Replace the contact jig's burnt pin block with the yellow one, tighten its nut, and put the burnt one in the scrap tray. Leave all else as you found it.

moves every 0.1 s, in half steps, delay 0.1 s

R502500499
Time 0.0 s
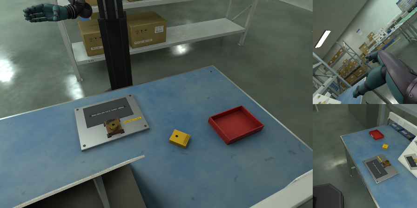C544 R379573459494499400402479506096t515488623i521606624m504606625r487607622l472604602e357517532

B503502500
B512508500
B524516500
B536523500
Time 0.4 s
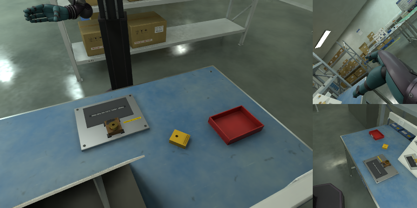C544 R382573456494499400402479506096t515488623i521606624m504606625r487607622l472604602e360517528

B545529500
B552533500
B554535500
B553534500
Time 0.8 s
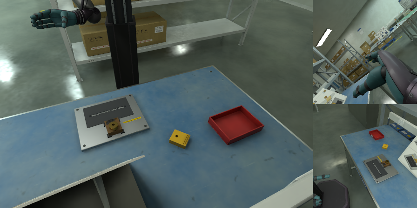C544 R398573437495499400402479506096t515488623i521606624m504606625r487607622l472604602e376517509

B549532500
B542527500
B533521500
B522514500
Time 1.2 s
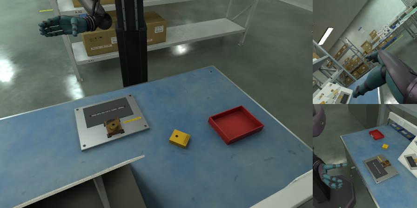C544 R413573421494499400402479506096t515488623i521606624m504606625r487607622l472604602e390517494

hold
hold
hold
hold
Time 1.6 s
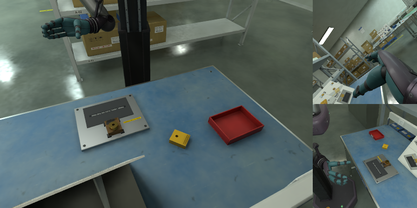C544 R414573419494499400402479506096t515488623i521606624m504606625r487607622l472604602e392517492

hold
hold
hold
Ri501500500r500492501l500499501
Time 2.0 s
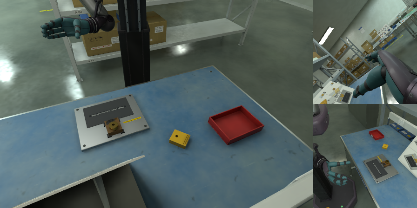C544 R414573419494499400402479506096t515488623i521606624m504606625r487607622l472604602e392517492

Ri502500500m501500500r500462496l502480507
Rm502500500r502437471l505448499
Ri502500500m502500500r502445450l507437472
Rr502471451l505457452
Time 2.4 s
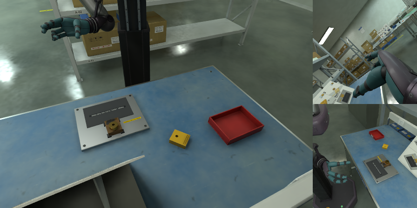C544 R414573419494499400402479506096t515488623i523605624m506606625r489545596l476554602e392517492

Rr501494471
Rl500500481
Rr501501497
R501502493503492497500t500511501i500485501m500488500l501500498e491482475
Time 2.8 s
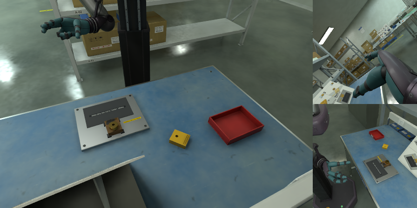C544 R414573419494499400402479506096t515488623i524605624m506606625r490540567l478539561e392517492

R503504481508478488500t500512501r500501499e482452440
R502508466515462476500t500513501i500487500m500488500e478416416
R506512454523448463500t500512500i500490500m500488500
R508516448534444454500t500513500i500488500m500488500e492358370
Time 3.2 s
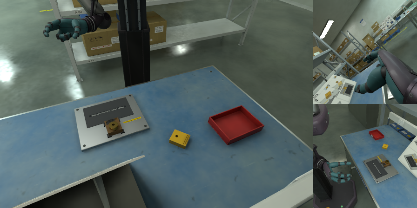C544 R415575415511505401401490488073t515502624i524588625m506592625r490541566l479539560e389506481

R510518449543444448500t500512500i500488500m500488500e508346361
R513518450551448447500t500511500i500496500m500489500
R517516451557454446500t500504500i500496500m500495500
R522512451564462447500t500503500i500498500m500496500
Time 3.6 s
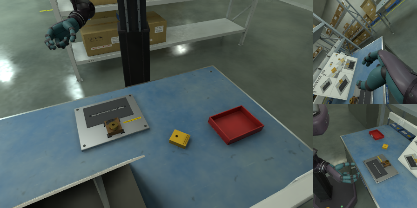C544 R418578407544520412411524461048t515516624i524579626m506578625r490541566l479539560e391483460

R529510448569468449500t500503500i500497500m500498500l500500499
R538508444575476456500t501517497i499491498m500490497r500500498l500500498
R546506440580482462500t500506499i500497499m500497499r500500499l500500499
R554504439580492473500t500497500i500502500m500502500r500500501
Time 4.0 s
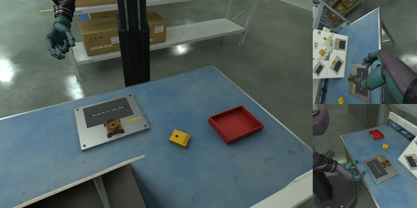C544 R424581399564535432429561465030t516526623i523571624m506571624r490540565l479539559e404460442

R558504439580498484500r500500501l500500501
R561506440575504497500
R562508442569508508500
R559508441562514521500
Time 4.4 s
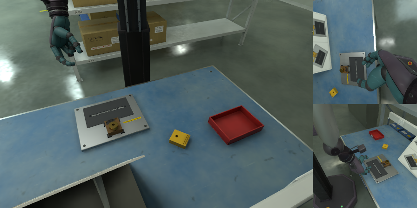C544 R434583390567556452434575494044t515517624i524576625m506577625r490540566l479539560e423447429

R559508441553520531500
R557508442546524539500e598486430
R559510445534526546500e622496415
R558512448525528550500e631510411
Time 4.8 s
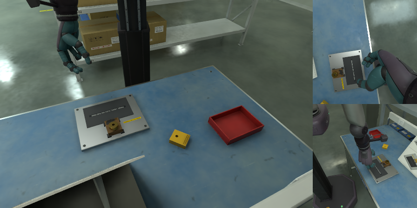C544 R442585381550578463422559521045t515517624i524576625m506577625r490540566l479539560e438443418

R558514448513528558500e655524405
R560516449500530564500e667540408
R564520456487530569500
R570522465475530572500
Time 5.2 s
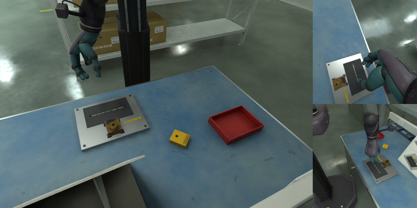C544 R450588372516591462412531536045t515517624i524576625m506577625r490540566l479539560e463448404

R575522476462526572500
R579520485452520569500
R573516496448510560500
R565510504451504548500
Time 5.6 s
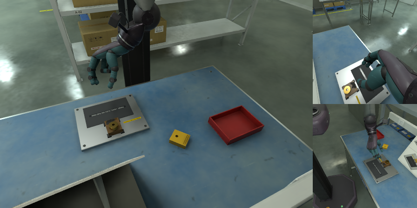C544 R461591368477579443410505544045t515517624i524576625m506577625r490540566l479539560e493464394

R542504505465500531500
hold
hold
R499500503
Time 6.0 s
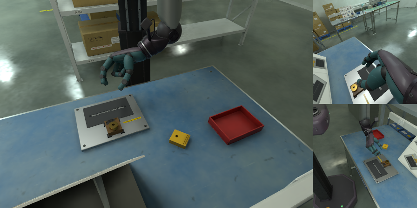C544 R466591368467566432410499543045t515517624i524576625m506577625r490540566l479539560e505473394

hold
hold
hold
hold
R495500504
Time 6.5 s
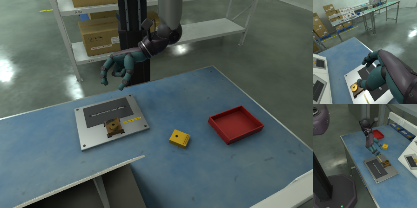C544 R466591368467566432410499543045t515517624i524576625m506577625r490540566l479539560e505473394

hold
hold
R495498502
R496498502
hold
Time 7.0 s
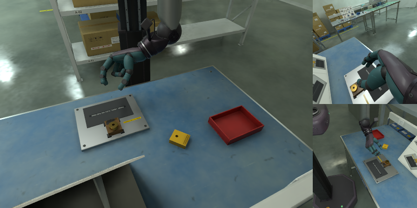C544 R466591368467566432410499543045t515517624i524576625m506577625r490540566l479539560e505473394

hold
R500508489512510492500t500504500i500499500m500499500
R498516475526522484500t500511499i500495500m500496500r500500498l500500498
R497528458541534473500t500505500i500498500m500498500r500500499l501500500
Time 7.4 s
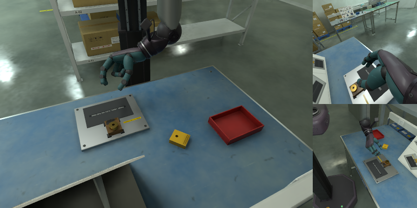C544 R466592367466570437412500547040t515520624i524575625m506575625r490540566l478539559e502472393

R495536445553542466500t500498500i500501500m500500501r500500501
R495544441556546458500i500502500m500501500r500500501l500500501
R495548439555548451500
R493552440553548446500
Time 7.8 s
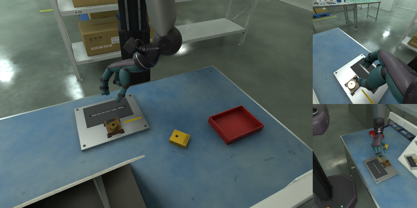C544 R466600359470590468426500567041t515519624i524575625m506575625r490540566l479539560e481475388

R491554441548546446500
R492550447541540449500
R492544458531532456500
R496528476519522470500
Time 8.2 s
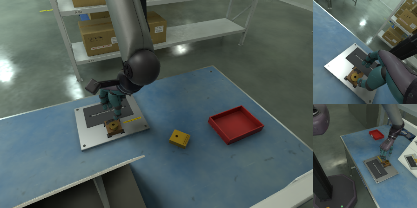C544 R465608351493600496444499583041t515519624i524575625m506575625r490540566l478539560e464491385

hold
R499504498
hold
hold
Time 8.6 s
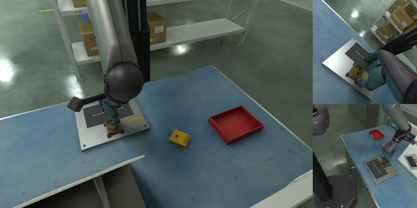C544 R465610350500600500448500586041t515519624i524575625m506575625r490540566l478539560e461495385

hold
R499516503t500504500i500498500m500499500
R499530503t501515498i499493499m500494499r500500498l501500498
R499540503t500507500i500497500m500497500r500500499l501500500
R498536501t500497500i500500501m500500501r500500501
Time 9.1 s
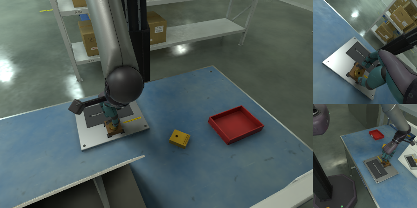C544 R465614350500600500448500586027t516528623i523570625m506571624r490540565l479539558e462499385

R499532503i501503501l500500501
R499528503m500502500r500500501
R499520503
hold
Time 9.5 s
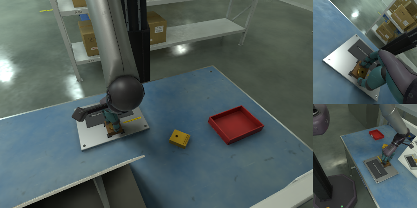C544 R465619350500600500448500586038t515520624i524573626m506573625r490540566l479539560e463503384

hold
Rt500504500i500494499m500496500
Ri500494500
Ri500494500m500496501
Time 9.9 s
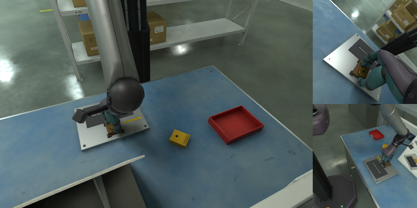C544 R465619350500600500448500586032t515523624i524569625m506571625r490540566l479539560e463504384

R499500503t500503500i500495500m500496500
Rt500503500i500494500m500495500
Ri500494500m500495500
Rt500499500i499500500m500495500
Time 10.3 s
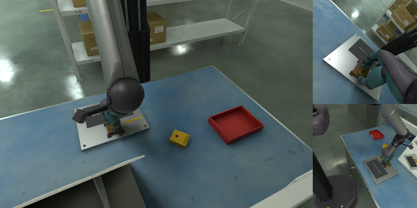C544 R465619350500600500448500586025t515525624i525564626m506565626r490540566l479539560e463504384

Rt500501500i499497499m500499500
Rt501513497i498492497m500495497r500500498l500500499
Rt502524493i498486496m500490495r500500497l501500497
Ri498487496
Rr500500497
Ri498487496r500500497l501500497
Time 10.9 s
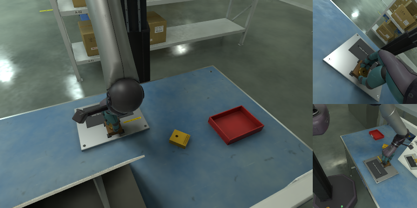C544 R465620350500600500448500586022t515527624i524563626m506564625r490540563l479539557e463504384

hold
Rr500500497
Rr500500497l500500498
hold
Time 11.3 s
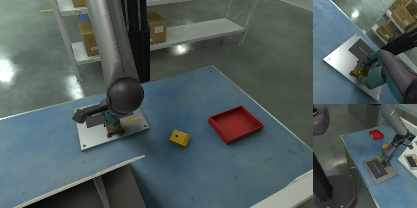C544 R465620350500600500448500586022t515527624i524563626m506564625r491540560l480539554e463504384

hold
R501498502r499501498l500501499
hold
R503498501
Rr500501499l500501499
hold
Rt502524492i497485495m499489496r500501499l500501499
Rt502527490i497484494m499487495r500501499l500501499
Rt503530489i497482494m499486494
R501498502500474500500r500502499
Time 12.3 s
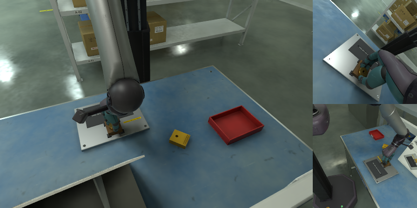C544 R465620350500600500448500586022t515527624i524564626m505564625r490542556l478542551e463504384

R502496504500430500500
R502496504500388500500i497482493
R501496502500362500500e548424500
R499496503500352500500
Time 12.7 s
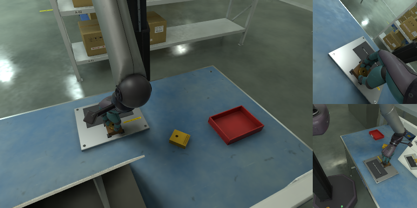C544 R465619350500600500421500561021t516527624i525563626m505564625r490543556l478542551e467497384

R499496503500348500500
R499496503500352500500
R499496503500360500500
R499496503500370500500e551454510
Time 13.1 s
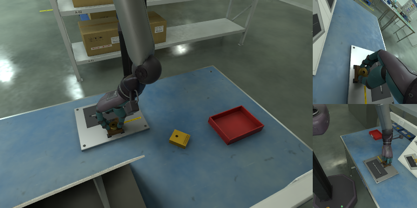C544 R465619350500600499401500483021t515527624i525562625m505563625r490543556l478542551e474485385

R500496504501382502500
R498496505503390501500e485480505
R499498507503392501500e404490506
R497498508502386499500e326502516
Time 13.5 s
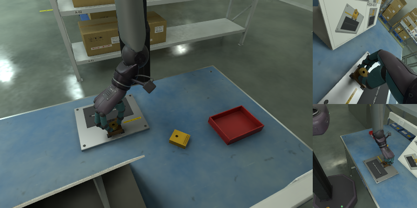C544 R465619350499600500433500426021t516527624i525562625m505563625r490543556l478542551e474481386

R498498505501378497500e265520539
R500498504498370496500e240534570
R499496503498362495500t501529488e249548594
R501496502496360495500
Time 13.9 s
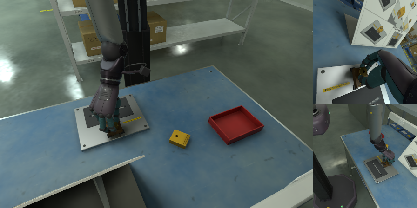C544 R465619350499600502493502400021t516528624i525564626m505564625r490543556l478542551e438484394

R501496502497358497500
R498498501497360499500
R493496499498362501500e361670634
R490496498497364499500t508531488i497487495
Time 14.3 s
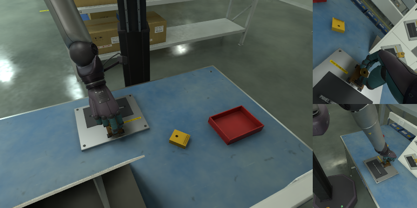C544 R466620350500600501566501425021t511527623i524560625m504564625r490543556l478542551e409502414

R489496496497360499500
R492496497498354496500
R497496497500350496500
R499496498501350497500t502529489i496483494
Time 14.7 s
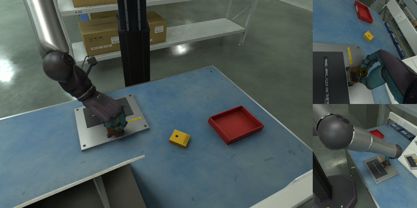C544 R465619350498600500600502493021t516528623i525563625m505564625r490543556l478542551e411520415

R500496500501350497500
R502496499502350499500
R502496499502350499500
R502494499503366501500t500518495i498489497m501491497e616500431
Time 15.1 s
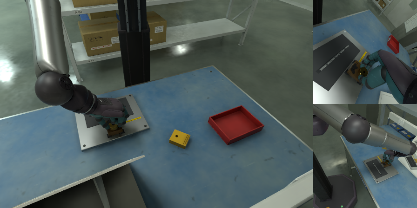C544 R465619350500600500572500569021t516528623i525563625m504564625r490543556l478542551e429522399

R502492499502406499500t500503500i500498500m500498500
R502490499500466500500t500499500i500502500m500502500
R502492499500540500500t500497500i500504500m499504500
R500494500498598501500t499494499i500510499m500508499r500499501l500499501
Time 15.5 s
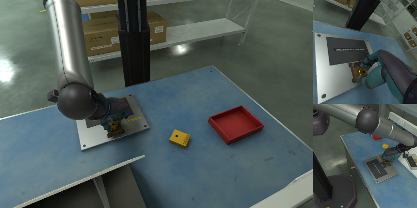C544 R465619350500600500533500594025t517525624i525565626m505566625r490543556l478542551e437522395

R498496501500632500500t499493500i499510499m501509500r500499502e396504566
R498498501500646500500t499496500i499507499m502505500r500498506l500499504
R500496500500652500500i499502500r500499504l501497505
R500496500499654498500r500498507l501499506e385482601
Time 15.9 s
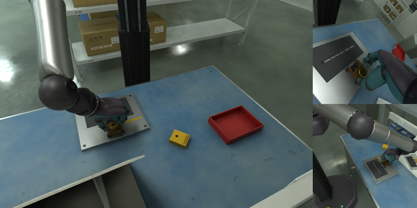C544 R465619350499600500585501553040t516519624i524574625m506574625r490542559l478540553e420521406

R500496500499654498500
R501496502497652497500r500499504l500501503
R503496501497646499500l500500502
R504498505497642499500r500500501
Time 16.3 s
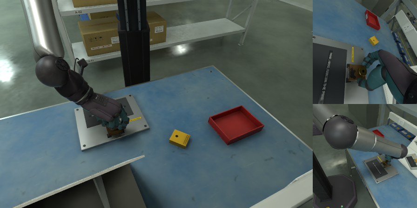C544 R465619350498600501596502473039t516520624i524574625m506573625r490540565l478540558e406513419

R505498506498636496500
R504498505497634497500
R498494501497636499500e680362368
R490494498496638502500e705400376
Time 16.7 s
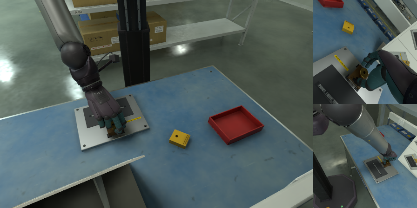C544 R467619351501600502553501415039t515520624i524574625m506573625r490540566l478539559e421490403

R486494498496640506500e701436402
R485494500497638508500
R490494502499636507500
R494494501498634505500e639496462
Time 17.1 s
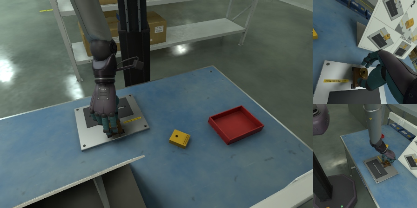C544 R466619350502600501480501402039t515520624i524574625m506573625r490540566l478539559e450482390

R496496502500634504500e583516476
R499498503500638504500e547532483
R501500506503644501500
R504500509503650501500
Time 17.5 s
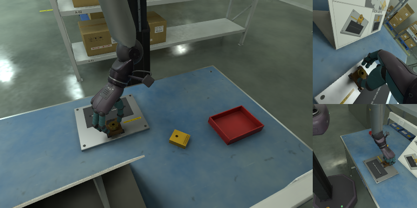C544 R465618349500600498419499441039t515520624i524574625m506573625r490540566l478539559e460485387

R504500509504652500500
R506500508504654500500
R505500506504654498500
R505500506502654499500
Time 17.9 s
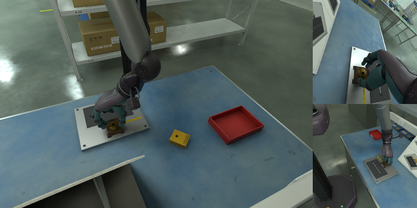C544 R465618350499600499402500520039t515520624i524574625m506573625r490540566l478539559e460495385

R504500505502648499500t500504500i500496500m500496500
R502502504502612499500i500495500
R501504502501568497500m500496500
Rt500503500i500495500m500496500
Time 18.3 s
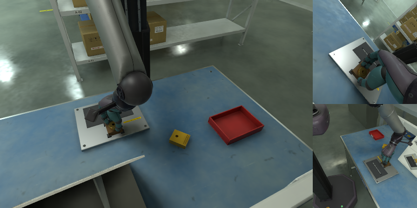C544 R465618350499600500441500581032t515523624i524570625m506570625r490540566l478539559e457506386

Ri500495500m500496500
R499500503500504500500t500503500m500496500
Rt500503500i499500500m500496500
Rm500500501
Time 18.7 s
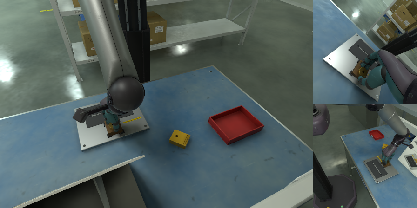C544 R465619350500600500448500585026t515525624i524566625m506566625r490540566l478539559e456507386

Rt500508499i499494499m500496499
R501500502500478500500t501517495i499489497m500492496r500500497l501500497
R499500503500434500500t501514496i499490497
R499500503500390500500t501516496
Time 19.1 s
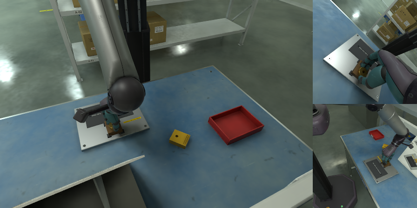C544 R465619350500600500440500580023t516527624i524565625m506565625r490540563l479539557e457506385

R499498503500364500500t501515496r500500497l501500498
R499498503500352500500t501516496i499492498l501500498
R499498503500350500500t501518495i499491498m500493498r500500497l500500498
R498498501500348500500t501520494i499490497m500492497r500500497l500500498
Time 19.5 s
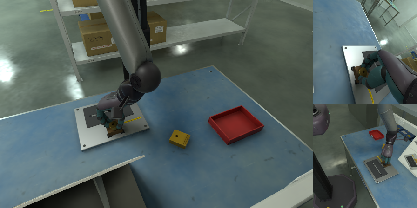C544 R465619350500600500401500515023t515526624i524564625m506564624r491540561l479539555e460494385

R498498501501350502500l500500498
R498498501501352502500t502520494i498491497r500501497l500501498e504444509
R499498503500358500500l500501498
R500498504500364500500
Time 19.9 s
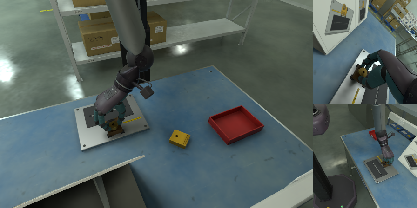C544 R465619350500600500428500430023t515526624i524564625m506564624r491540557l479540552e462484387

R498500505502366499500r499501499l500501499e389490530
R500498504499364498500e334512550
R499498503499362498500e309526568
R501498502498360496500t501518494r500502499l500501499
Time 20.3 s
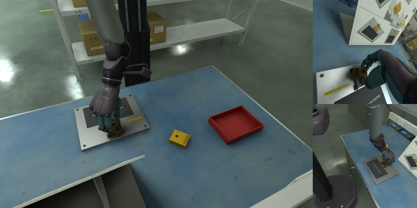C544 R465619350500600501486501401022t516528624i524565625m506565625r490541557l478541551e442484392

R501498502498358496500
R501498502498360496500
R498498501497362499500
R494498501497364499500e374670624
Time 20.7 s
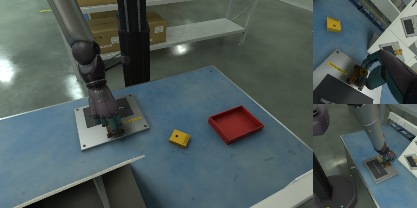C544 R466619350500600502560501420023t512526623i523563625m506565624r490543556l478542551e414495409

R491498500497362499500t506520495i499493498
R493498499499358498500
R496498500498354496500
R498498501501350497500
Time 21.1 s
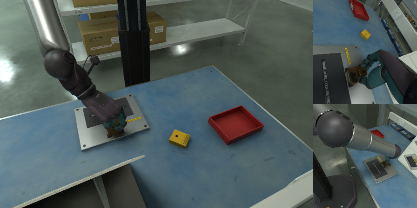C544 R465619350498600500599502485022t517528624i524565625m506564624r490543556l478542550e409517417

R501498502501350497500t500518494i499490497e602542409
R501498502502348499500
R501498502502350499500
R501498502502348499500
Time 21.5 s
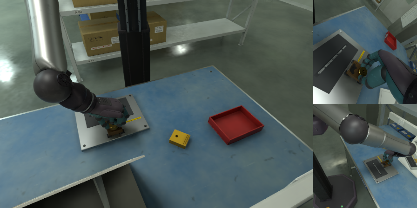C544 R465619350500600499578501563022t516528624i524565625m506565625r490543556l478542550e425522402

R501496502503370501500t500510498i499494499m500495499e610500433
R501494502503410501500t501501500i500499500m500499500
R500494500501474502500t501498500i500503500m500502500
R500494500501546502500t501497500i500505500m500504500
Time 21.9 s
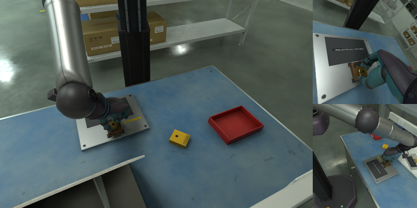C544 R465619350500600500532500595025t517525624i525566625m506566625r490543556l478542550e438522394

R498496501499602503500t499495500i500507500m500507500r500499502l500499501
R498496501500636500500t499495500i500506500m500507500r500498504l500499503e391504570
R498498501500648500500t499497500i499504500m500504500l501498506
R500496500499652498500t499499500r500499506l501499504
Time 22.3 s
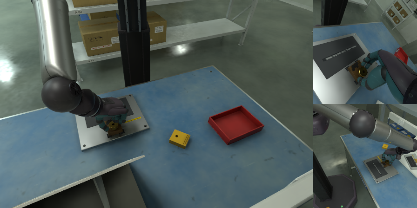C544 R465619350499600500580501559037t516521624i524573625m506573625r490541559l478541553e424522403

R500496500499654498500
R501496502499654498500r500500504l500500502e398466600
R501496502498654496500
R502496504497648499500r500500502
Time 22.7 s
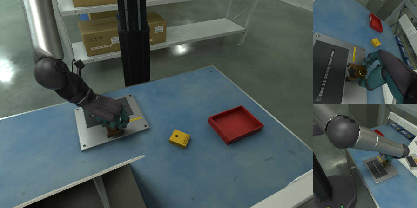C544 R465619350498600501598502481038t515521624i523573625m506573625r490541564l478540557e408517418

R506496504497644497500r500500502l500500502
R507496506497638497500
R504496505497636497500e646334371
R496494502497636499500l500499501
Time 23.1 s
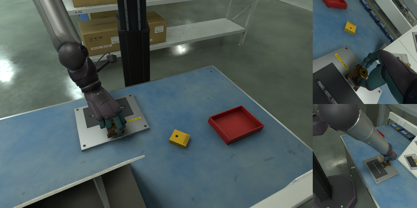C544 R467619351501600502558501418038t515521624i523573625m506573625r490541566l478540559e415494408

R488494499497640503500
R484494498498640505500l501499501
R487494499499638507500
R490494502499636507500
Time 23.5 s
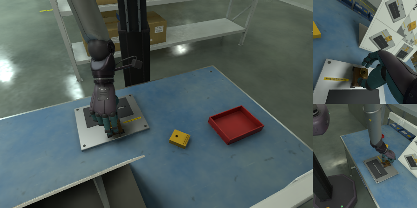C544 R466619350502600501486501401038t515521624i523573625m506573625r490541566l479539560e444482392

R495496502498634505500e634498462
R499496503500634504500e592514475
R500498504502640504500
R501500508503646501500e528546485
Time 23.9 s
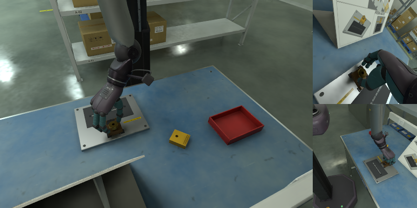C544 R465618349501600499423500436038t515521624i523573625m506573625r490541566l479539560e461483387

R504500509503650501500
R504500509503652501500
R505498506503654501500
R505500506502654499500
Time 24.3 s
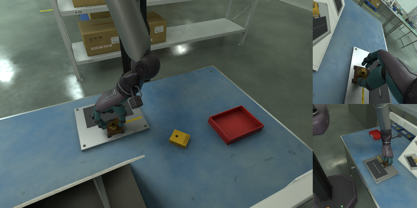C544 R465618350499600499401500513038t515521624i523573625m506573625r490541566l479539560e462493385

R504500505502654499500
R504500505501642497500t500504500i500495500m500496500
R502500504501604497500
R500502504501560497500m500496500
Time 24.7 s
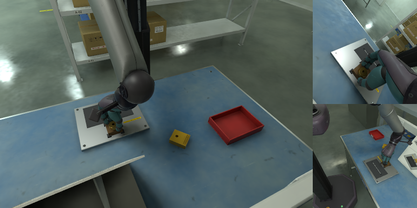C544 R465618350499600499439500579032t515523624i523570625m506570625r490541566l479539560e457504385

R500502504502526499500t500503500i500495500m500496500
R501500502t500503500m500496500
Rt500503500i500495500m500496500
Rt500498500i501500500m500496500
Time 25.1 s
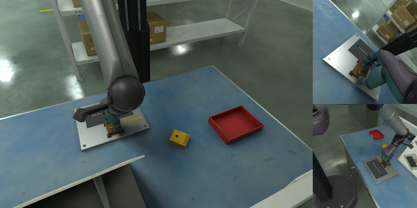C544 R465619350500600500448500585026t515525624i524566626m506566625r490541566l479539560e457506386

Rt500503499i500497499m500499499
Rt501511497i499494498m500495498r500500498l500500498
R499500503500470500500t501519495i498490497m500492496r500500497
R499498503500426500500t501514497i499492498m500493498l501500497
R499498503500384500500r500500497l501501497
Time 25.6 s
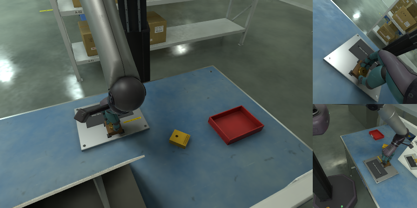C544 R465619350500600500437500578023t515527624i524565625m506565624r490541564l479539558e458505385

R499496503500360500500r500500497
R499496503500352500500l500500498
R498498501500350500500t501515496i498492498m499493497r500500497l500500498
R498498501500350500500t501518495i498491497m499492497l500500498
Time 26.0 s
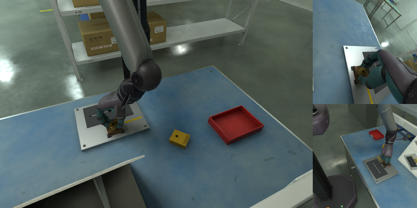C544 R465619350500600500401500511023t515527624i524565625m506564625r490541561l479539555e461493385

R498496501500348500500t502520494i498490497r500500497l500501498
R498496501500354500500l500501498
R499496503500362500500r499501498l500501498
R500498504500368500500e452474515
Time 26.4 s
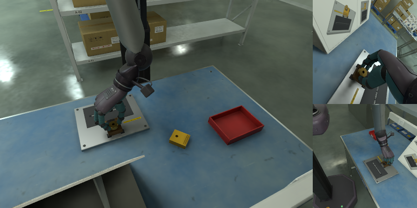C544 R465619350500600500424500435023t515526624i523564625m505564625r490541558l479541552e463483387

R498500505502368499500e378498530
R499498503499366498500t501520494r500501499l500501499e328512550
R501498502499362498500e307524568
R501498502497360497500
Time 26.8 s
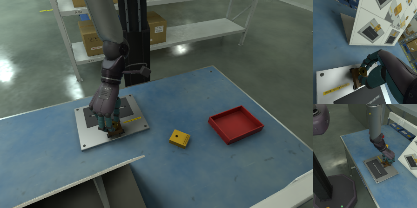C544 R465619350500600502488502401022t516528624i523565625m505564625r490542556l478542551e442483392

R501498502497358497500
R501498502498360496500
R498498501499362498500
R493498499498364501500e373674629
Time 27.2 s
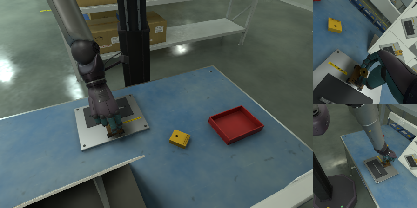C544 R466619350500600502561501421022t512527624i523563625m505565625r490542556l478542551e414496410

R490496498497362499500t505520494i500493498m501491496r500501499
R492496497497358499500
R496498500500354496500
R498498501500350496500
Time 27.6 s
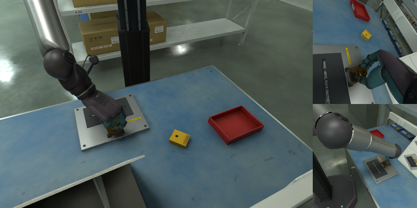C544 R465619350498600500599502487022t516528624i525565625m506565625r490543556l478542551e408518417

R500498500501350497500
R501498502501348497500t500518495i498490497
R503496501502348499500
R503496501503348501500e632504413
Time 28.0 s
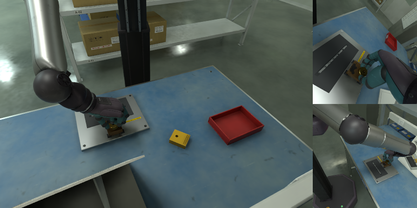C544 R465619350500600499576500565022t515528624i525565625m506565625r490543556l478542551e425522402

R503496501503374501500t501509498i499495499m500495499
R503496501503416501500t501500500i500501500m500500501
R501496502501482502500t501498500i500503500m500502500
R500496500500552500500t500497500i500505500m500505500
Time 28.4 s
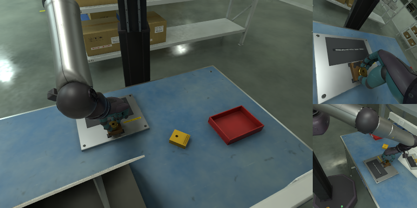C544 R465618350500600500532500595026t516526624i525566625m506566626r490543556l478542551e438522395

R498498501500608500500t499495500i500507500m500507499r500499502l500499501e419506549
R498498501500638500500t499494500m500506500r500498506l501497503
R498498501500650500500t499496500i499504500r500498506l501498505
R500496500499652498500i499501500r500497504e378492600
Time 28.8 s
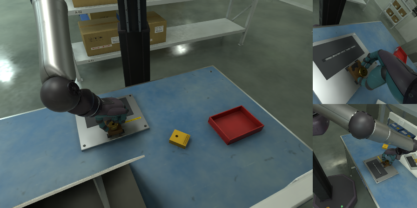C544 R465619350499600500582501558038t515520624i525573625m506573625r490541560l479539554e423522403

R501496502499654498500r500500505l500500502
R501494502499654498500r500500504l500500503
R501494502499652498500
R503496503497646497500l500500503
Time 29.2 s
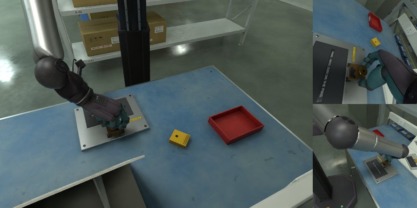C544 R465618350498600501598502479039t515520624i524573625m506573625r490540565l479539557e408516418

R506498504497640497500t500501500r500500501
R507498506497636497500
R504496505497634497500
R496492502497634499500e690368365
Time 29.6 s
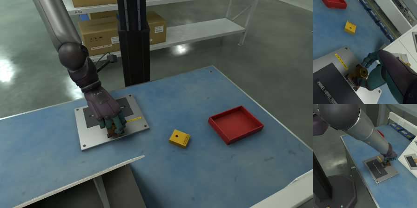C544 R467619350500600502557501418038t515520624i524573625m506573625r490540566l478539559e416494408

R488494499496636502500e705406385
R487494499498636505500e700442409
R487494501498634505500e688464430
R492494501499634507500e663482449
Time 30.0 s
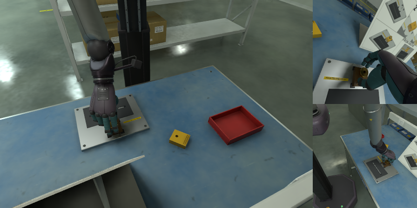C544 R466618350502600501488501401038t515521624i524573625m506573625r490540566l478539559e445482392

R495496502498632505500e633496465
R497496503500632504500e580516478
R500498504501636502500
R501500506503642501500e520546487
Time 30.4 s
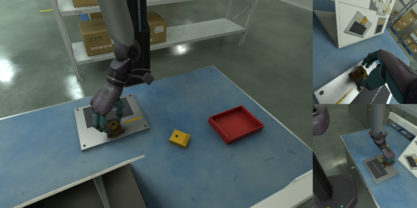C544 R465618349501600499425500434038t515521624i524573625m506573625r490540566l478539559e461483387

R504500509503648501500
R504500509503652501500
R506500508504654500500
R503500507504654498500
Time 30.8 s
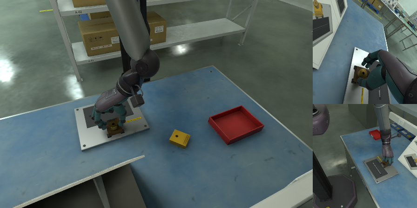C544 R465618349499600499400500509038t515520624i524573625m506573625r490540566l478539559e461492385

R505500506504654498500
R502500505502648499500t500504500i500496500m500496500
R502500505502614499500
R502500504502570499500t500504500i500495500m500495500
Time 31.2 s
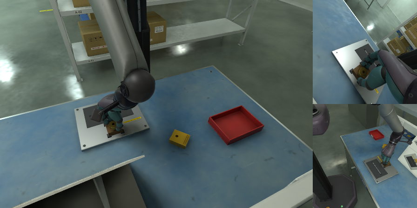C544 R465618350499600500441500581031t515524624i524570625m506570625r490540566l478539559e458504385

Rt500504500i500495500m500495500
Ri500495500m500495500
Rt500503500i500495500m500495500
Rt500501500i500499500m500499500
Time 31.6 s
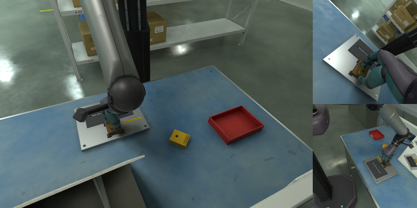C544 R465618350500600501448499585026t515525624i524566626m506566626r490540566l478539559e457506386

Rt501510497i499496498m500496498r500500498l501500499
Rt501518495i499492497m500493497r500500497l501500497
R499500503500478500500t502521494i498490497m500491496
R499498503500436500500i498489497m499490496r500500497
R499498503500392500500r500500497l500500498
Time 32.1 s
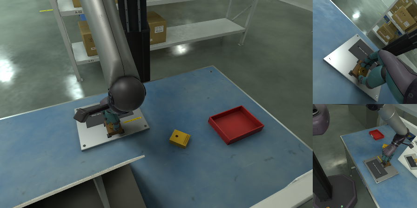C544 R465618350500600500440499580023t516527624i523565625m506565625r490540563l479539556e457505385

R499498503500364500500l500501498
R499498503500352500500t501520494r500500497l501501498
R499498503500350500500m501492497r500500497l500501498
R498498501500350500500
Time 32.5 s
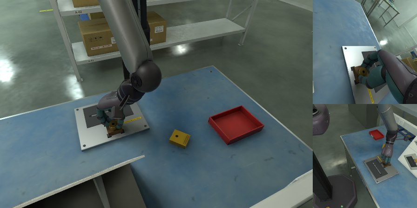C544 R465618350500600500401500515023t515527624i523565625m505564624r491540560l479540554e461493385

R498498501500350500500r500501497l500500498
R498498501500352500500
R499498503500360500500
R497498503500366500500i499492498r499501499l500501499
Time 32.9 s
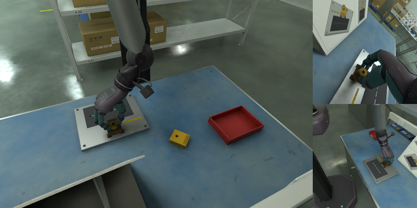C544 R465618350500600500422500438023t515527624i523564625m507564625r491541557l479540552e463483387

R498500505502368499500e390494527
R498500505502366499500e329514548
R499498503499364498500i499490497r500502499
R501498502498360496500
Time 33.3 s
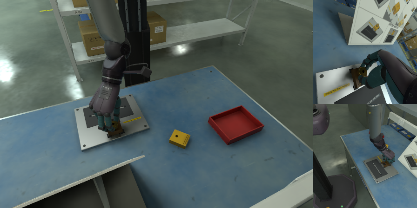C544 R465618350499600502484502401023t516528624i523566625m507565625r490542556l478541551e443483392

R503498501498360496500
R501500502498360496500
R498500501497362499500e317644641
R494498501497362499500
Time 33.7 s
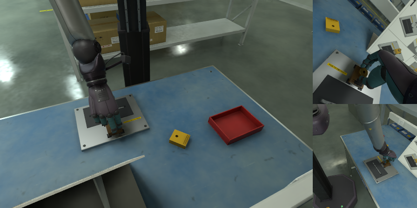C544 R466618350500600502558502419022t512527624i524563625m506566625r490543556l478541551e415493408

R492496497497362499500t506521494i499494498m499490496e422670594
R492496497498358496500
R495498498500354496500
R499498498500352496500
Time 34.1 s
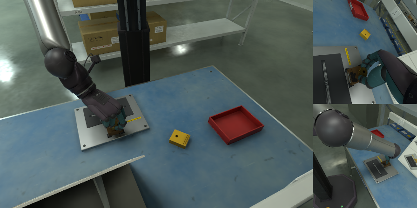C544 R465618350498600500599502483022t517528624i524565625m505565625r490543556l478541551e408517417

R500498500501350497500t500519494i498490498
R502498499501350497500
R503498501502350499500e629518401
R503498501502350499500
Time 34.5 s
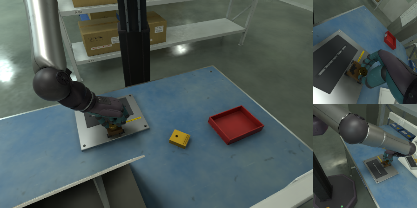C544 R465618350499600499579501562022t517528624i523565626m505565625r490543556l478541551e424521403

R503498501502366499500t499511497i499494498m500494498
R503496501502406499500t500502500i500499500m500499500
R503496501503466501500t500499500i500502500m500502500
R502496499501540502500t500497500i500505500m500504500e478508514
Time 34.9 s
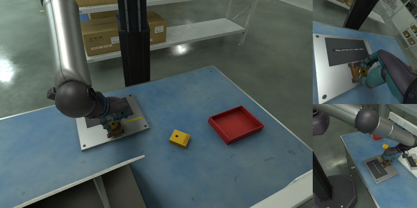C544 R465618350500600500531500595025t517526625i523566626m505566625r490543556l478541551e437521394

R500498500500598500500t500495500i500508500m500508500r500499501l500499501
R500498500500634500500t499494500m501506500r500499502l501498503
R498498501500648500500t499496500r500498506l500498505
R500496500500652500500i500501500r500499504e379492598
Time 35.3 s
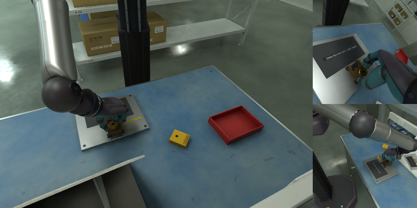C544 R465618350499600500579501561038t516520625i523573626m506573625r490542558l479539554e424522403

R500496500499654498500t499500500r500497504
R500496500497654499500r500498503l501500502
R501496502497652497500r500499503
R502496504497646497500r500500502l501500502
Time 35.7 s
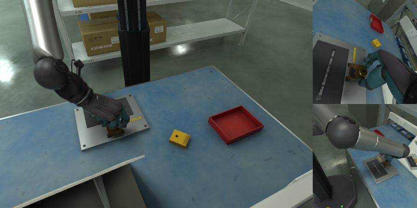C544 R465618350498600501598502483038t515520625i523574626m506573625r490539563l479539557e408517417

R504496505497640497500r500500502l500500502
R504498505498636496500r500500502
R503496503498634496500r500501501e640332372
R498494501497636499500r500501501l500500501e684358363
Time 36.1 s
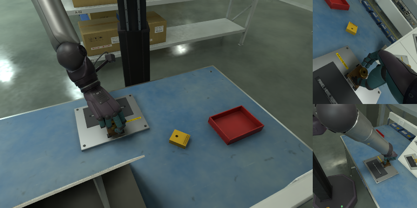C544 R466619351501600502560501420038t515520625i523574626m506573625r490539565l479539559e414495409

R490492498497638503500
R486492498496640506500
R485494500497638508500
R490496502499636507500
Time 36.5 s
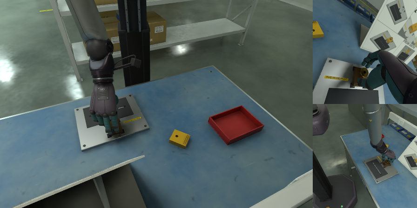C544 R466618350502600501490501401038t515520625i523574626m506573625r490540566l478539560e443482392

R495496502500632504500e644494460
R498496501500632504500e592512475
R499496503500636504500e549530482
R500498504502642504500
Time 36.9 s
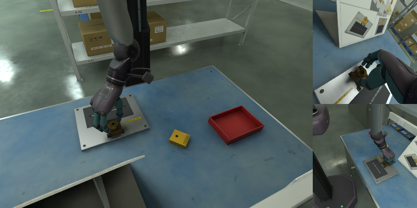C544 R465618349501600499426500432038t515520625i523574626m506573625r490540566l478539560e460483387

R501500508503648501500
R503500507503652501500
R506500508504652498500
R505500506504654498500
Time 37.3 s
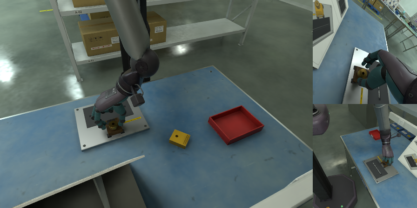C544 R465618350499600499400500507038t515520625i523574626m506573625r490540566l478539560e461492385

R505500506502654499500
R504500505502650499500t500504500i500496500m500497501
R503500503502616499500t500506500i500494500m500496501
R501500502502572499500i500494500m500496500
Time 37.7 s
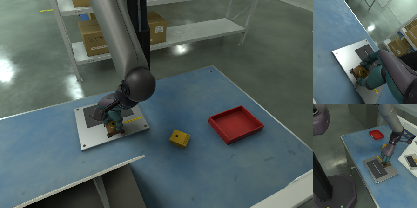C544 R465618350499600500436500577033t515523625i523571626m506571626r490540566l478539560e457504385

R501500502502534499500t500505500i500494500m500494500
Rt500505500i500494500m500494500
R499498503t499500500i500499500
Rt500503499i500497499m500499499
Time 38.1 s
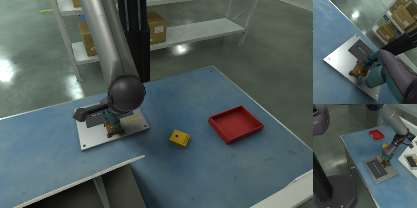C544 R465618350499600500448499585025t515526625i524566626m506566626r490540566l478539560e456506386

Rt501511497i499494498m500496498r500500498l501500499
Rt502520494i499490497m500492496r500500497l501500497
R499498503500482500500
R499498503500440500500i499490497r500500497l501500497
R499498503500398500500r500500497l501500497
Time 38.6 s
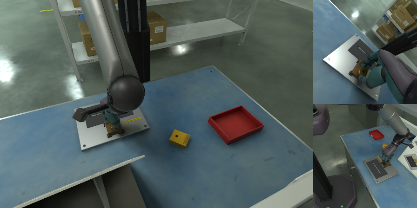C544 R465618350500600501445499583023t515527624i524565625m506565625r490540563l479539557e457505385

R499498503500368500500t501514496i499492498m500495498
R499498503500356500500r500500497l500500498
R499498503500350500500t502516496m500494498r500500497l500500498
R498498501500350500500t502518495i498491498m500493498l500500498
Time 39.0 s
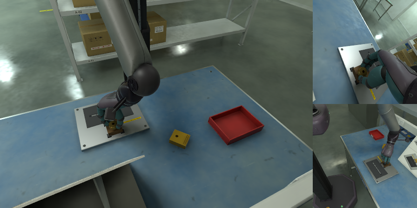C544 R465618350500600500404500528023t515527624i524565625m506565625r491540560l479539554e460494385

R498496501500350500500t502520494i498490497m500492497r499501498l500501498
R498496501500352500500i498491497
R498498501500356500500e482454513
R499498503500362500500r500501499l500501499
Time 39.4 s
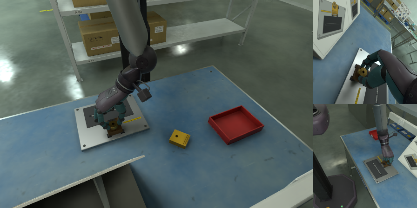C544 R465618350500600500414500448023t515527624i524564625m506564625r490540557l479540552e462484387

R498498505502364499500e390490529
R499498503502364499500e342506548
R501498502499362498500r500502499l500501499
R501498502498360496500
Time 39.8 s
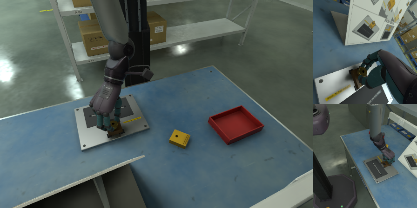C544 R465618350499600502473501404023t516528624i524566625m506565625r490541557l478541551e443483392

R503498501498358496500
R503498501498358496500
R499498503497360499500e318642638
R494498501497362499500e358668633
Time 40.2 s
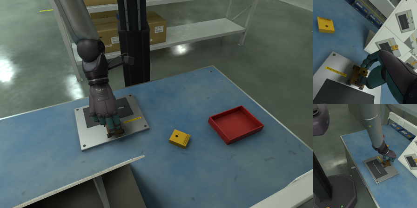C544 R466618350500600502549501413023t512527624i523563625m506565625r490543556l478542551e415493408

R493496499497362499500t506520494i499493498
R493496499499358498500
R496498500498356496500
R498498501501352497500
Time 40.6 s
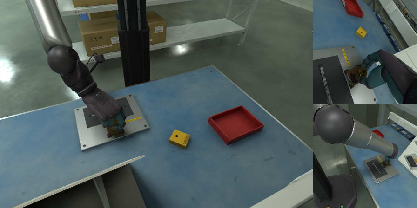C544 R465618350498600500596502472023t517527624i524565625m506565625r490543556l478542551e408516417

R501492502501376497500t500519495i499489498
R501486502502420499500
R501478502502462499500
R501474502t500515496i498490497m499493498
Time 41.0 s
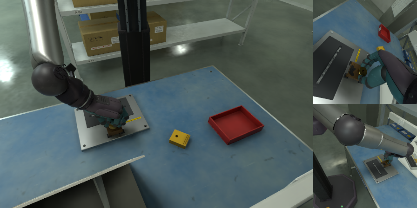C544 R465617350499600500594501534023t517528624i524566626m506565625r490543556l478542551e417520408

R501476502t500513496i498492497m499495498
hold
Rt500514496
Rt501516496i499491498m501494498
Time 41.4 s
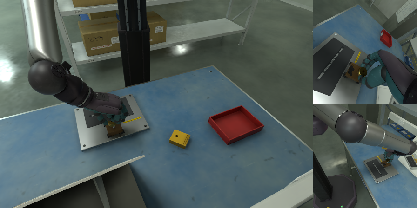C544 R465614350500600500593500537023t516527624i524565625m505565625r490543556l478542551e417518408

Rt501518495i499490497m500493498
Rt501519494
R502498504500502500500m500492497
R509496505500518500500e486504513
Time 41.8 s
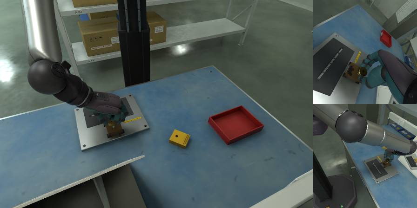C544 R465614350500600500593500537022t516528624i524565625m505565625r490543556l478542551e417518408

R517496508500538500500
R525494511500562500500
R531494515499578498500
R534492518499588498500
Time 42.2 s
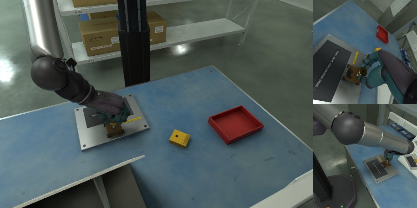C544 R467614351499600501599501516022t516528624i524565625m506565625r490543556l478542551e411516413

R537494519497592499500
R537496519498592501500
R537500519498592501500
R539506518500592500500
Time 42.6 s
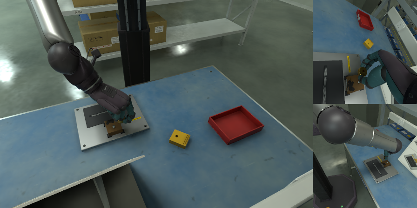C544 R473613353499600500594501467022t516528624i524565625m506565625r490543556l478542551e407506416

R539512520499592498500
R537518519499592498500
R531520515497588499500
R522524510496574502500
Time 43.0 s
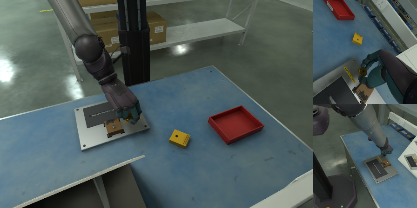C544 R480616356501600502567501425022t516528624i524565625m506565625r490543556l478542551e425488401

R514530507497558503500
R507536506497536503500
R504538505499520503500
R502528504
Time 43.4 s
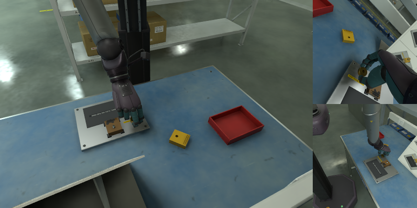C544 R482621357500600500540500409022t516528624i524565625m506565625r490543556l478542551e438488393

R501516502t501514497i498492498m500494498
Rt500505499i499497499m500498499
Rt500499500i500501500m500501500
Rt500497500i500503500m500504500
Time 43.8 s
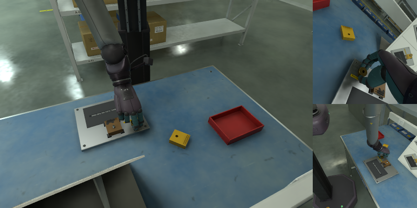C544 R482624357500600500538500408024t515527624i524566625m506566625r490543556l478542551e439490392

Rt500496500i500505500m500505500
Rt500490500i500511500m500511500r500500503l500498504
Rt500492500i500509500m500508500r500499504l500499503
Rt500495500i500505500r500498507l501498506
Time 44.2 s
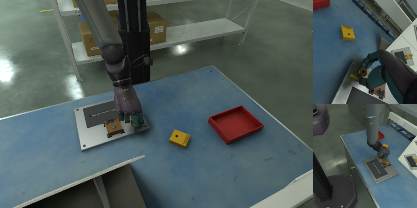C544 R482624357500600500538500408039t515520624i524574626m506574625r490543557l478541552e439490392

Rr500499504
R501498502r499500504l500500503
Rr500500502l500500502
Rr500500502l500500502
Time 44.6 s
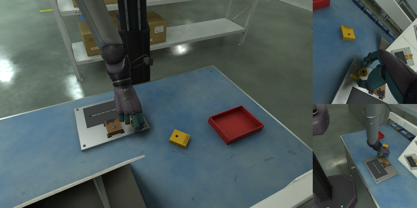C544 R482624357500600500538500408044t515517624i524576626m506577625r490541563l478540557e439490392

R501492502l501499502
R501468502r500499501
R501438502r500499501
R500418500r500499501
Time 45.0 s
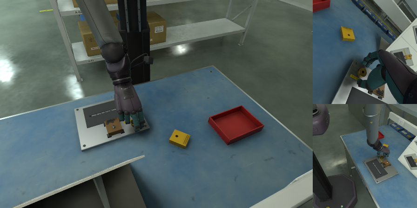C544 R482618357500600500538500408044t515517624i524576626m506577625r490540565l479539559e440486393

R499416503
R499438503
hold
hold
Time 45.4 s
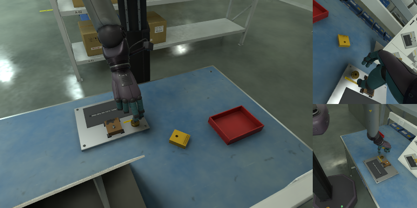C544 R482609357500600500539500408044t515517624i524576626m506577625r490540566l479539559e441475395

hold
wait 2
Rt500497501i499504501m500495498
Rt500488501i497514501m499480487
Rt500478500i495523500m499472471
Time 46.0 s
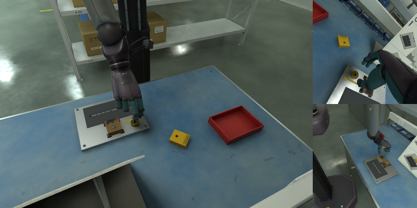C544 R482609357500600500539500408046t515516625i524579626m506574624r490540566l479539559e441475396

Rt500475498i494524497m500473458
Rt500481498i494516497m501486464
Rm501495481
Rm500498493
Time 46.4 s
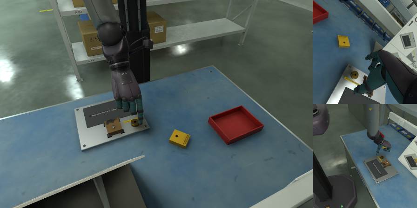C544 R482609357500600500538500408069t515490623i517605624m506544580r490540566l479539559e441475396

Ri499500500m500500496
hold
hold
R491498500503516492500t500508502i500496502
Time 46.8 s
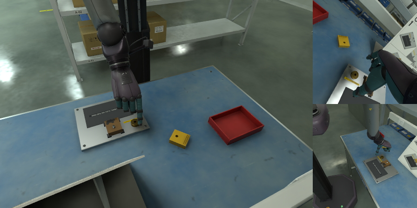C544 R482609357500600500538500408072t515488623i515606624m506543574r490540566l479539559e441475396

R484498498504532485500t500518502i500489502e466512513
R472498497506552473500i500489501e446520522
R466500498505564467500t500507500i500490501e435528527
R462500497503574463500t500502500i500493501m500500499e430536529
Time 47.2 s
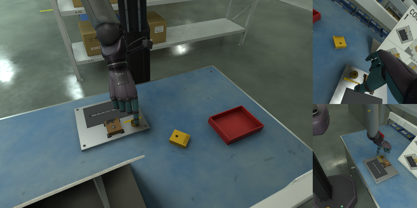C544 R480609357509600502521500402050t515504625i515594625m506544574r490540566l479539559e434477398

R462502497500576461500t500501500i500496500m501500500
R461504500496578460500m500500501
R461506502492578462500i500499499m500500501
R461508502487578462500t500503500i500498500
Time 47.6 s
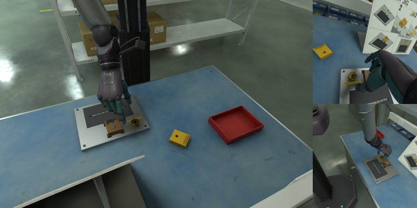C544 R475609356529595494480500402046t515505625i515589626m506543574r490540566l479539559e421485404

R464508503484578463500t500511499i500490500m500500497r500500498l500501498
R464510503478578466500t500501500i500496500m500500499r500500501l500501500
R467510504475578469500t500497500i500501500r500500501l500500501
R469512505473578473500m500500501e458622547
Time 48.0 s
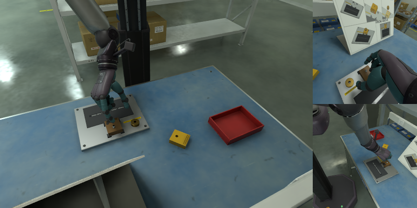C544 R469610355540587470440500420038t515511625i515583626m506544573r490540565l479540559e411500412

R472512506472574475500m500500501e473624543
R474512505473566479500
R480510504476554485500i500501500
R488508503483536492500
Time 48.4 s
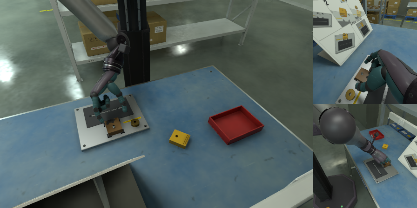C544 R464612354532574441412500452045t515505625i515587626m506543574r490540566l479539560e408518418

hold
hold
hold
hold
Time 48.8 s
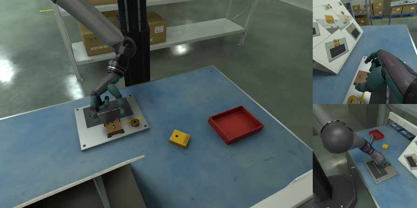C544 R463613354528571435408500460045t515505625i515588626m506543574r490540566l479539560e408522418

R501518502
R499536503t500503500i500498500
R499548503t500506500i500494500m500500499r500500499l500500499
R501548502t500503500i500498500m500500501r500500499
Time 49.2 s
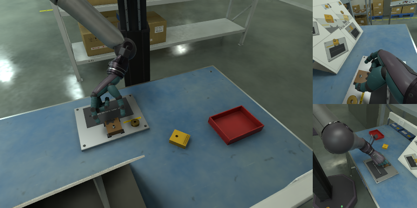C544 R463616354528571435408500460044t515506625i515587626m506543574r490540566l479539560e410525418

R501542502t500508500i500491500m500500499
R502536504t500499500i500502500m500500501r500500501
R499524503r500500501l500500501
hold
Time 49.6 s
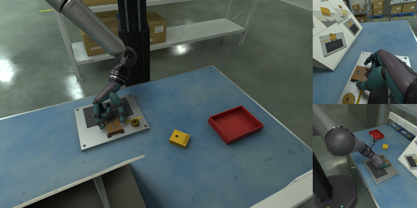C544 R463623354528571435408500460038t515510625i515584626m506543574r490540566l478539559e412529418

R501504502
Rt500504500i500496500
Rt500504500i500496500
Ri500496500
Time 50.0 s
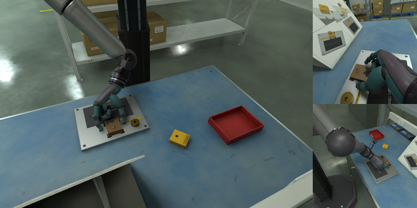C544 R463624354528571435408500460038t515510625i515584626m506543575r490540566l478539560e412530418

Rt500503500i500496500
Rt500503500i500495500
Ri500495500
Rt500504500i500495500
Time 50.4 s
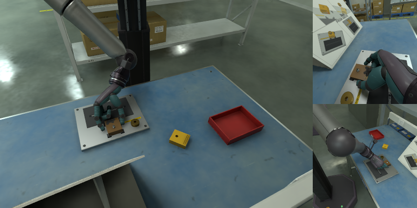C544 R463624354528571435408500460032t515514625i515578626m506543575r490540566l478539560e412530418

Ri500494500
Rt500499500i500494500
Rt500506499i500493499m500500499r500500499l501500499
Rt501518497i502484496m500500497r500500497l501500497
Rt502530493i503475492
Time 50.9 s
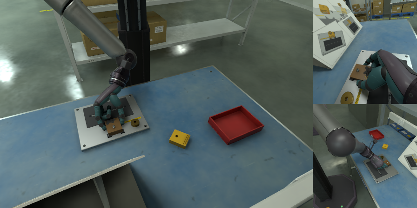C544 R463624354528571435408500460029t515514625i515573626m506543574r490540566l479539560e412530418

Rt502530493i503473492m500500497r500500497
Rt502531492i503472491m500500497r500500497l501500497
Rm500500497r500500497
Rm500500497r500500497
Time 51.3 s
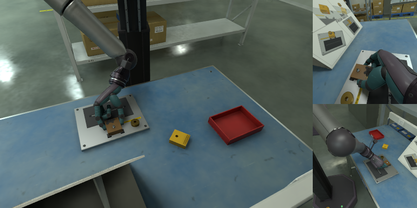C544 R463624354528571435408500460027t515516624i514573625m506544570r490540562l479539556e412530417

Rm500500497r500500497l500500498
hold
Rm500500497r500501497l500500498
R499488503
R499472503m500500497l500501499e488486508
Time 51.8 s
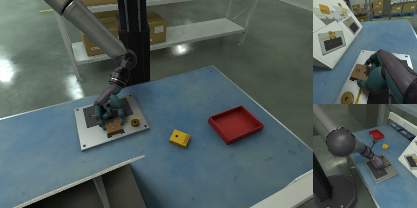C544 R463624354528571436408500460027t515516624i514573625m506544565r491540558l479539553e412529417

R499452503
R499438503m500501498r499501499l500501499
R519434503
R552436503503500501500
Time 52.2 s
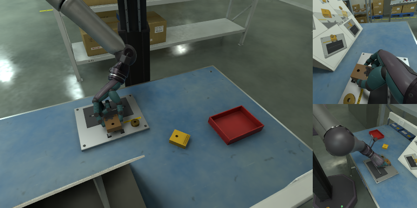C544 R463617354528571435408500460027t515516624i514573625m506544563r490541557l479540552e409524418

R589444504507500501500r500502499l500501499
R620452504511500504500e559514441
R636462505511500506500e576532435
R645468506511498506500
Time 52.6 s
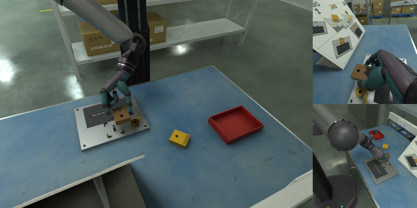C544 R476608354527574438408500460027t515516624i514573625m506545563r490543556l478541551e417525410

R646472507511498506500
R646476507511500506500
R647480507511500504500e619540443
R647486507511500504500e626540448
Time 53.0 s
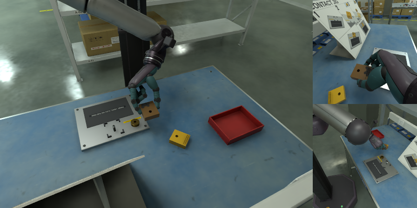C544 R502604355524579444408500460027t515516624i514573625m506545563r490543556l478541551e434531399

R647490507511498504500e632538457
R647494507511498506500e637532463
R647498507511498506500
R647502507511498504500t501530492
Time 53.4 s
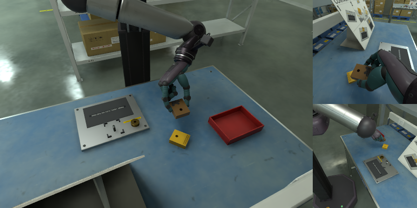C544 R523603356523583448409500459027t515516624i514573625m506545563r490543556l478541551e455536393

R647506507511498504500
R646506507511500504500e647514496
R645508506512500503500e649510506
R641510507512500503500e647508516
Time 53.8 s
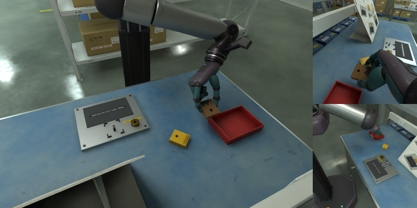C544 R546604356520586454409499459027t514516624i514573625m506545563r490543556l478541551e479539391

R630510508511498504500e639502521
R613510507508498503500
R581506505505498502500
R545502504
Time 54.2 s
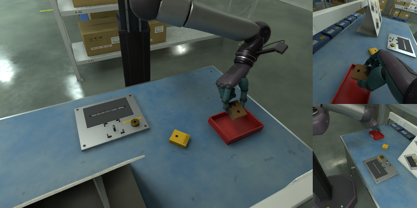C544 R567607357518589459409499459027t514516624i514573625m506545563r490543556l478541551e499539395

hold
hold
hold
hold
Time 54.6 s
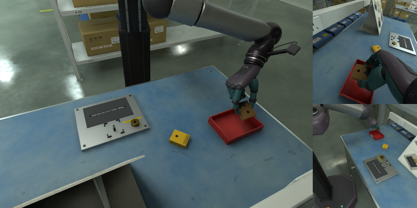C544 R571607358518590460409500458027t514516624i514573625m506545563r490543556l478541551e501538395

R497522497
R493546494e513502505
R490570493e521502508
R493574494500500500500e528496509
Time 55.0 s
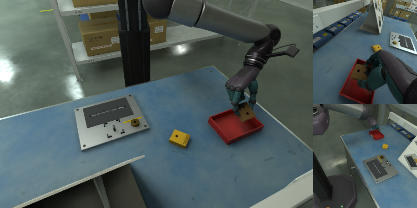C544 R571611357518590460409500458027t514516624i514573625m506545563r490543556l478541551e503539396

R494566496e527502512
R496556500e527502512
R496544502e522502510
R496534502e521500508
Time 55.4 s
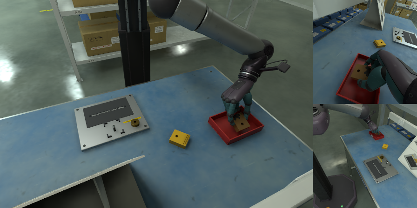C544 R570622356518590460409500458027t514516624i514573625m506545563r490543556l478541551e507539398

R498520501
Rt501523495i504478494
Rt500508499i501493499
Rt500499500i500501500
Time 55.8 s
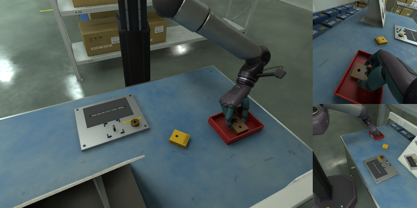C544 R570626356518590460409500458028t514516624i515573625m506545563r490543556l478541551e508539398

Rt500497500i499503500
Rt500495500i499505500
Rt500494500i500508500m500499505r500498504l500500503
Rt501496500i501507500m500498507r500499504l500499503
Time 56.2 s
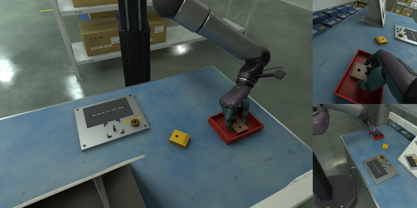C544 R570626356518590460409500458034t514512624i514577625m506545563r490543556l478541551e508539398

Rt501499500i501504500m500499509r500498507l501498506
Rt501501500m500500506l500499504
Rm500501504r500500504l500500503
R498496501t500501500i500499500r500500502l500500502
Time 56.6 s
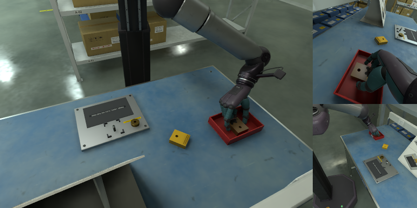C544 R570626356518590460409500458038t515510624i515583625m506543572r490541563l478540557e508539398

R498484501t500501500r500500502
R496470502m500500501
R496450502r500500502l500500501
R496436502
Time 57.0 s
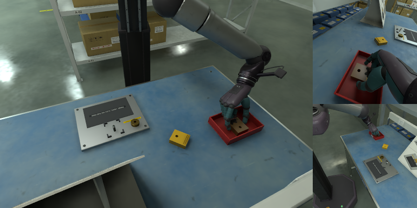C544 R570623356518590460409500458037t515511624i515582625m506544574r490541565l478540558e507537397

R498426501
R499430503l501500501
R498448501
hold
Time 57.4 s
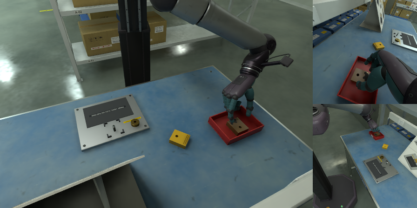C544 R570612356518590460409500458037t515511624i515582625m506544574r490541566l479540559e505531394

hold
hold
hold
R472494501495516498500t500491500i500510500
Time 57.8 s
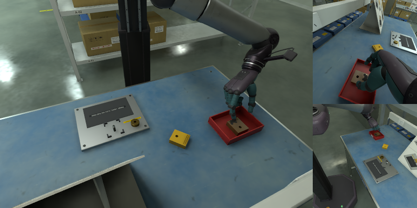C544 R570611356518590460409500458037t515511624i515582625m506544574r490541566l479540560e505530393

R444492501489532496500
R408490499482552495500t500492500
R385492498478564495500e452528495
R372498498472572497500e455532498
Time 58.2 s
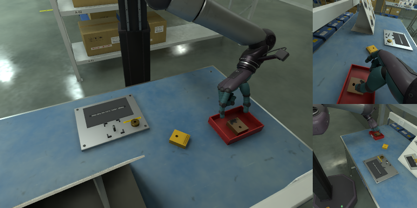C544 R559609355510586450402500480050t515502624i515592625m506544574r490541566l479540560e500532392

R367504496471576500500e463518497
R369512495470576502500e482496493
R373516495471574504500e493482490
R390518494476566506500e501482493
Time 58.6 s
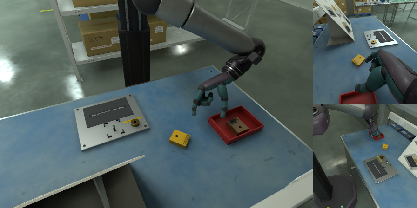C544 R537611354487577438402500521051t515502624i515592625m506544574r490541566l479540560e494533391

R411516496481554506500e505488496
R442510497489536505500e506494499
R469504499
hold
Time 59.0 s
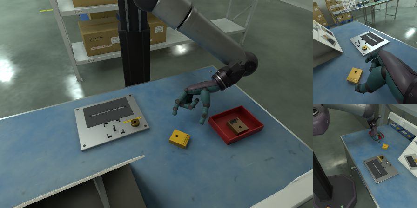C544 R525613353469571437410500544051t515502624i515592625m506544574r490541566l479540560e495532391

hold
R497500503500500500500
hold
hold
R491512484e507494501
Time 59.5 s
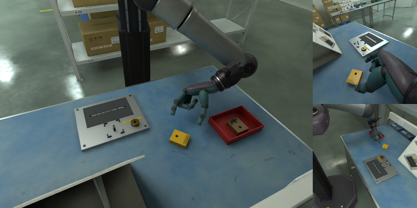C544 R525613353468571437410500544051t515502624i515592625m506544574r490541566l479540560e495532391

R484524468e519496503
R474538452e520504506
R473544449t500501500i500499500
R477546458t500508501i501491501m500500499r500500499l500500499
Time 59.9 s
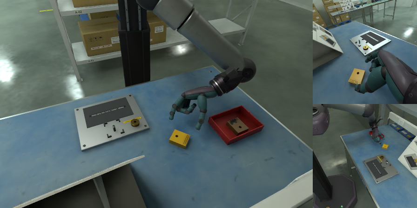C544 R522617348468571437410499544051t515502624i515592625m506544574r490541566l479540560e497532391

R483542472t500501500i500499500m499500500r500499500l500499500
R492540488t501512500i501489500m500500499r500500498l500500499
R494536496t500498499i500503499m500500501r500499500l500500501
R497526499i500502500
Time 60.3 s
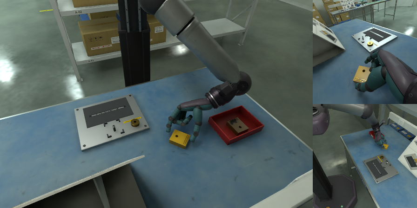C544 R520624344468571437410499544040t515509625i515584626m506544574r490540565l479539559e500536394

Rr500500501
Ri500502500
Rt500506500i500496500
hold
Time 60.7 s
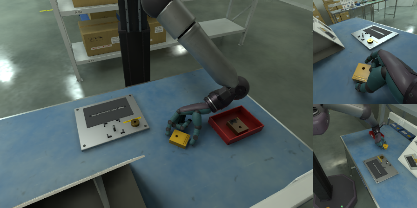C544 R520627343468571437410500544047t515505624i515589626m506544575r490540566l479539560e501538395

Ri500495500
Rt500505500i500496500
Rt500504500i500495500
Ri500495500
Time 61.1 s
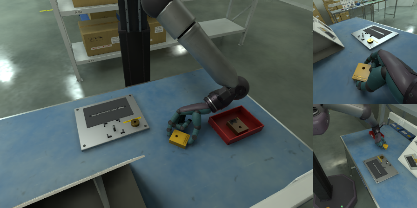C544 R520627343468571437410500544036t515512624i515582626m506544575r490540566l479539560e501538395

Rt500504500i500495500
Rt500505500i500495500m500500499r500500499l500500499
Rt501516498i501484498m500500497r500500497l500500497
Rt502527495i503474495
Rt502528494i503472494m500500497r500500497l501500497
Rt502530493i503470493m500500497r500500497l501501498
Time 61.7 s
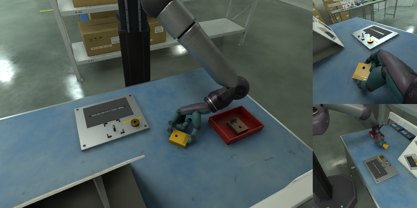C544 R520627343468571437410500544032t515515624i515580626m506544572r490540563l479539557e501538395

Rm500500497l501501498
Rm500500497r500500497l500500498
Ri504470493m500500497r500500497l500500498
hold
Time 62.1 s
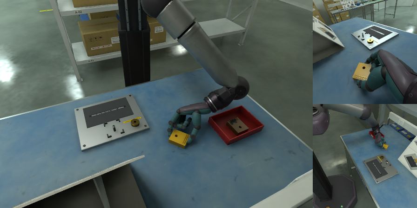C544 R520627343468571437410500544032t515515624i514580625m506544568r491540560l479540554e501538395

Rm500500497r500501497l500501498
R497488503
R499468507m500500497l500501498
R500442515500494500500m500501498r499501499
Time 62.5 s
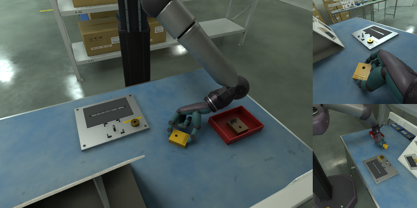C544 R520626344468571437410500544032t515515624i515580625m506544565r491541557l479541552e500537394

R496416526500484500500
R479410531500464500500
R453424527498442501500m500501499r500501499
R431446522500424500500
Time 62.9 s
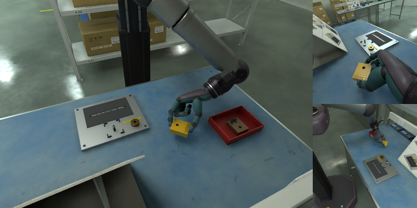C544 R517612347483571431403500524032t515515624i515580625m506545563r490542556l478541551e489525387

R418464517500416500500e377408474
R413474512500412500500e375408485
R413480510500412500500
R412484509500410500500
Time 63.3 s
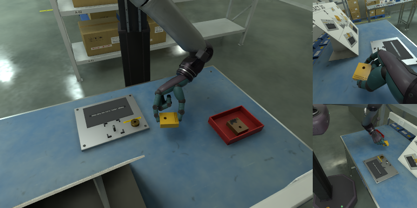C544 R507608348513570430402500482032t515515624i515580625m506545563r490542556l478541551e469510384

R414486508503410501500
R414490508503410501500
R415492505503410501500
R417494504500410500500
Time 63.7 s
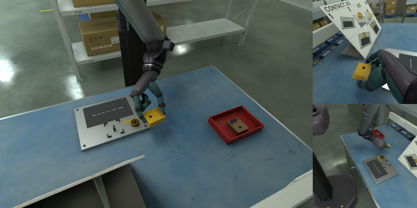C544 R495606349544571445422500437032t515515624i515580626m506545563r490542556l478541551e453495387

R418496502500410500500
R419500501500410500500
R421504500500412500500e409474547
R421506500501414502500e453482527
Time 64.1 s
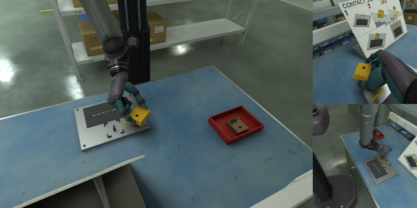C544 R483606350566570472461500408032t515515624i515580626m506545563r490542556l478541551e437487394

R420510498501414502500e497494503
R423510495501412502500e520514487
R425512494500410500500e526538480
R434520499503416501500e523560479
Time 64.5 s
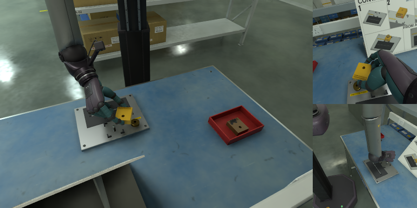C544 R470608350570571509513499401032t514515624i515580626m506545563r490542556l478541551e437488394

R447534504503432501500
R465538505503452501500
R482528504500472500500
R493514503t504529493r500501500
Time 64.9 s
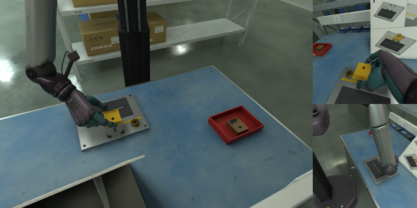C544 R464613352565571527538500408032t514515624i515580626m506545563r490542556l478541551e439499392

hold
hold
hold
R502508504
R501516506500498500500
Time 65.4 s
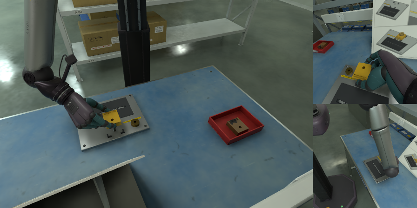C544 R463614352565571528540500408032t516515624i515580625m506545563r490543556l478541551e439500391

R501524506
R500526504
R501526502
R501524502
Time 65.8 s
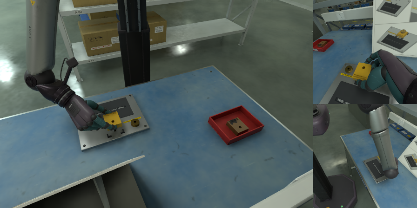C544 R463618352565571529541500409032t516515624i515580625m506545563r490543556l478541551e439505391

R501524502
R501524502
R501524502t501529493
R501524502
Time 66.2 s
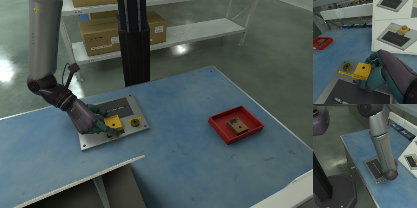C544 R463622352565571529541500409032t516515624i515580625m506545563r490543556l478541551e439509392

hold
hold
hold
hold
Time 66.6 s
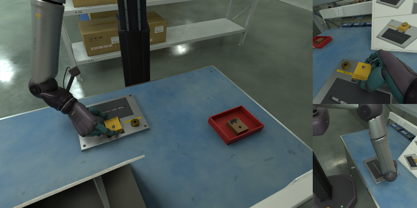C544 R463624352565571529541500409033t516515624i516580625m506545563r490543556l478541551e439511392

R502500504500500504500
R502494504497500508500
R502488505496500511500
R502486504496500511500
R502488504497500508500
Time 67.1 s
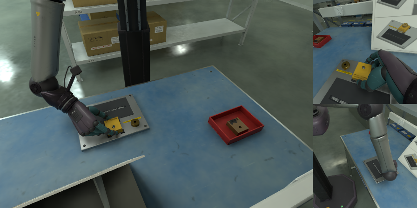C544 R463623352562573528541500409032t515515624i515580625m506545563r490543556l478541551e440507391

hold
R501500502
R501506502
R501510502
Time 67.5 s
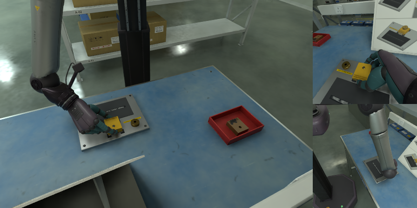C544 R463622352560575527541500409032t515515624i515580625m506545563r490543556l478541551e440506391

R501512502
hold
hold
hold
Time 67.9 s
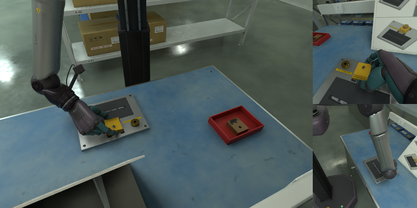C544 R463624352560575527541500409033t516515624i515580625m506545563r490543556l478541551e440507391

R501502502
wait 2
Rt500515498i501484498
R501500502t499500500i499500500
Rt500498500i500502500
Rt500496500i500504500
Rt499489500i500510500m500499503r500499502l500499502
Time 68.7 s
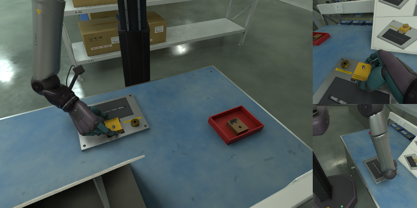C544 R463624352560575527541500409036t516513624i515582626m506545563r490543556l478541551e440508391

Rt499488500i500511500m500499506r500498504l500499504
Rt498489500i500505500r500499503l500499503
Rt498493499m500500506r500499506l501498503
Rt498497499m500500505l501498503
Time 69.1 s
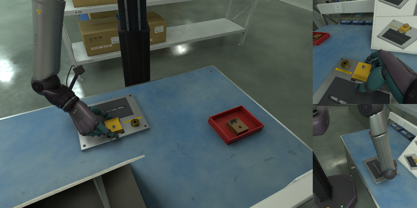C544 R463624352560575527541500409052t516501625i515591626m506544568r490541560l478540555e440507391

R501498502i500499500m500499505r500499505
R501488502t498501500r500500502
R501472502t498502500r500500502l500500502
R501452502t500503501m500500501
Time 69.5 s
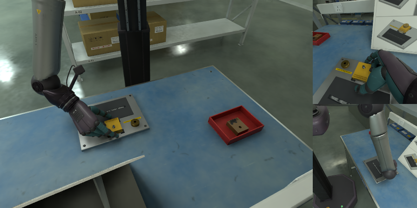C544 R463624352560575527541500409052t514500624i515590626m506543573r490540565l479538558e440506391

R501434502t501504501e498438501
R501428502l500501501e499432503
R501432502t501502500e502436504
R501450502e505454502
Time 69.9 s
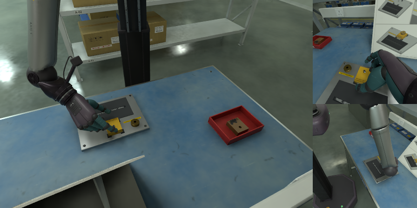C544 R463614352560575527540500409048t515504625i515590626m506544574r490541566l478539559e440496391

Re503476501
R501486502
hold
hold
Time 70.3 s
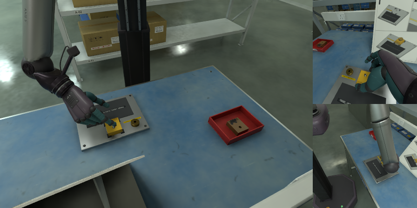C544 R463609352560575527541500409047t515504624i515590626m506544574r490541566l478539560e440493391

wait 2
Rt500498500i501502500m500500504
Rt500493500i503508500m499505522
Rt500488499i506513499m499525542
Rt500486499i507513499m500549544
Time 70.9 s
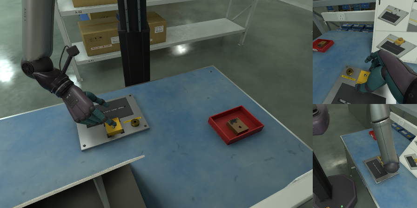C544 R463609352560575527541500409054t515500625i517595626m506544587r490541566l478539560e440493391

Rt500490499i506509499m501552529
Rm502541510
Rm501521501
Rt500499500
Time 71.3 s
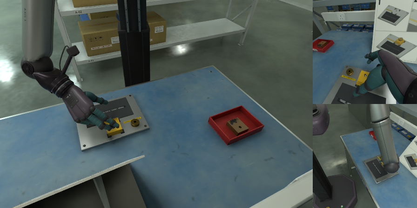C544 R463609352560575527541500409096t515488623i524605625m506601626r490541566l478539560e440493391

hold
hold
R510498502497484508500t500512501i500488500m500488500
R519498504491470515500t500514501
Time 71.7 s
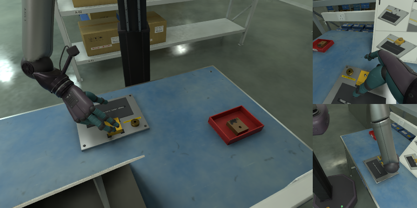C544 R463609352560575527541500409096t515488623i524604625m507606625r490541566l478539560e441492391

R533496505485452524500t500514501i500489500m500488500
R541496508480440529500i500489500m500488500
R544496511474432531500i500487500m500488500
R545498513472428530500t500502498i500488500m500488500
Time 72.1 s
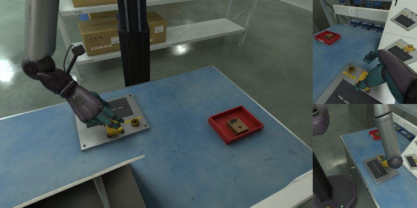C544 R468609353539586534566500425067t515504625i524585626m506587625r490541566l478539560e450489388

R545502513467428528500t500509499i500494500m500489500e565474489
R545502513465428524500t500511500i500495500m500495500e556474493
R544504515462428519500t500512500m500495500
R542504516461426515500t500503500i500496500
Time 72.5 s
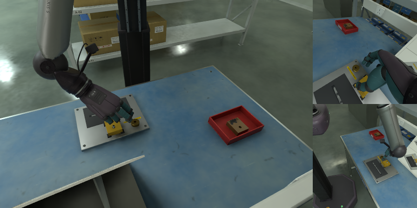C544 R473610355516594529588500453050t515512624i524577625m506578625r490541566l478539560e460485387

R541508519459428512500t501510499i499492499m500492498r500500498l501500498
R540510517460430509500t500502500i500498500m500498500r500499500l501500500
R533508516465440505500t501513498i500495499m500494499r500500499l500500499
R527508512472450501500t499498500i501504500m500503501r500500501l500500501
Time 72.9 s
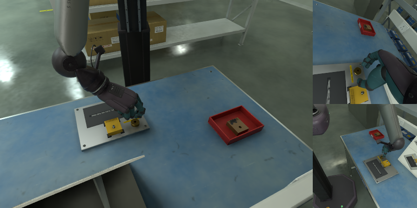C544 R479612356501599510600500490037t516520624i523572625m506572625r490540565l479539559e466482386

R517504510482468499500
R509502505t499494501
hold
Rm500501500
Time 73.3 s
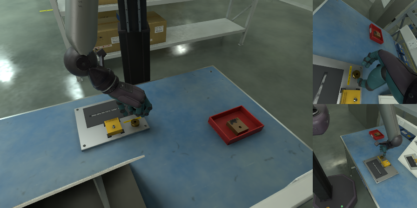C544 R482613357500600500600500508041t515518624i524575625m506575625r490540566l479539559e467481386

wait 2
R499520503
R497538503t500501500e490536493
R497550503t501506499i499498500m500497499l500500499e488546492
R498548501t500501500i500501500m500499500l501500500
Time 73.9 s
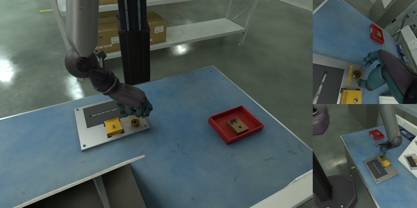C544 R482616357500600501600500508042t515518624i524575625m506575625r490540566l479539559e466486386

R499542503t500507499i499497500m500497499r500500499l500500499
R498536501t500498501i500500501m500501501r499500500l500500501
R499524503
Ri500501500r500500501
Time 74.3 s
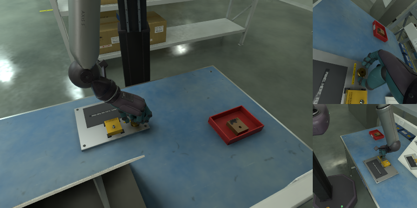C544 R482623357500600501600500509037t515522624i523574625m506574625r490540565l479539559e465491385

hold
Rt500506500i500494500m500494500
Ri500495500
Rt500506500i500495500m500494500
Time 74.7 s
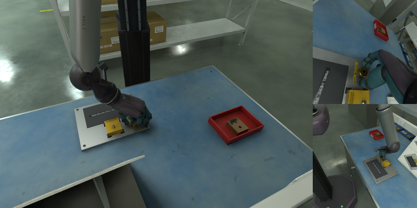C544 R482624357500600500600500508035t515522625i524572626m506572626r490540566l479539560e465492385

Rt500506500i500494500m500494500
Rt500505500m500494500
Rt500501500i500495500m500499500
Rt500505498i500498499m500497498
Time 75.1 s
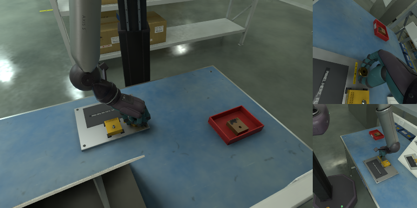C544 R482624357500600500600500508025t515526625i524566626m507567626r490540566l479539560e465492385

Rt501513496i499496498m500494497r500500498l500500498
Rt502520494i499493497m499491496r500500497l501500497
Rt502520494i499491498m499490497
Ri499491498r500500497l501501497
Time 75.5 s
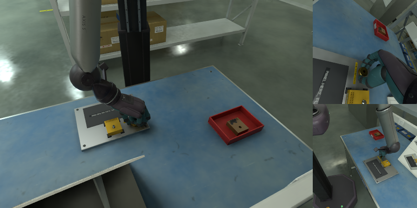C544 R482624357500600500600500508023t516528624i524566625m506566625r490540564l479539558e465492385

Rr500500497
Rm500490496l500500498
Rr500500497l500500498
hold
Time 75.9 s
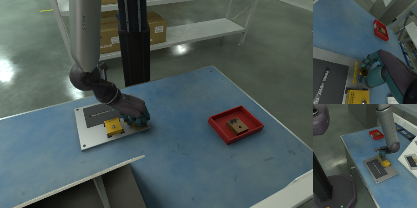C544 R482624357500600500600500508022t516528624i524565625m506566626r490540561l479540555e465492385

Rt501518494r500500497l500501498
hold
R500488500500490500500r500501498l500501498
R500466500500472500500
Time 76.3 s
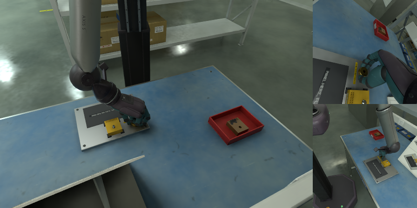C544 R482624357500600500600500509022t516528624i524565625m506566626r490540558l479541553e465492385

R495448498500450500500
R488438497500432500500r499501499l500501499
R475448494500420500500
R463464486500414500500
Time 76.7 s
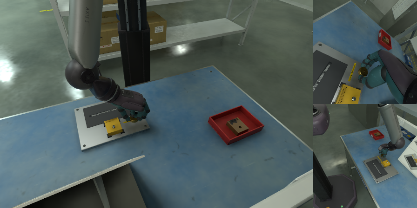C544 R480616357500600500592500540022t516528624i524565625m506566625r490542557l478542551e470489385

R452482482500412500500t500518495r500501499e538546492
R445494479501410502500e556564493
R445500479501410502500e565576493
R447502480501412502500e567572499
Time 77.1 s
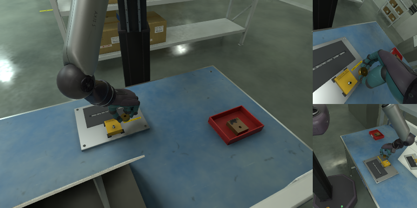C544 R472614353500600500562500579023t515528624i524565625m506566625r490542556l478542551e478496384

R455504483500422500500
R463506486500438500500e545562502
R474508492500458500500e534550502
hold
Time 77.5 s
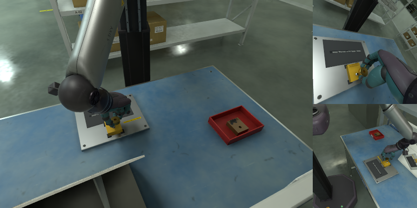C544 R466615350500600500528500596023t515528624i524565625m506566625r490542556l478542551e486505384

R496502500
hold
hold
hold
R496504502
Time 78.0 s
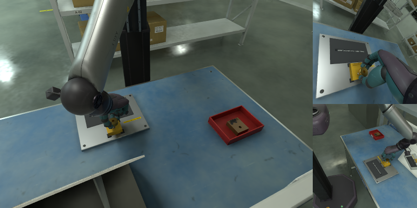C544 R465615350500600500524500597023t515528624i524565625m506566625r490542556l478542551e487507384

R494512501
R494516501
R496516500
R498510501
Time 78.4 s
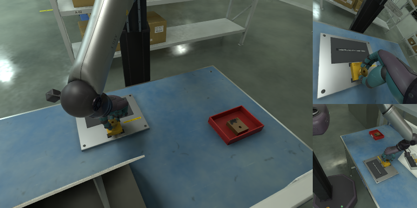C544 R465617350500600500524500597023t515528624i524565625m506566625r490542556l478542551e486509384

R499506503t502519494r500501500
hold
hold
hold
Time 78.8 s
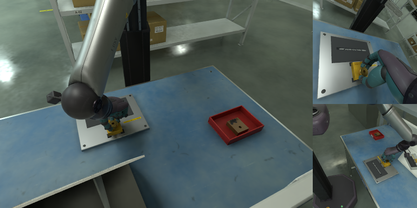C544 R465618350500600500524500597022t515528624i524565625m506566625r490543556l478542551e486510384

R499498503500544500500t503522494i498490497m500489496
R501498502500588500500t504527491i498487496m500486495
R501496502500626500500t504528490i498487495m500486494
R498496501500638500500
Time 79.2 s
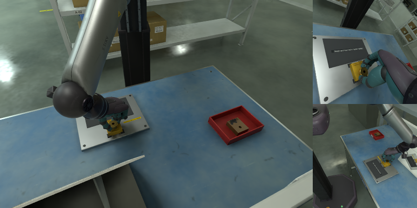C544 R465618350500600500557500582022t515528624i524564625m507566625r490543556l478542551e481508384

R498496501500644500500
R498496501499644498500e444428501
R498496501497644499500
R497496499497644499500
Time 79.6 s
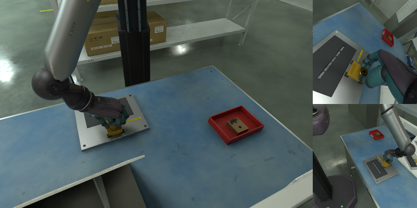C544 R465618350500600500598500518022t515529624i524565625m507566625r490543556l478542551e472498384

R497496499500644500500
R497496499500644500500
R497496499500638500500
R496496502498632501500e473444514
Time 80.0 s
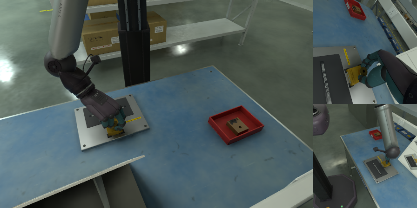C544 R465618350500600500582500443022t518528624i524565625m507565625r490543556l478542551e467487385

R496496502500626500500
R497496503501622502500e549476502
R498498505503620501500e628498498
R497496503501624502500e688512504
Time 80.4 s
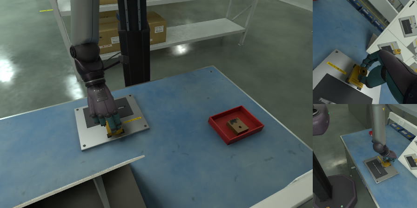C544 R465619350501600501527501404022t518529624i524565625m507565625r490543556l478542551e472482386

R495496502499628503500t500527490i497486496
R495496502497634503500
R493496503498636505500
R492498506499634503500
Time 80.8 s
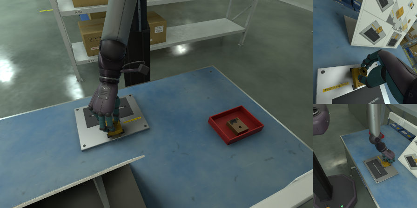C544 R465619350500600501458501409022t518528625i524565625m507565625r490543556l478542551e502485389

R494498505501630502500t498528489m499488495
R497498503498628501500e706662629
R503496501498626501500t495529489m499491496e656680625
R504496498498628501500m500493497
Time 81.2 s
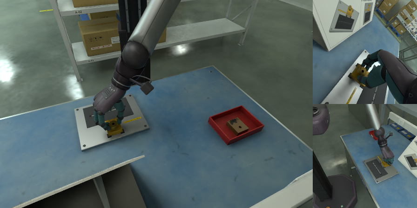C544 R465619351501600501409501459022t516527625i523565625m506562624r490543556l478542551e534504406

R500496500499632503500
R498496501501638502500t503529489
R497496503502642504500
R497496503503644503500t508528490m499488496e398532423
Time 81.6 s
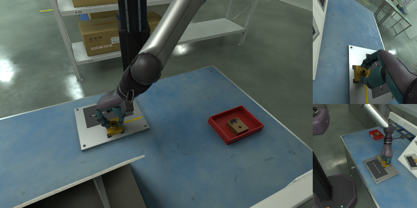C544 R465619350501600499405501532021t510529624i524565625m507565625r490543556l478542551e533520408

R496496502503644501500
R495496502503624501500t504516496i499492498m499493498
R495494502502586499500t499502500i500499500m501500500
R495494502502526499500t498498500i500502500m501502500
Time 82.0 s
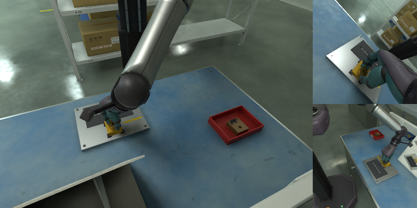C544 R465618350499600500448500586023t512527624i524565626m506565625r490543556l478542551e517522396

R496496502501456497500t499497500i500504500m501505500e537502523
R497498503502402499500t501493499i500508500m500508500r500499502l500499501
R499498503500372500500t503493499m499508500r500498503l500498503
R497498503500360500500t503496500i500504500m499504500r500497505l501498506
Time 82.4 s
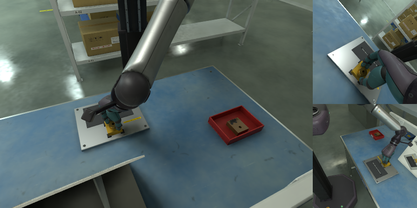C544 R465618350500600500422500563037t512521624i524572626m507573625r490542558l478541552e526522402

R497496503500356500500t503499500r500499506l500499504e596476578
R495496504501356502500r500500504l500500502
R495498504499362503500r500501503l500500502
R495498502499368503500r500500502
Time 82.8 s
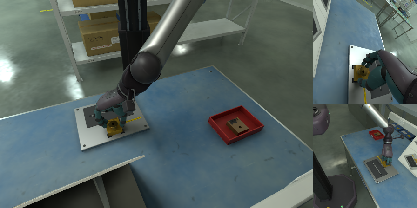C544 R465618350502600501401502490039t514520624i524573626m506574625r490541563l478540556e538515411

R492500506499374503500r500500502
R492498506500378504500l500500501e324324375
R496496502497378503500r500499501e277346378
R505492496496376500500r500499501l501500501
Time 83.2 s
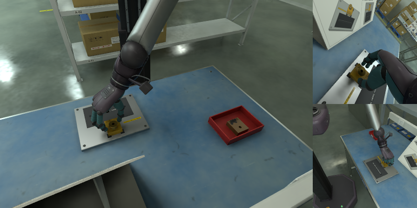C544 R463619352499600503429501430039t515520624i524573626m506574625r490541565l478540558e518491395

R510492493496372495500
R511494495498372495500
R507494497498372495500l500499501
R504496498498376495500
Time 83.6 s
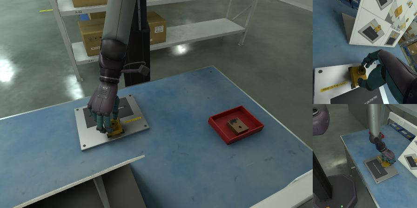C544 R464618350498600501490501401039t515520624i524573626m506574625r490540566l479540559e485481387

R502496499498380495500e351498499
R499496498498378496500e418516497
R500498500498372496500e464534494
R497500503502366499500
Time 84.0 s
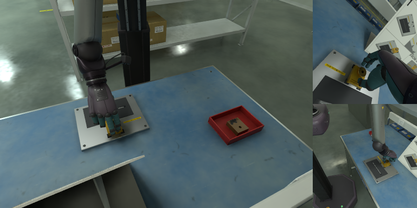C544 R465618349499600499554499416039t515520624i524573626m506574625r490540566l479539560e469482386

R499502507504360498500
R497500508504358500500
R497500508503356501500
R497500508503356501500
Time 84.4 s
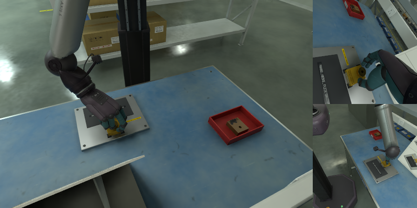C544 R465618349500600499597500477039t515520624i524573626m506574625r490540566l479539560e471491384

R496500506503356501500
R498500505503356501500
R497500503503356501500
R499498503503356501500
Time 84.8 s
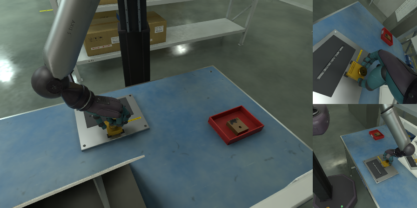C544 R465618350500600499585501553039t515520624i524573626m506574625r490540566l479539560e477503383

R499498503503356501500
R501498502503378501500t500504501i500494500m500496501
R501500502500418500500
R501500502500458500500t500504500i500494500m500495500
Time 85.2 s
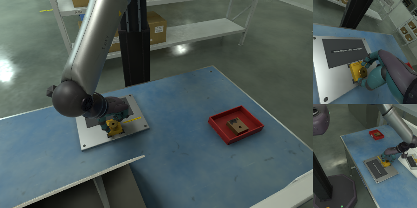C544 R465618350500600500531500595033t515522625i524569626m506571626r490540566l479539560e486510384

Rt500505500i500494500m500494500
Rt500505500i500494500m500494500
Ri500494500m500495500
Rt501504499i499496499m500497499
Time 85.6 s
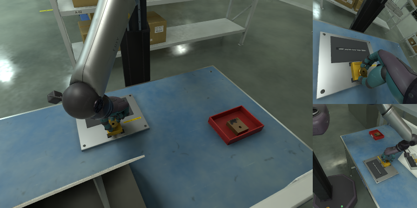C544 R465618350500600500524500597025t515525625i524564626m506566626r490540566l479539560e488511385

Rt502515495i498492497m500493496r500501498l500501498
R498500501500508500500t503526491i498487495m499488494r500500497l501500497
R498500501500544500500t503528490i498485495m499487494l501501497
R498498501500588500500m499486495r500500497l501501497
R498498501500622500500i497485495r500500497e429464492
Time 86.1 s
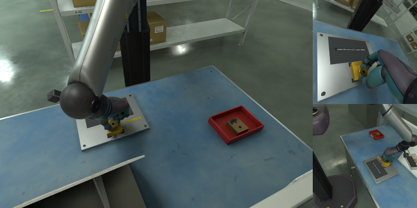C544 R465618350500600500541500591022t514528624i525563625m505565625r490540563l479540556e484510384

R498498501500638500500l500500498
R498498501499642498500r500500497l500500498
R497498499499644498500
R497498499498644501500m500486494r500501497l500501498
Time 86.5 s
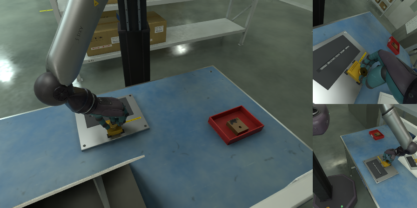C544 R465618350500600500593500537021t514528624i525564626m505565625r491540559l479540554e475501383

R496498500498644501500
R496498500498644501500
R496498500500644500500r499501498l500501498
R496498500500644500500
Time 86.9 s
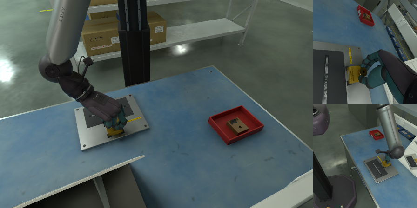C544 R465618350500600500592500460021t516528624i525564626m506564625r490541557l479541552e470490385

R496498500500640500500
R495498502501634502500t501527490i497484494m500489495r500502499
R496498506501628502500e552476503
R496500506503626501500e632496502
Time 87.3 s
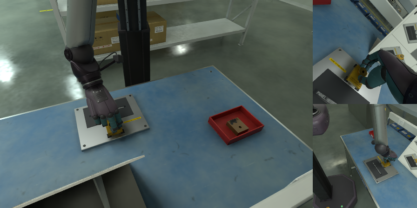C544 R465618350501600500540500408021t517527624i525563625m506563625r490543556l478542551e470482386

R496500506501628502500e688514510
R495498504500632504500
R494498505500636504500
R494498505500636504500
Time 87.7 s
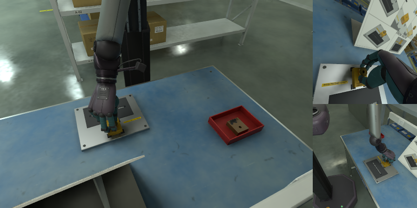C544 R465618350500600501470501405021t516527624i525563625m506564625r490543556l478542551e498484388

R492500508499634503500
R494500507498630501500t500528490m500490496e720630617
R500500504498628501500e688670629
R502498504498628501500
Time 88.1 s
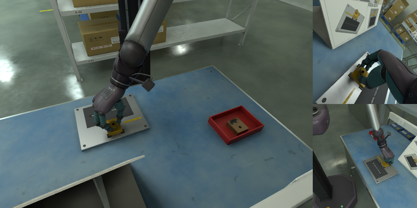C544 R465619350501600500414501449021t517526624i526563625m506562624r490543556l478542551e530499403

R501498502501632502500
R501498502501638502500
R499500503502642504500
R498500505503644503500
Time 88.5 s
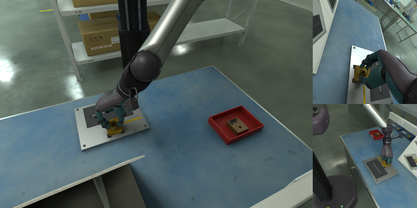C544 R465619350501600499402501521021t512527624i525563625m506565625r490543556l478542551e535519409

R498498505503644501500e389526418
R497498503502640499500t504523492i496488496m500489496
R497496503502610499500t502510498i498495499m500495499
Rt500499500i500501500m500501500
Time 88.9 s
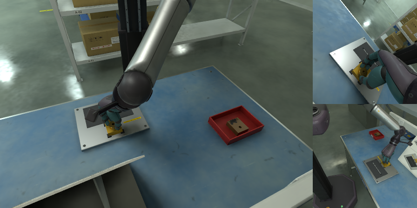C544 R465619350500600499443500582022t512527624i525563625m506565625r490543556l478542551e518522397

R499496503502496499500t500497500i501502500m500503500
R500498504500432500500t500496500i501504500m500505500e562502536
R499498503500388500500t501493500i500510500m500509500r500498504l500499503
R499496503500366500500t502494500i499509500m500506500e615494582
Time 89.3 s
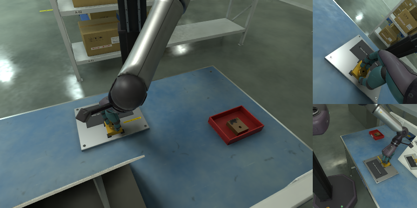C544 R465619350500600500430500571032t512523624i526568626m506570625r490543556l478542551e523521400

R496496502500358500500t502497500i498506500r500498507l501498506
R496496502501354502500t502500500i498501500r500500504l500499503
R495496504499358503500r500500504l500500503
R495496504499364503500r500500502l500500502
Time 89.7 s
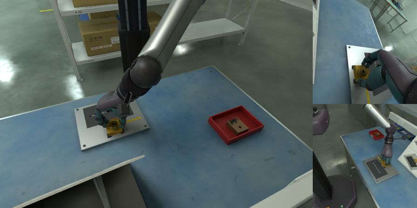C544 R465619350501600500400501502039t515520624i524574626m506574625r490541563l478540556e537517410

R492498506499370503500r500500502
R492498506499372503500r500500502
R493496503499372503500l500500501e305336377
R499492498496370502500r500499501e269366389
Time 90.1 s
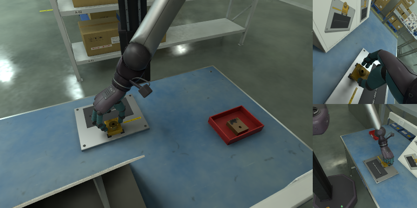C544 R463619351500600502423501437039t515520624i523573625m506574625r490541565l478540558e523494398

R506490495496368500500r500499501e271412418
R511492495496368495500e287446444
R510494498498370495500l501499501e294464465
R506496499498374495500e312482481
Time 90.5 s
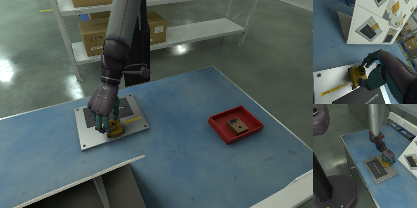C544 R464619350498600501483501402039t515520624i523573625m506574625r490540566l478540559e490483387

R502496499498376495500
R500496500498374496500e402512496
R498496501498368496500e456532494
R500498504501362497500
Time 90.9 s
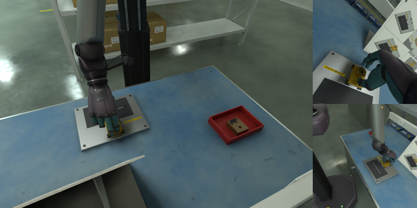C544 R465618349499600499549499413039t515520624i523573625m506574625r490540566l479539560e471483386

R500500509502358499500
R498500510503356501500
R496500511503354501500
R497500508503354501500
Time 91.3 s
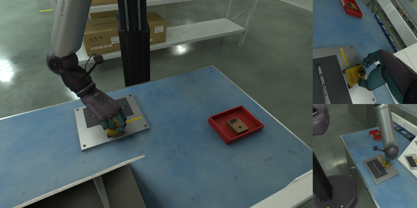C544 R465618349500600498596500472039t515520624i523573625m506574625r490540566l479539560e472492384

R499500507504354500500
R498500505503354501500
R498498505503356501500
R500498504503356501500
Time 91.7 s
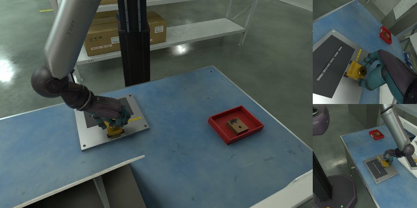C544 R465618350500600499586501550039t515520624i523573625m506574625r490540566l479539560e477504383

R500498504503356501500
R502500504503372501500t500504500i500495500m500495500
R501500502503410501500
R501502502500452500500t500504500i500495500m500495500
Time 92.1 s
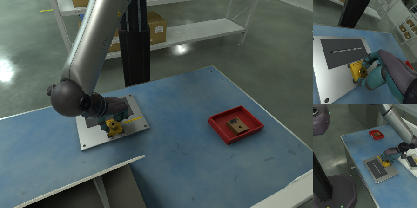C544 R465618350500600500533500595033t515522624i523570626m506570625r490540566l479539560e487511385

R499500503500480500500t500504500i500494500m500495500
Ri500495500m500495500
Rt500503500i500494500m500495500
Rt500501500i500498500m500499500
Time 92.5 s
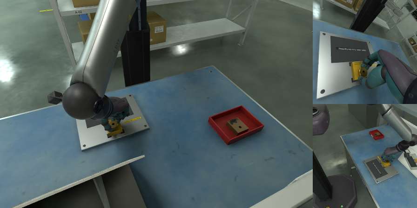C544 R465618350500600500524500597025t515525624i524565626m506566626r490540566l479539560e488512385

Rt501513497i499493498m500495498r500501498l500500498
R498500501500504500500t502523493i498489496m500490495r500500497
R498500501500536500500t503528490i498486495m499487494l501500497
R498498501500580500500r500500497
R498498501500616500500t502525491i498486495m499487495r500500497l501501497
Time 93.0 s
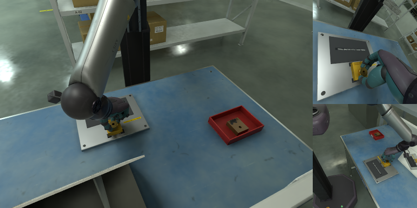C544 R465619350499600500539500592022t515528624i524564625m506565625r490540563l479539557e486511384

R498498501499636498500t501518495i498489497m500490497r500500497e433452493
R498498501499642498500t502521494i498488496m500489496r500500497l500500498
R497498499497644499500t503524492i498487496m500487495r500500497l500500498
R497498499500644500500t503526491i498485495m500485494l500500498
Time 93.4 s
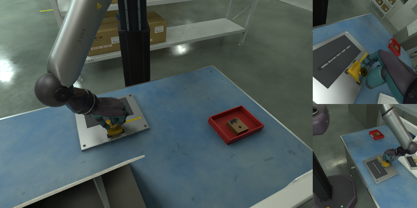C544 R465619350500600500591500541022t515528624i524564626m505565625r491540560l479540554e476503383

R497498499500644500500r500501498l500501498
R496498500500644500500
R496498500498644501500r499501498l500501499
R496498500498642501500
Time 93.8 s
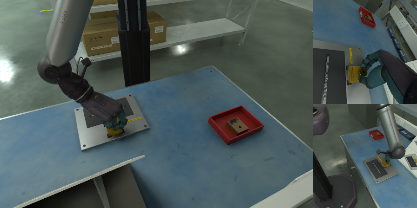C544 R465619350501600500593499464022t516528624i525564626m506565625r490541557l479541552e472491384

R496498500499640503500
R496498502501636502500t501527490m500487494r500502499l500501499
R495500504501632502500
R496500506501630502500e605488506
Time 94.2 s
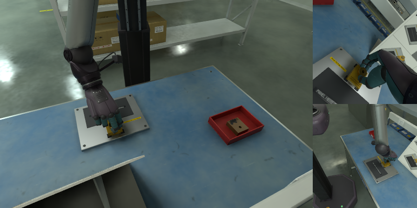C544 R465619350500600500542500409022t517527624i525564625m507564625r490542556l478542551e472483386

R496498506501630502500e652504511
R496498506501634502500
R494498505499636503500
R494500505499636503500t500526491m499488495
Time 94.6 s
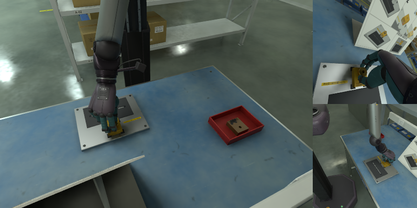C544 R465619350500600501471501404022t517527624i525564626m507564625r490543556l478542551e496484388

R492500508499634503500t499520494i497489497m499491497
R496500506500630500500t499524492i496487495m499491496e732630618
R502500504497626499500t500527491i496485495m499491497e697664627
R506498499498624501500t500529489i496484494
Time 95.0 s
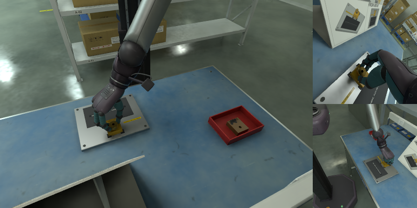C544 R464619351501600501415501447021t516526624i524564626m506561624r490543556l478542551e529499402

R504498498499628503500
R502498499502634504500
R500498500502640504500
R498498501501642502500t506527490m500490495
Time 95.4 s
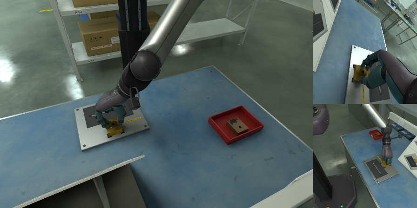C544 R465619350501600500401501517021t512528624i524564625m506563625r490543556l478542551e535519409

R498498501501644502500
R496498500501644502500t507526491m500490496
R496496500502618499500t502513497i499492498m500495499
R496492500502576499500t499500500i500499500m500500501e422504454
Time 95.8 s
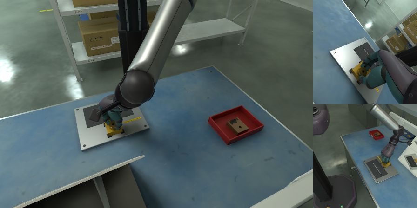C544 R466619350499600500441500581021t513527624i524565626m506563625r490543556l478542551e519521397

R494492501502510499500t499498500i500502500m500503500e489502494
R496494500500444500500t499496500i499504500m500504500e550502528
R496496502499394498500t501493499i499509499m500509499r500499502l500499502
R499498503500368500500t503493500i500507500m500509500r500499504l500499503
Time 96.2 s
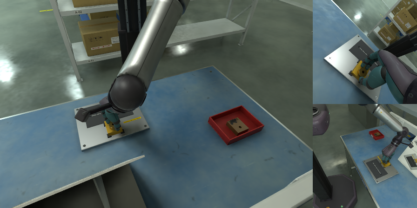C544 R465618350500600500432500573031t512523624i524569626m506568625r490543556l478542551e522521399

R497498503500358500500t503497500m500506500r500497505l501498506e609482583
R497498503501356502500r500499506l500499504
R495496502499358503500
R495498504499362503500r500500504l500500502
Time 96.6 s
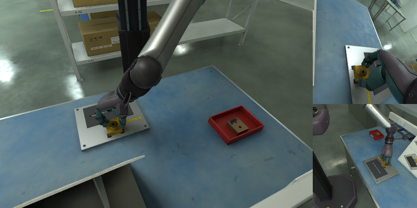C544 R465618350501600500400501505039t514520624i524574626m506574625r490540563l478540556e537516410

R492500506499366503500
R492500508500370504500r500500502
R494498505500370504500l500500501e315338379
R500494500498368501500l500500501e274366386
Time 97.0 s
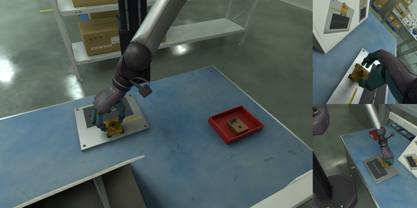C544 R463619351499600502422501438039t514520624i524574626m506574625r490540565l478540558e525495399

R506492495497364497500
R510494493498364495500
R511496495497366493500e290464460
R506496499498368495500l501499501e308478478
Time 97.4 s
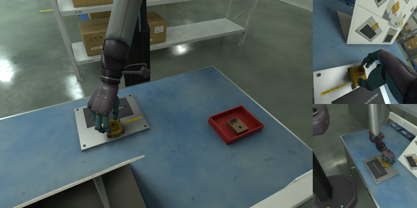C544 R464619350498600502483501401039t515520624i524574626m506574625r490541566l478540559e491483387

R504496498498370495500e336492490
R500496500498368496500e395512494
R500498500498364496500e445530494
R499498503501360497500
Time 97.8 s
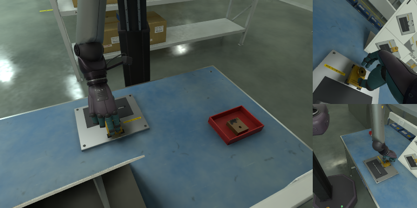C544 R465618349499600499553500415039t515520624i524574626m506574625r490540566l479539560e472483386

R499500507504358498500
R497500508504356498500
R495500509504356500500
R496500506503354501500e527580492
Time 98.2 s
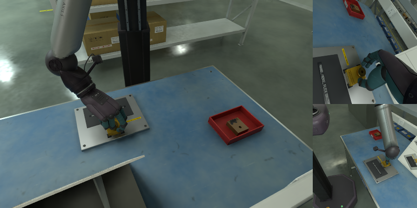C544 R465618349500600499597500477039t515520624i524574626m506574625r490540566l479539560e472492384

R496500506503354501500
R498500505503354501500
R500498504503356501500
R499498503503356501500
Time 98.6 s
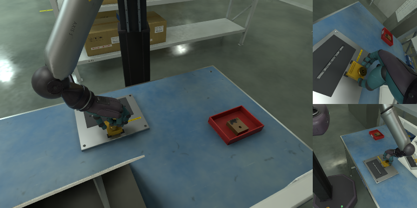C544 R465618350500600499584501554039t515520624i524574626m506574625r490540566l479539560e478504383

R499498503503358501500
R501500502503380501500t500504501i500494500m500496501
R501502502503420501500
R501504502500458500500t500504500i500494500m500495500
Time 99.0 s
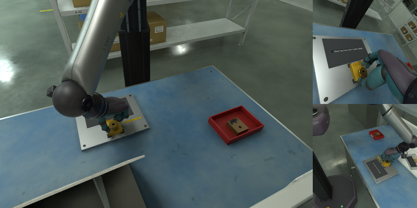C544 R465618350500600500531500595033t515522625i524570626m506571626r490540566l479539560e487511385

R498502501500484500500t500505500i500494500m500494500
Rt500506500i500494500m500494500
Ri500494500m500495500
Rt501504499i499496499m500497499
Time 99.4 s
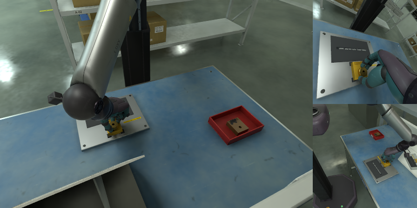C544 R465619350500600500524500597025t515526625i524565626m506566626r490540566l479539560e489512385

Rt502515495i498491497m500493496r500500498l500501498
R498500501500508500500t503525491i497486495m500488494r500500497
R498498501500544500500t503528489i498485494m499487494l501500497
R499498503500588500500t503528490i498484495m499486495r500500497l501500498
R498498501500622500500r500500497l501500498
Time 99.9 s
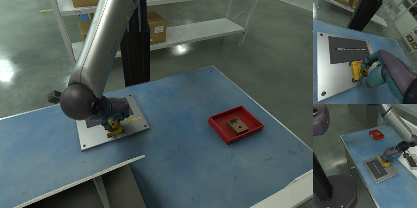C544 R465619350500600500541500591021t515528624i525564625m506565625r490540563l479539557e485512384

R498498501500638500500l500500498
R498498501499642498500r500500497l500500498
R498498501497644499500
R498498501497644499500r500501497l500501498
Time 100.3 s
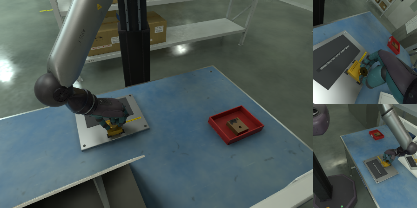C544 R465619350500600500593500537021t514528624i525564626m505565625r490540560l479540554e477503383

R497498499498644501500
R496498500500644500500
R496498500500644500500i496484494r499501498l500501498
R496498502500642500500
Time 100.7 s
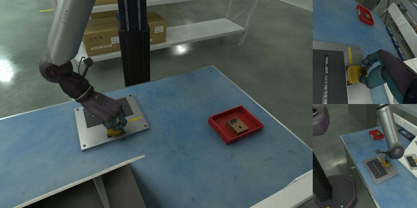C544 R465619350500600500591500459021t516528624i525564626m505564625r490541557l479541552e474492384

R496498502500642500500
R496498502500638500500
R495498504501636502500m500489495r500502499e564470506
R495498504501634502500e622492509
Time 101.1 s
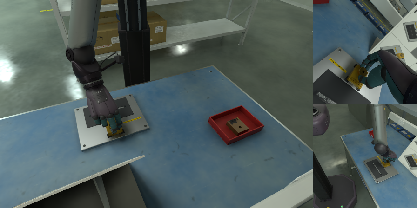C544 R465619350501600500537500407021t516528624i524564626m505564625r490542556l478541551e475484386

R495498504502634504500
R495498504499636503500
R494498505499636503500
R492500506499634503500
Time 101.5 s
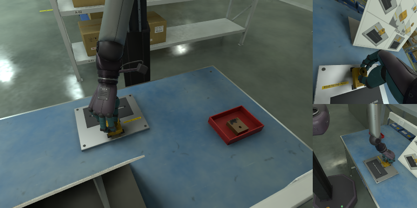C544 R465619350500600501464501407021t517527624i524564626m505563625r490543556l478541551e499485389

R492500508499632503500t500528489
R496500506498628501500
R502498504498626501500t497529489m500492497e681676632
R503498501498626501500
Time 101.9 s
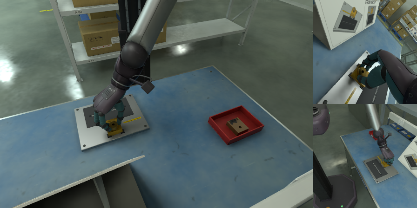C544 R465619350501600500412501453021t518527624i524564626m505562624r490543556l478541551e533503405

R503498501501630502500
R499498503502636504500
R497498503502640504500
R497498503503644503500
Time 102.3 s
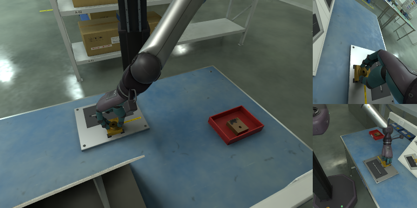C544 R465619350501600499403501524021t513528624i524564625m505564625r490543556l478541551e534520408

R497498503503644501500m500489496e385522418
R497498503502638499500t503521493i498488496m500491496
R497494503502602499500t501507498i499496499m500497499
R498492505502554499500t500499500i500501500m500501500
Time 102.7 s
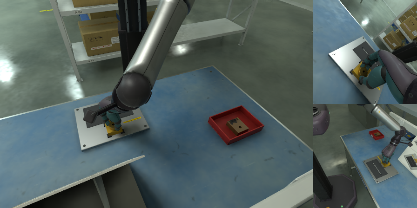C544 R465619350499600500445500584022t512527624i525564625m505565625r490543556l478541551e517522396

R500492504502482499500t500497500i500504500m500503500
R500492504499422498500t501496500i500505500m500505500e574498544
R499496503499380498500t502493500i499510500m500508500r500498504l500500503e609496572
R499496503500362500500t502495500i499507500m501506500l500499503
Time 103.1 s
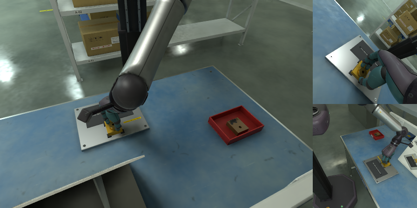C544 R465619350501600500427501569033t513522624i524569626m505570625r490543556l478541551e524522400

R496496502499356503500t502498500r500498507l501498506
R496496502499356503500
R496496502499360503500l500500503
R495496504499366503500r500500502l500500502
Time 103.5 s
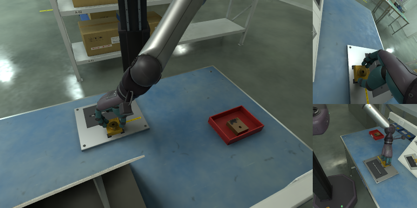C544 R465619350501600500400501498039t514520624i523574626m506573625r490541563l479539557e537516410

R494498505499370503500i500499500r500500502l500500502
R492498508500376504500r500500502
R495496504499376503500e296338376
R502492499496374502500r500499501
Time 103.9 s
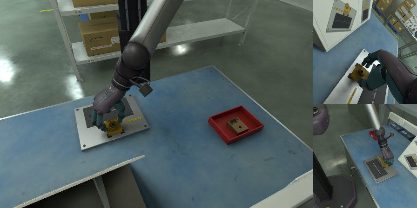C544 R463619351499600502424501435038t515520624i523573626m506573625r490541565l478539559e522493397

R508490494497370497500
R510492493496368495500
R509494496498370495500
R504496500498374495500
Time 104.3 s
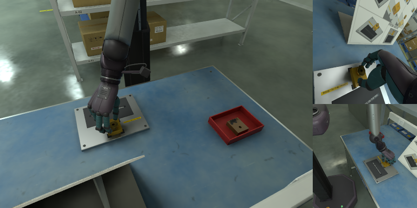C544 R464618350498600501493501400038t515520624i523573626m506573625r490540566l478539559e488482387

R503496501498378495500
R500496500498378496500e398510497
R500496500498372496500e452528495
R499498503501364497500
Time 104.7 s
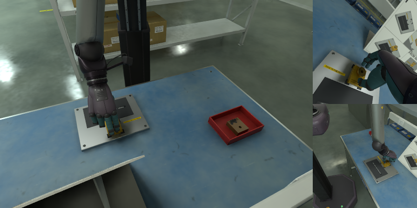C544 R465618349499600499549500413038t515520624i523573626m506573625r490540566l478539559e470482386

R500500509502358499500
R498500510503356501500
R498500510503354501500
R499500507504354500500
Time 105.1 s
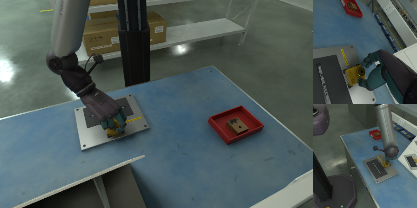C544 R465618349499600499596500473038t515520624i523573626m506573625r490540566l478539559e471491384

R499500507504354500500
R499500507503354501500
R498498505503356501500
R500498504503356501500
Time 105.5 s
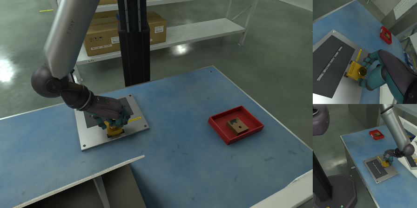C544 R465618350500600499586501550038t515520624i523573626m506573625r490540566l478539559e476503383

R501498502503356501500
R502500504502372499500t500504500i500495500m500496500
R501502502502410499500
R501504502i500494500m500496500
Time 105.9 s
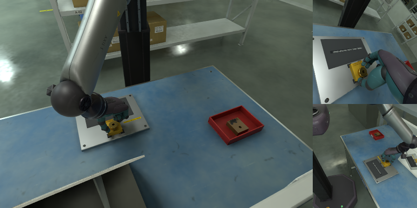C544 R465618350500600500532500595032t515523624i523569626m506571625r490540566l478539559e486511384

R501504502500480500500t500503500i500494500m500495500
R499502503t500503500i500494500
Rt500503500i500499499m500495500
Rt500500501i500500499m500501500
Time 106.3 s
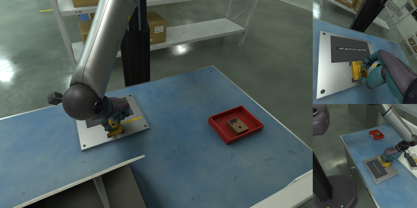C544 R465619350500600500524500597026t515525624i524566625m506566625r490540566l478539559e488512385

Rt501507499i499494499m500497499
R498500501500504500500t502517496i499489498m500492497r500500497l501500498
R498500501500538500500t502520494i498487497m500490496
R498500501500582500500t502524491i498486495m499488495r500500497l501500497
R498500501500620500500t503525491i498486495m499488495r500500497
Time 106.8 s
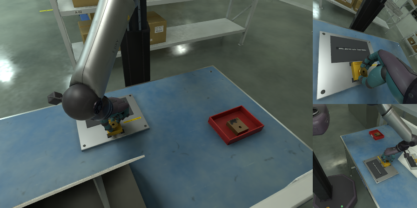C544 R465619350500600500533500595023t515527624i524564626m507566625r490540563l479539557e485511384

R498498501500638500500t503526491i498485495m499487495l500500498e434448494
R498498501500646500500t504528489i497484494m500486494r500500497l500500498
R497498499500648500500t504531487i496482493m500484493r500500497l500500498
R497498499498648501500t505533486i496481493m500483493l500501498
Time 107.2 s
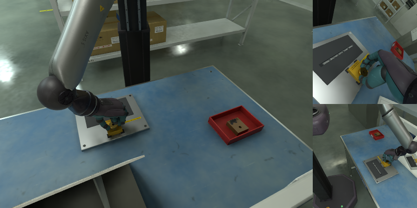C544 R465619350500600501588500548021t514528624i524564625m506566625r490540560l479540555e475503383

R497498499498648501500r500501497l500501498
R497498499498648501500l500501498
R496498500498648501500t503533486i497480492l500501498
R496498500498642501500
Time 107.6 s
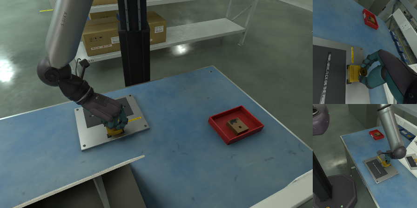C544 R465619350500600500595500469022t516528624i524564626m507565625r490541557l478541552e470491384

R494498501498636501500m498485493r500501499l500501499
R495498502501628502500
R495498504501626502500
R495500504503624501500r499502499e617492503
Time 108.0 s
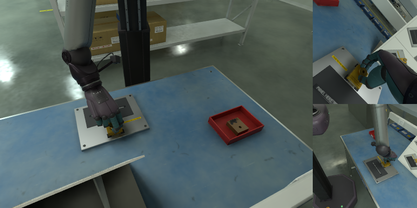C544 R465619350501600500549500413021t517528624i525563625m506564624r490541556l478542551e470483386

R494500505501628502500e680514510
R493498503499634503500e708524524
R494498505500638504500e709534543
R492500506500640504500e715552566
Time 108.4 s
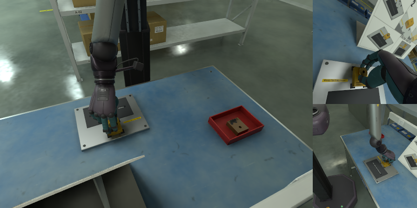C544 R465619350501600501480501402021t517528624i524563625m506564624r490543556l478542551e498485388

R492500508499628503500
R494500507498612501500t500534485m500487494
R496500506500600500500
R498498505500592500500
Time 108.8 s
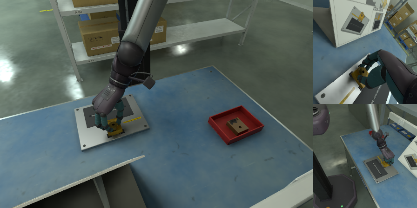C544 R465619350500600500422500437021t518527624i525563625m506563624r490543556l478542551e528497401

R500498504501590502500
R498498505501588502500
R498498505502588504500
R496498506503588501500
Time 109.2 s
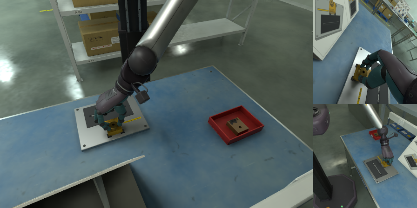C544 R465619350501600499402501482021t514528624i525563625m506565624r490543556l478542551e538516411

R496498506503588501500
R496498506503588501500
R497498508503568501500
R497498508
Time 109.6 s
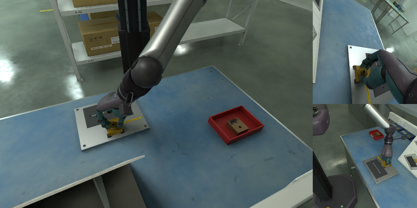C544 R465619349500600499406500534021t510529623i525562625m506566624r490543556l478542551e533521407

Rt509532487m499483494
hold
hold
Rt510532487m499483493
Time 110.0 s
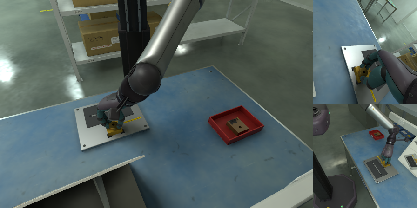C544 R465619350500600499409500541021t510528623i525562625m506566625r490543556l478542551e531521406

R497498508502498499500t506521494i497489496m500490496
R497498508502490499500t501504499i499498499m500498499
R499498507502482499500t499498500i500502500m500502500
R499496507503480501500t499497499i500504500m500504500
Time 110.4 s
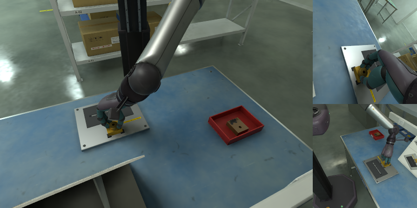C544 R465619350500600499408500538023t511527624i525563625m506566625r490543556l478542551e532521407

R498486505501482502500t500493500i500508500m500508500r500499501l500499501
R496466506498488501500t502489500i499512500m500511500r500499502l500500503
R495446509492488501500t503491501i499511500r500498506l500499504
R494436520478480505500t503483501i499518500m500517500r500499504l501497504
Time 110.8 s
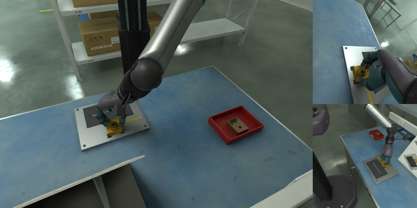C544 R465616351500600499405500530041t512518624i525574625m506575625r490542557l478541553e535518409

R490436533462470508500t502480501i499521500m500520500r501497504l501498505
R488442547445458509500t502483500r500498503l501500503
R483448551440456507500r500499503l500501503e550416552
R476458550446460507500r500500502l500500502e495376494
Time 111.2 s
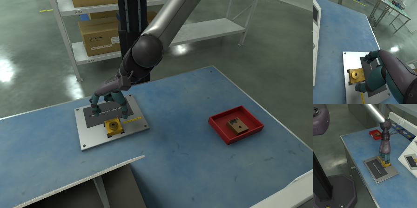C544 R464607354499598478401502513082t514499625i524596625m506595625r490539563l478540558e546507418

R474464544457468506500r500500502e428342431
R479468536462474504500r500501502e378340399
R485468531461474502500e373384407
R486464533453466497500l501500500e384444420
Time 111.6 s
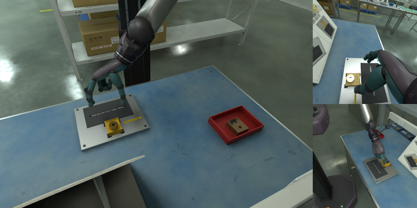C544 R461601360502590456400500495085t515497624i524597625m506597625r490539565l478539559e531483406

R488462538444458492500e403502429
R489466540445456485500e421542436
R492472536452462482500e440566450
R494482527468474486500e466556467
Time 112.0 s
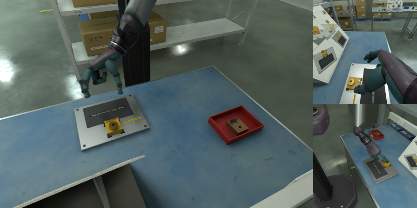C544 R459595365516574435403498474085t515497624i524597625m506597625r490540566l479539559e518485396

R497490517e481534482
hold
hold
hold
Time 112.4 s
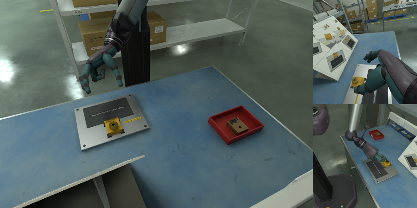C544 R459593367525566429406500466085t515497624i524597625m506597625r490540566l479539559e516490394

hold
hold
hold
R496500500
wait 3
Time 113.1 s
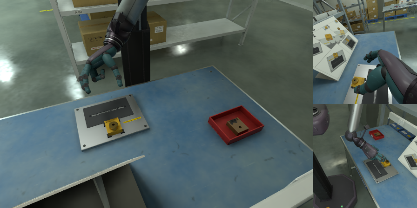C544 R459593367525565429406500466085t515497624i524597625m506597625r490540566l479539559e516490394

hold
hold
hold
hold
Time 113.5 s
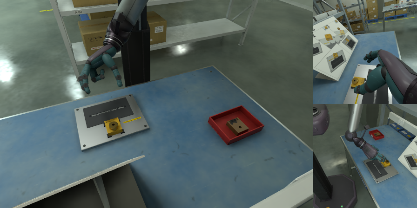C544 R459593367525565429406500466085t515497624i524597625m506597625r490540566l479539559e515490394

hold
hold
hold
hold
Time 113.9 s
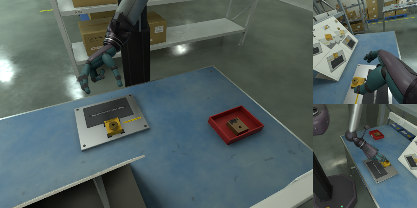C544 R459593367525565429406500466085t515497624i524597625m506597625r490540566l479539559e515490394

done
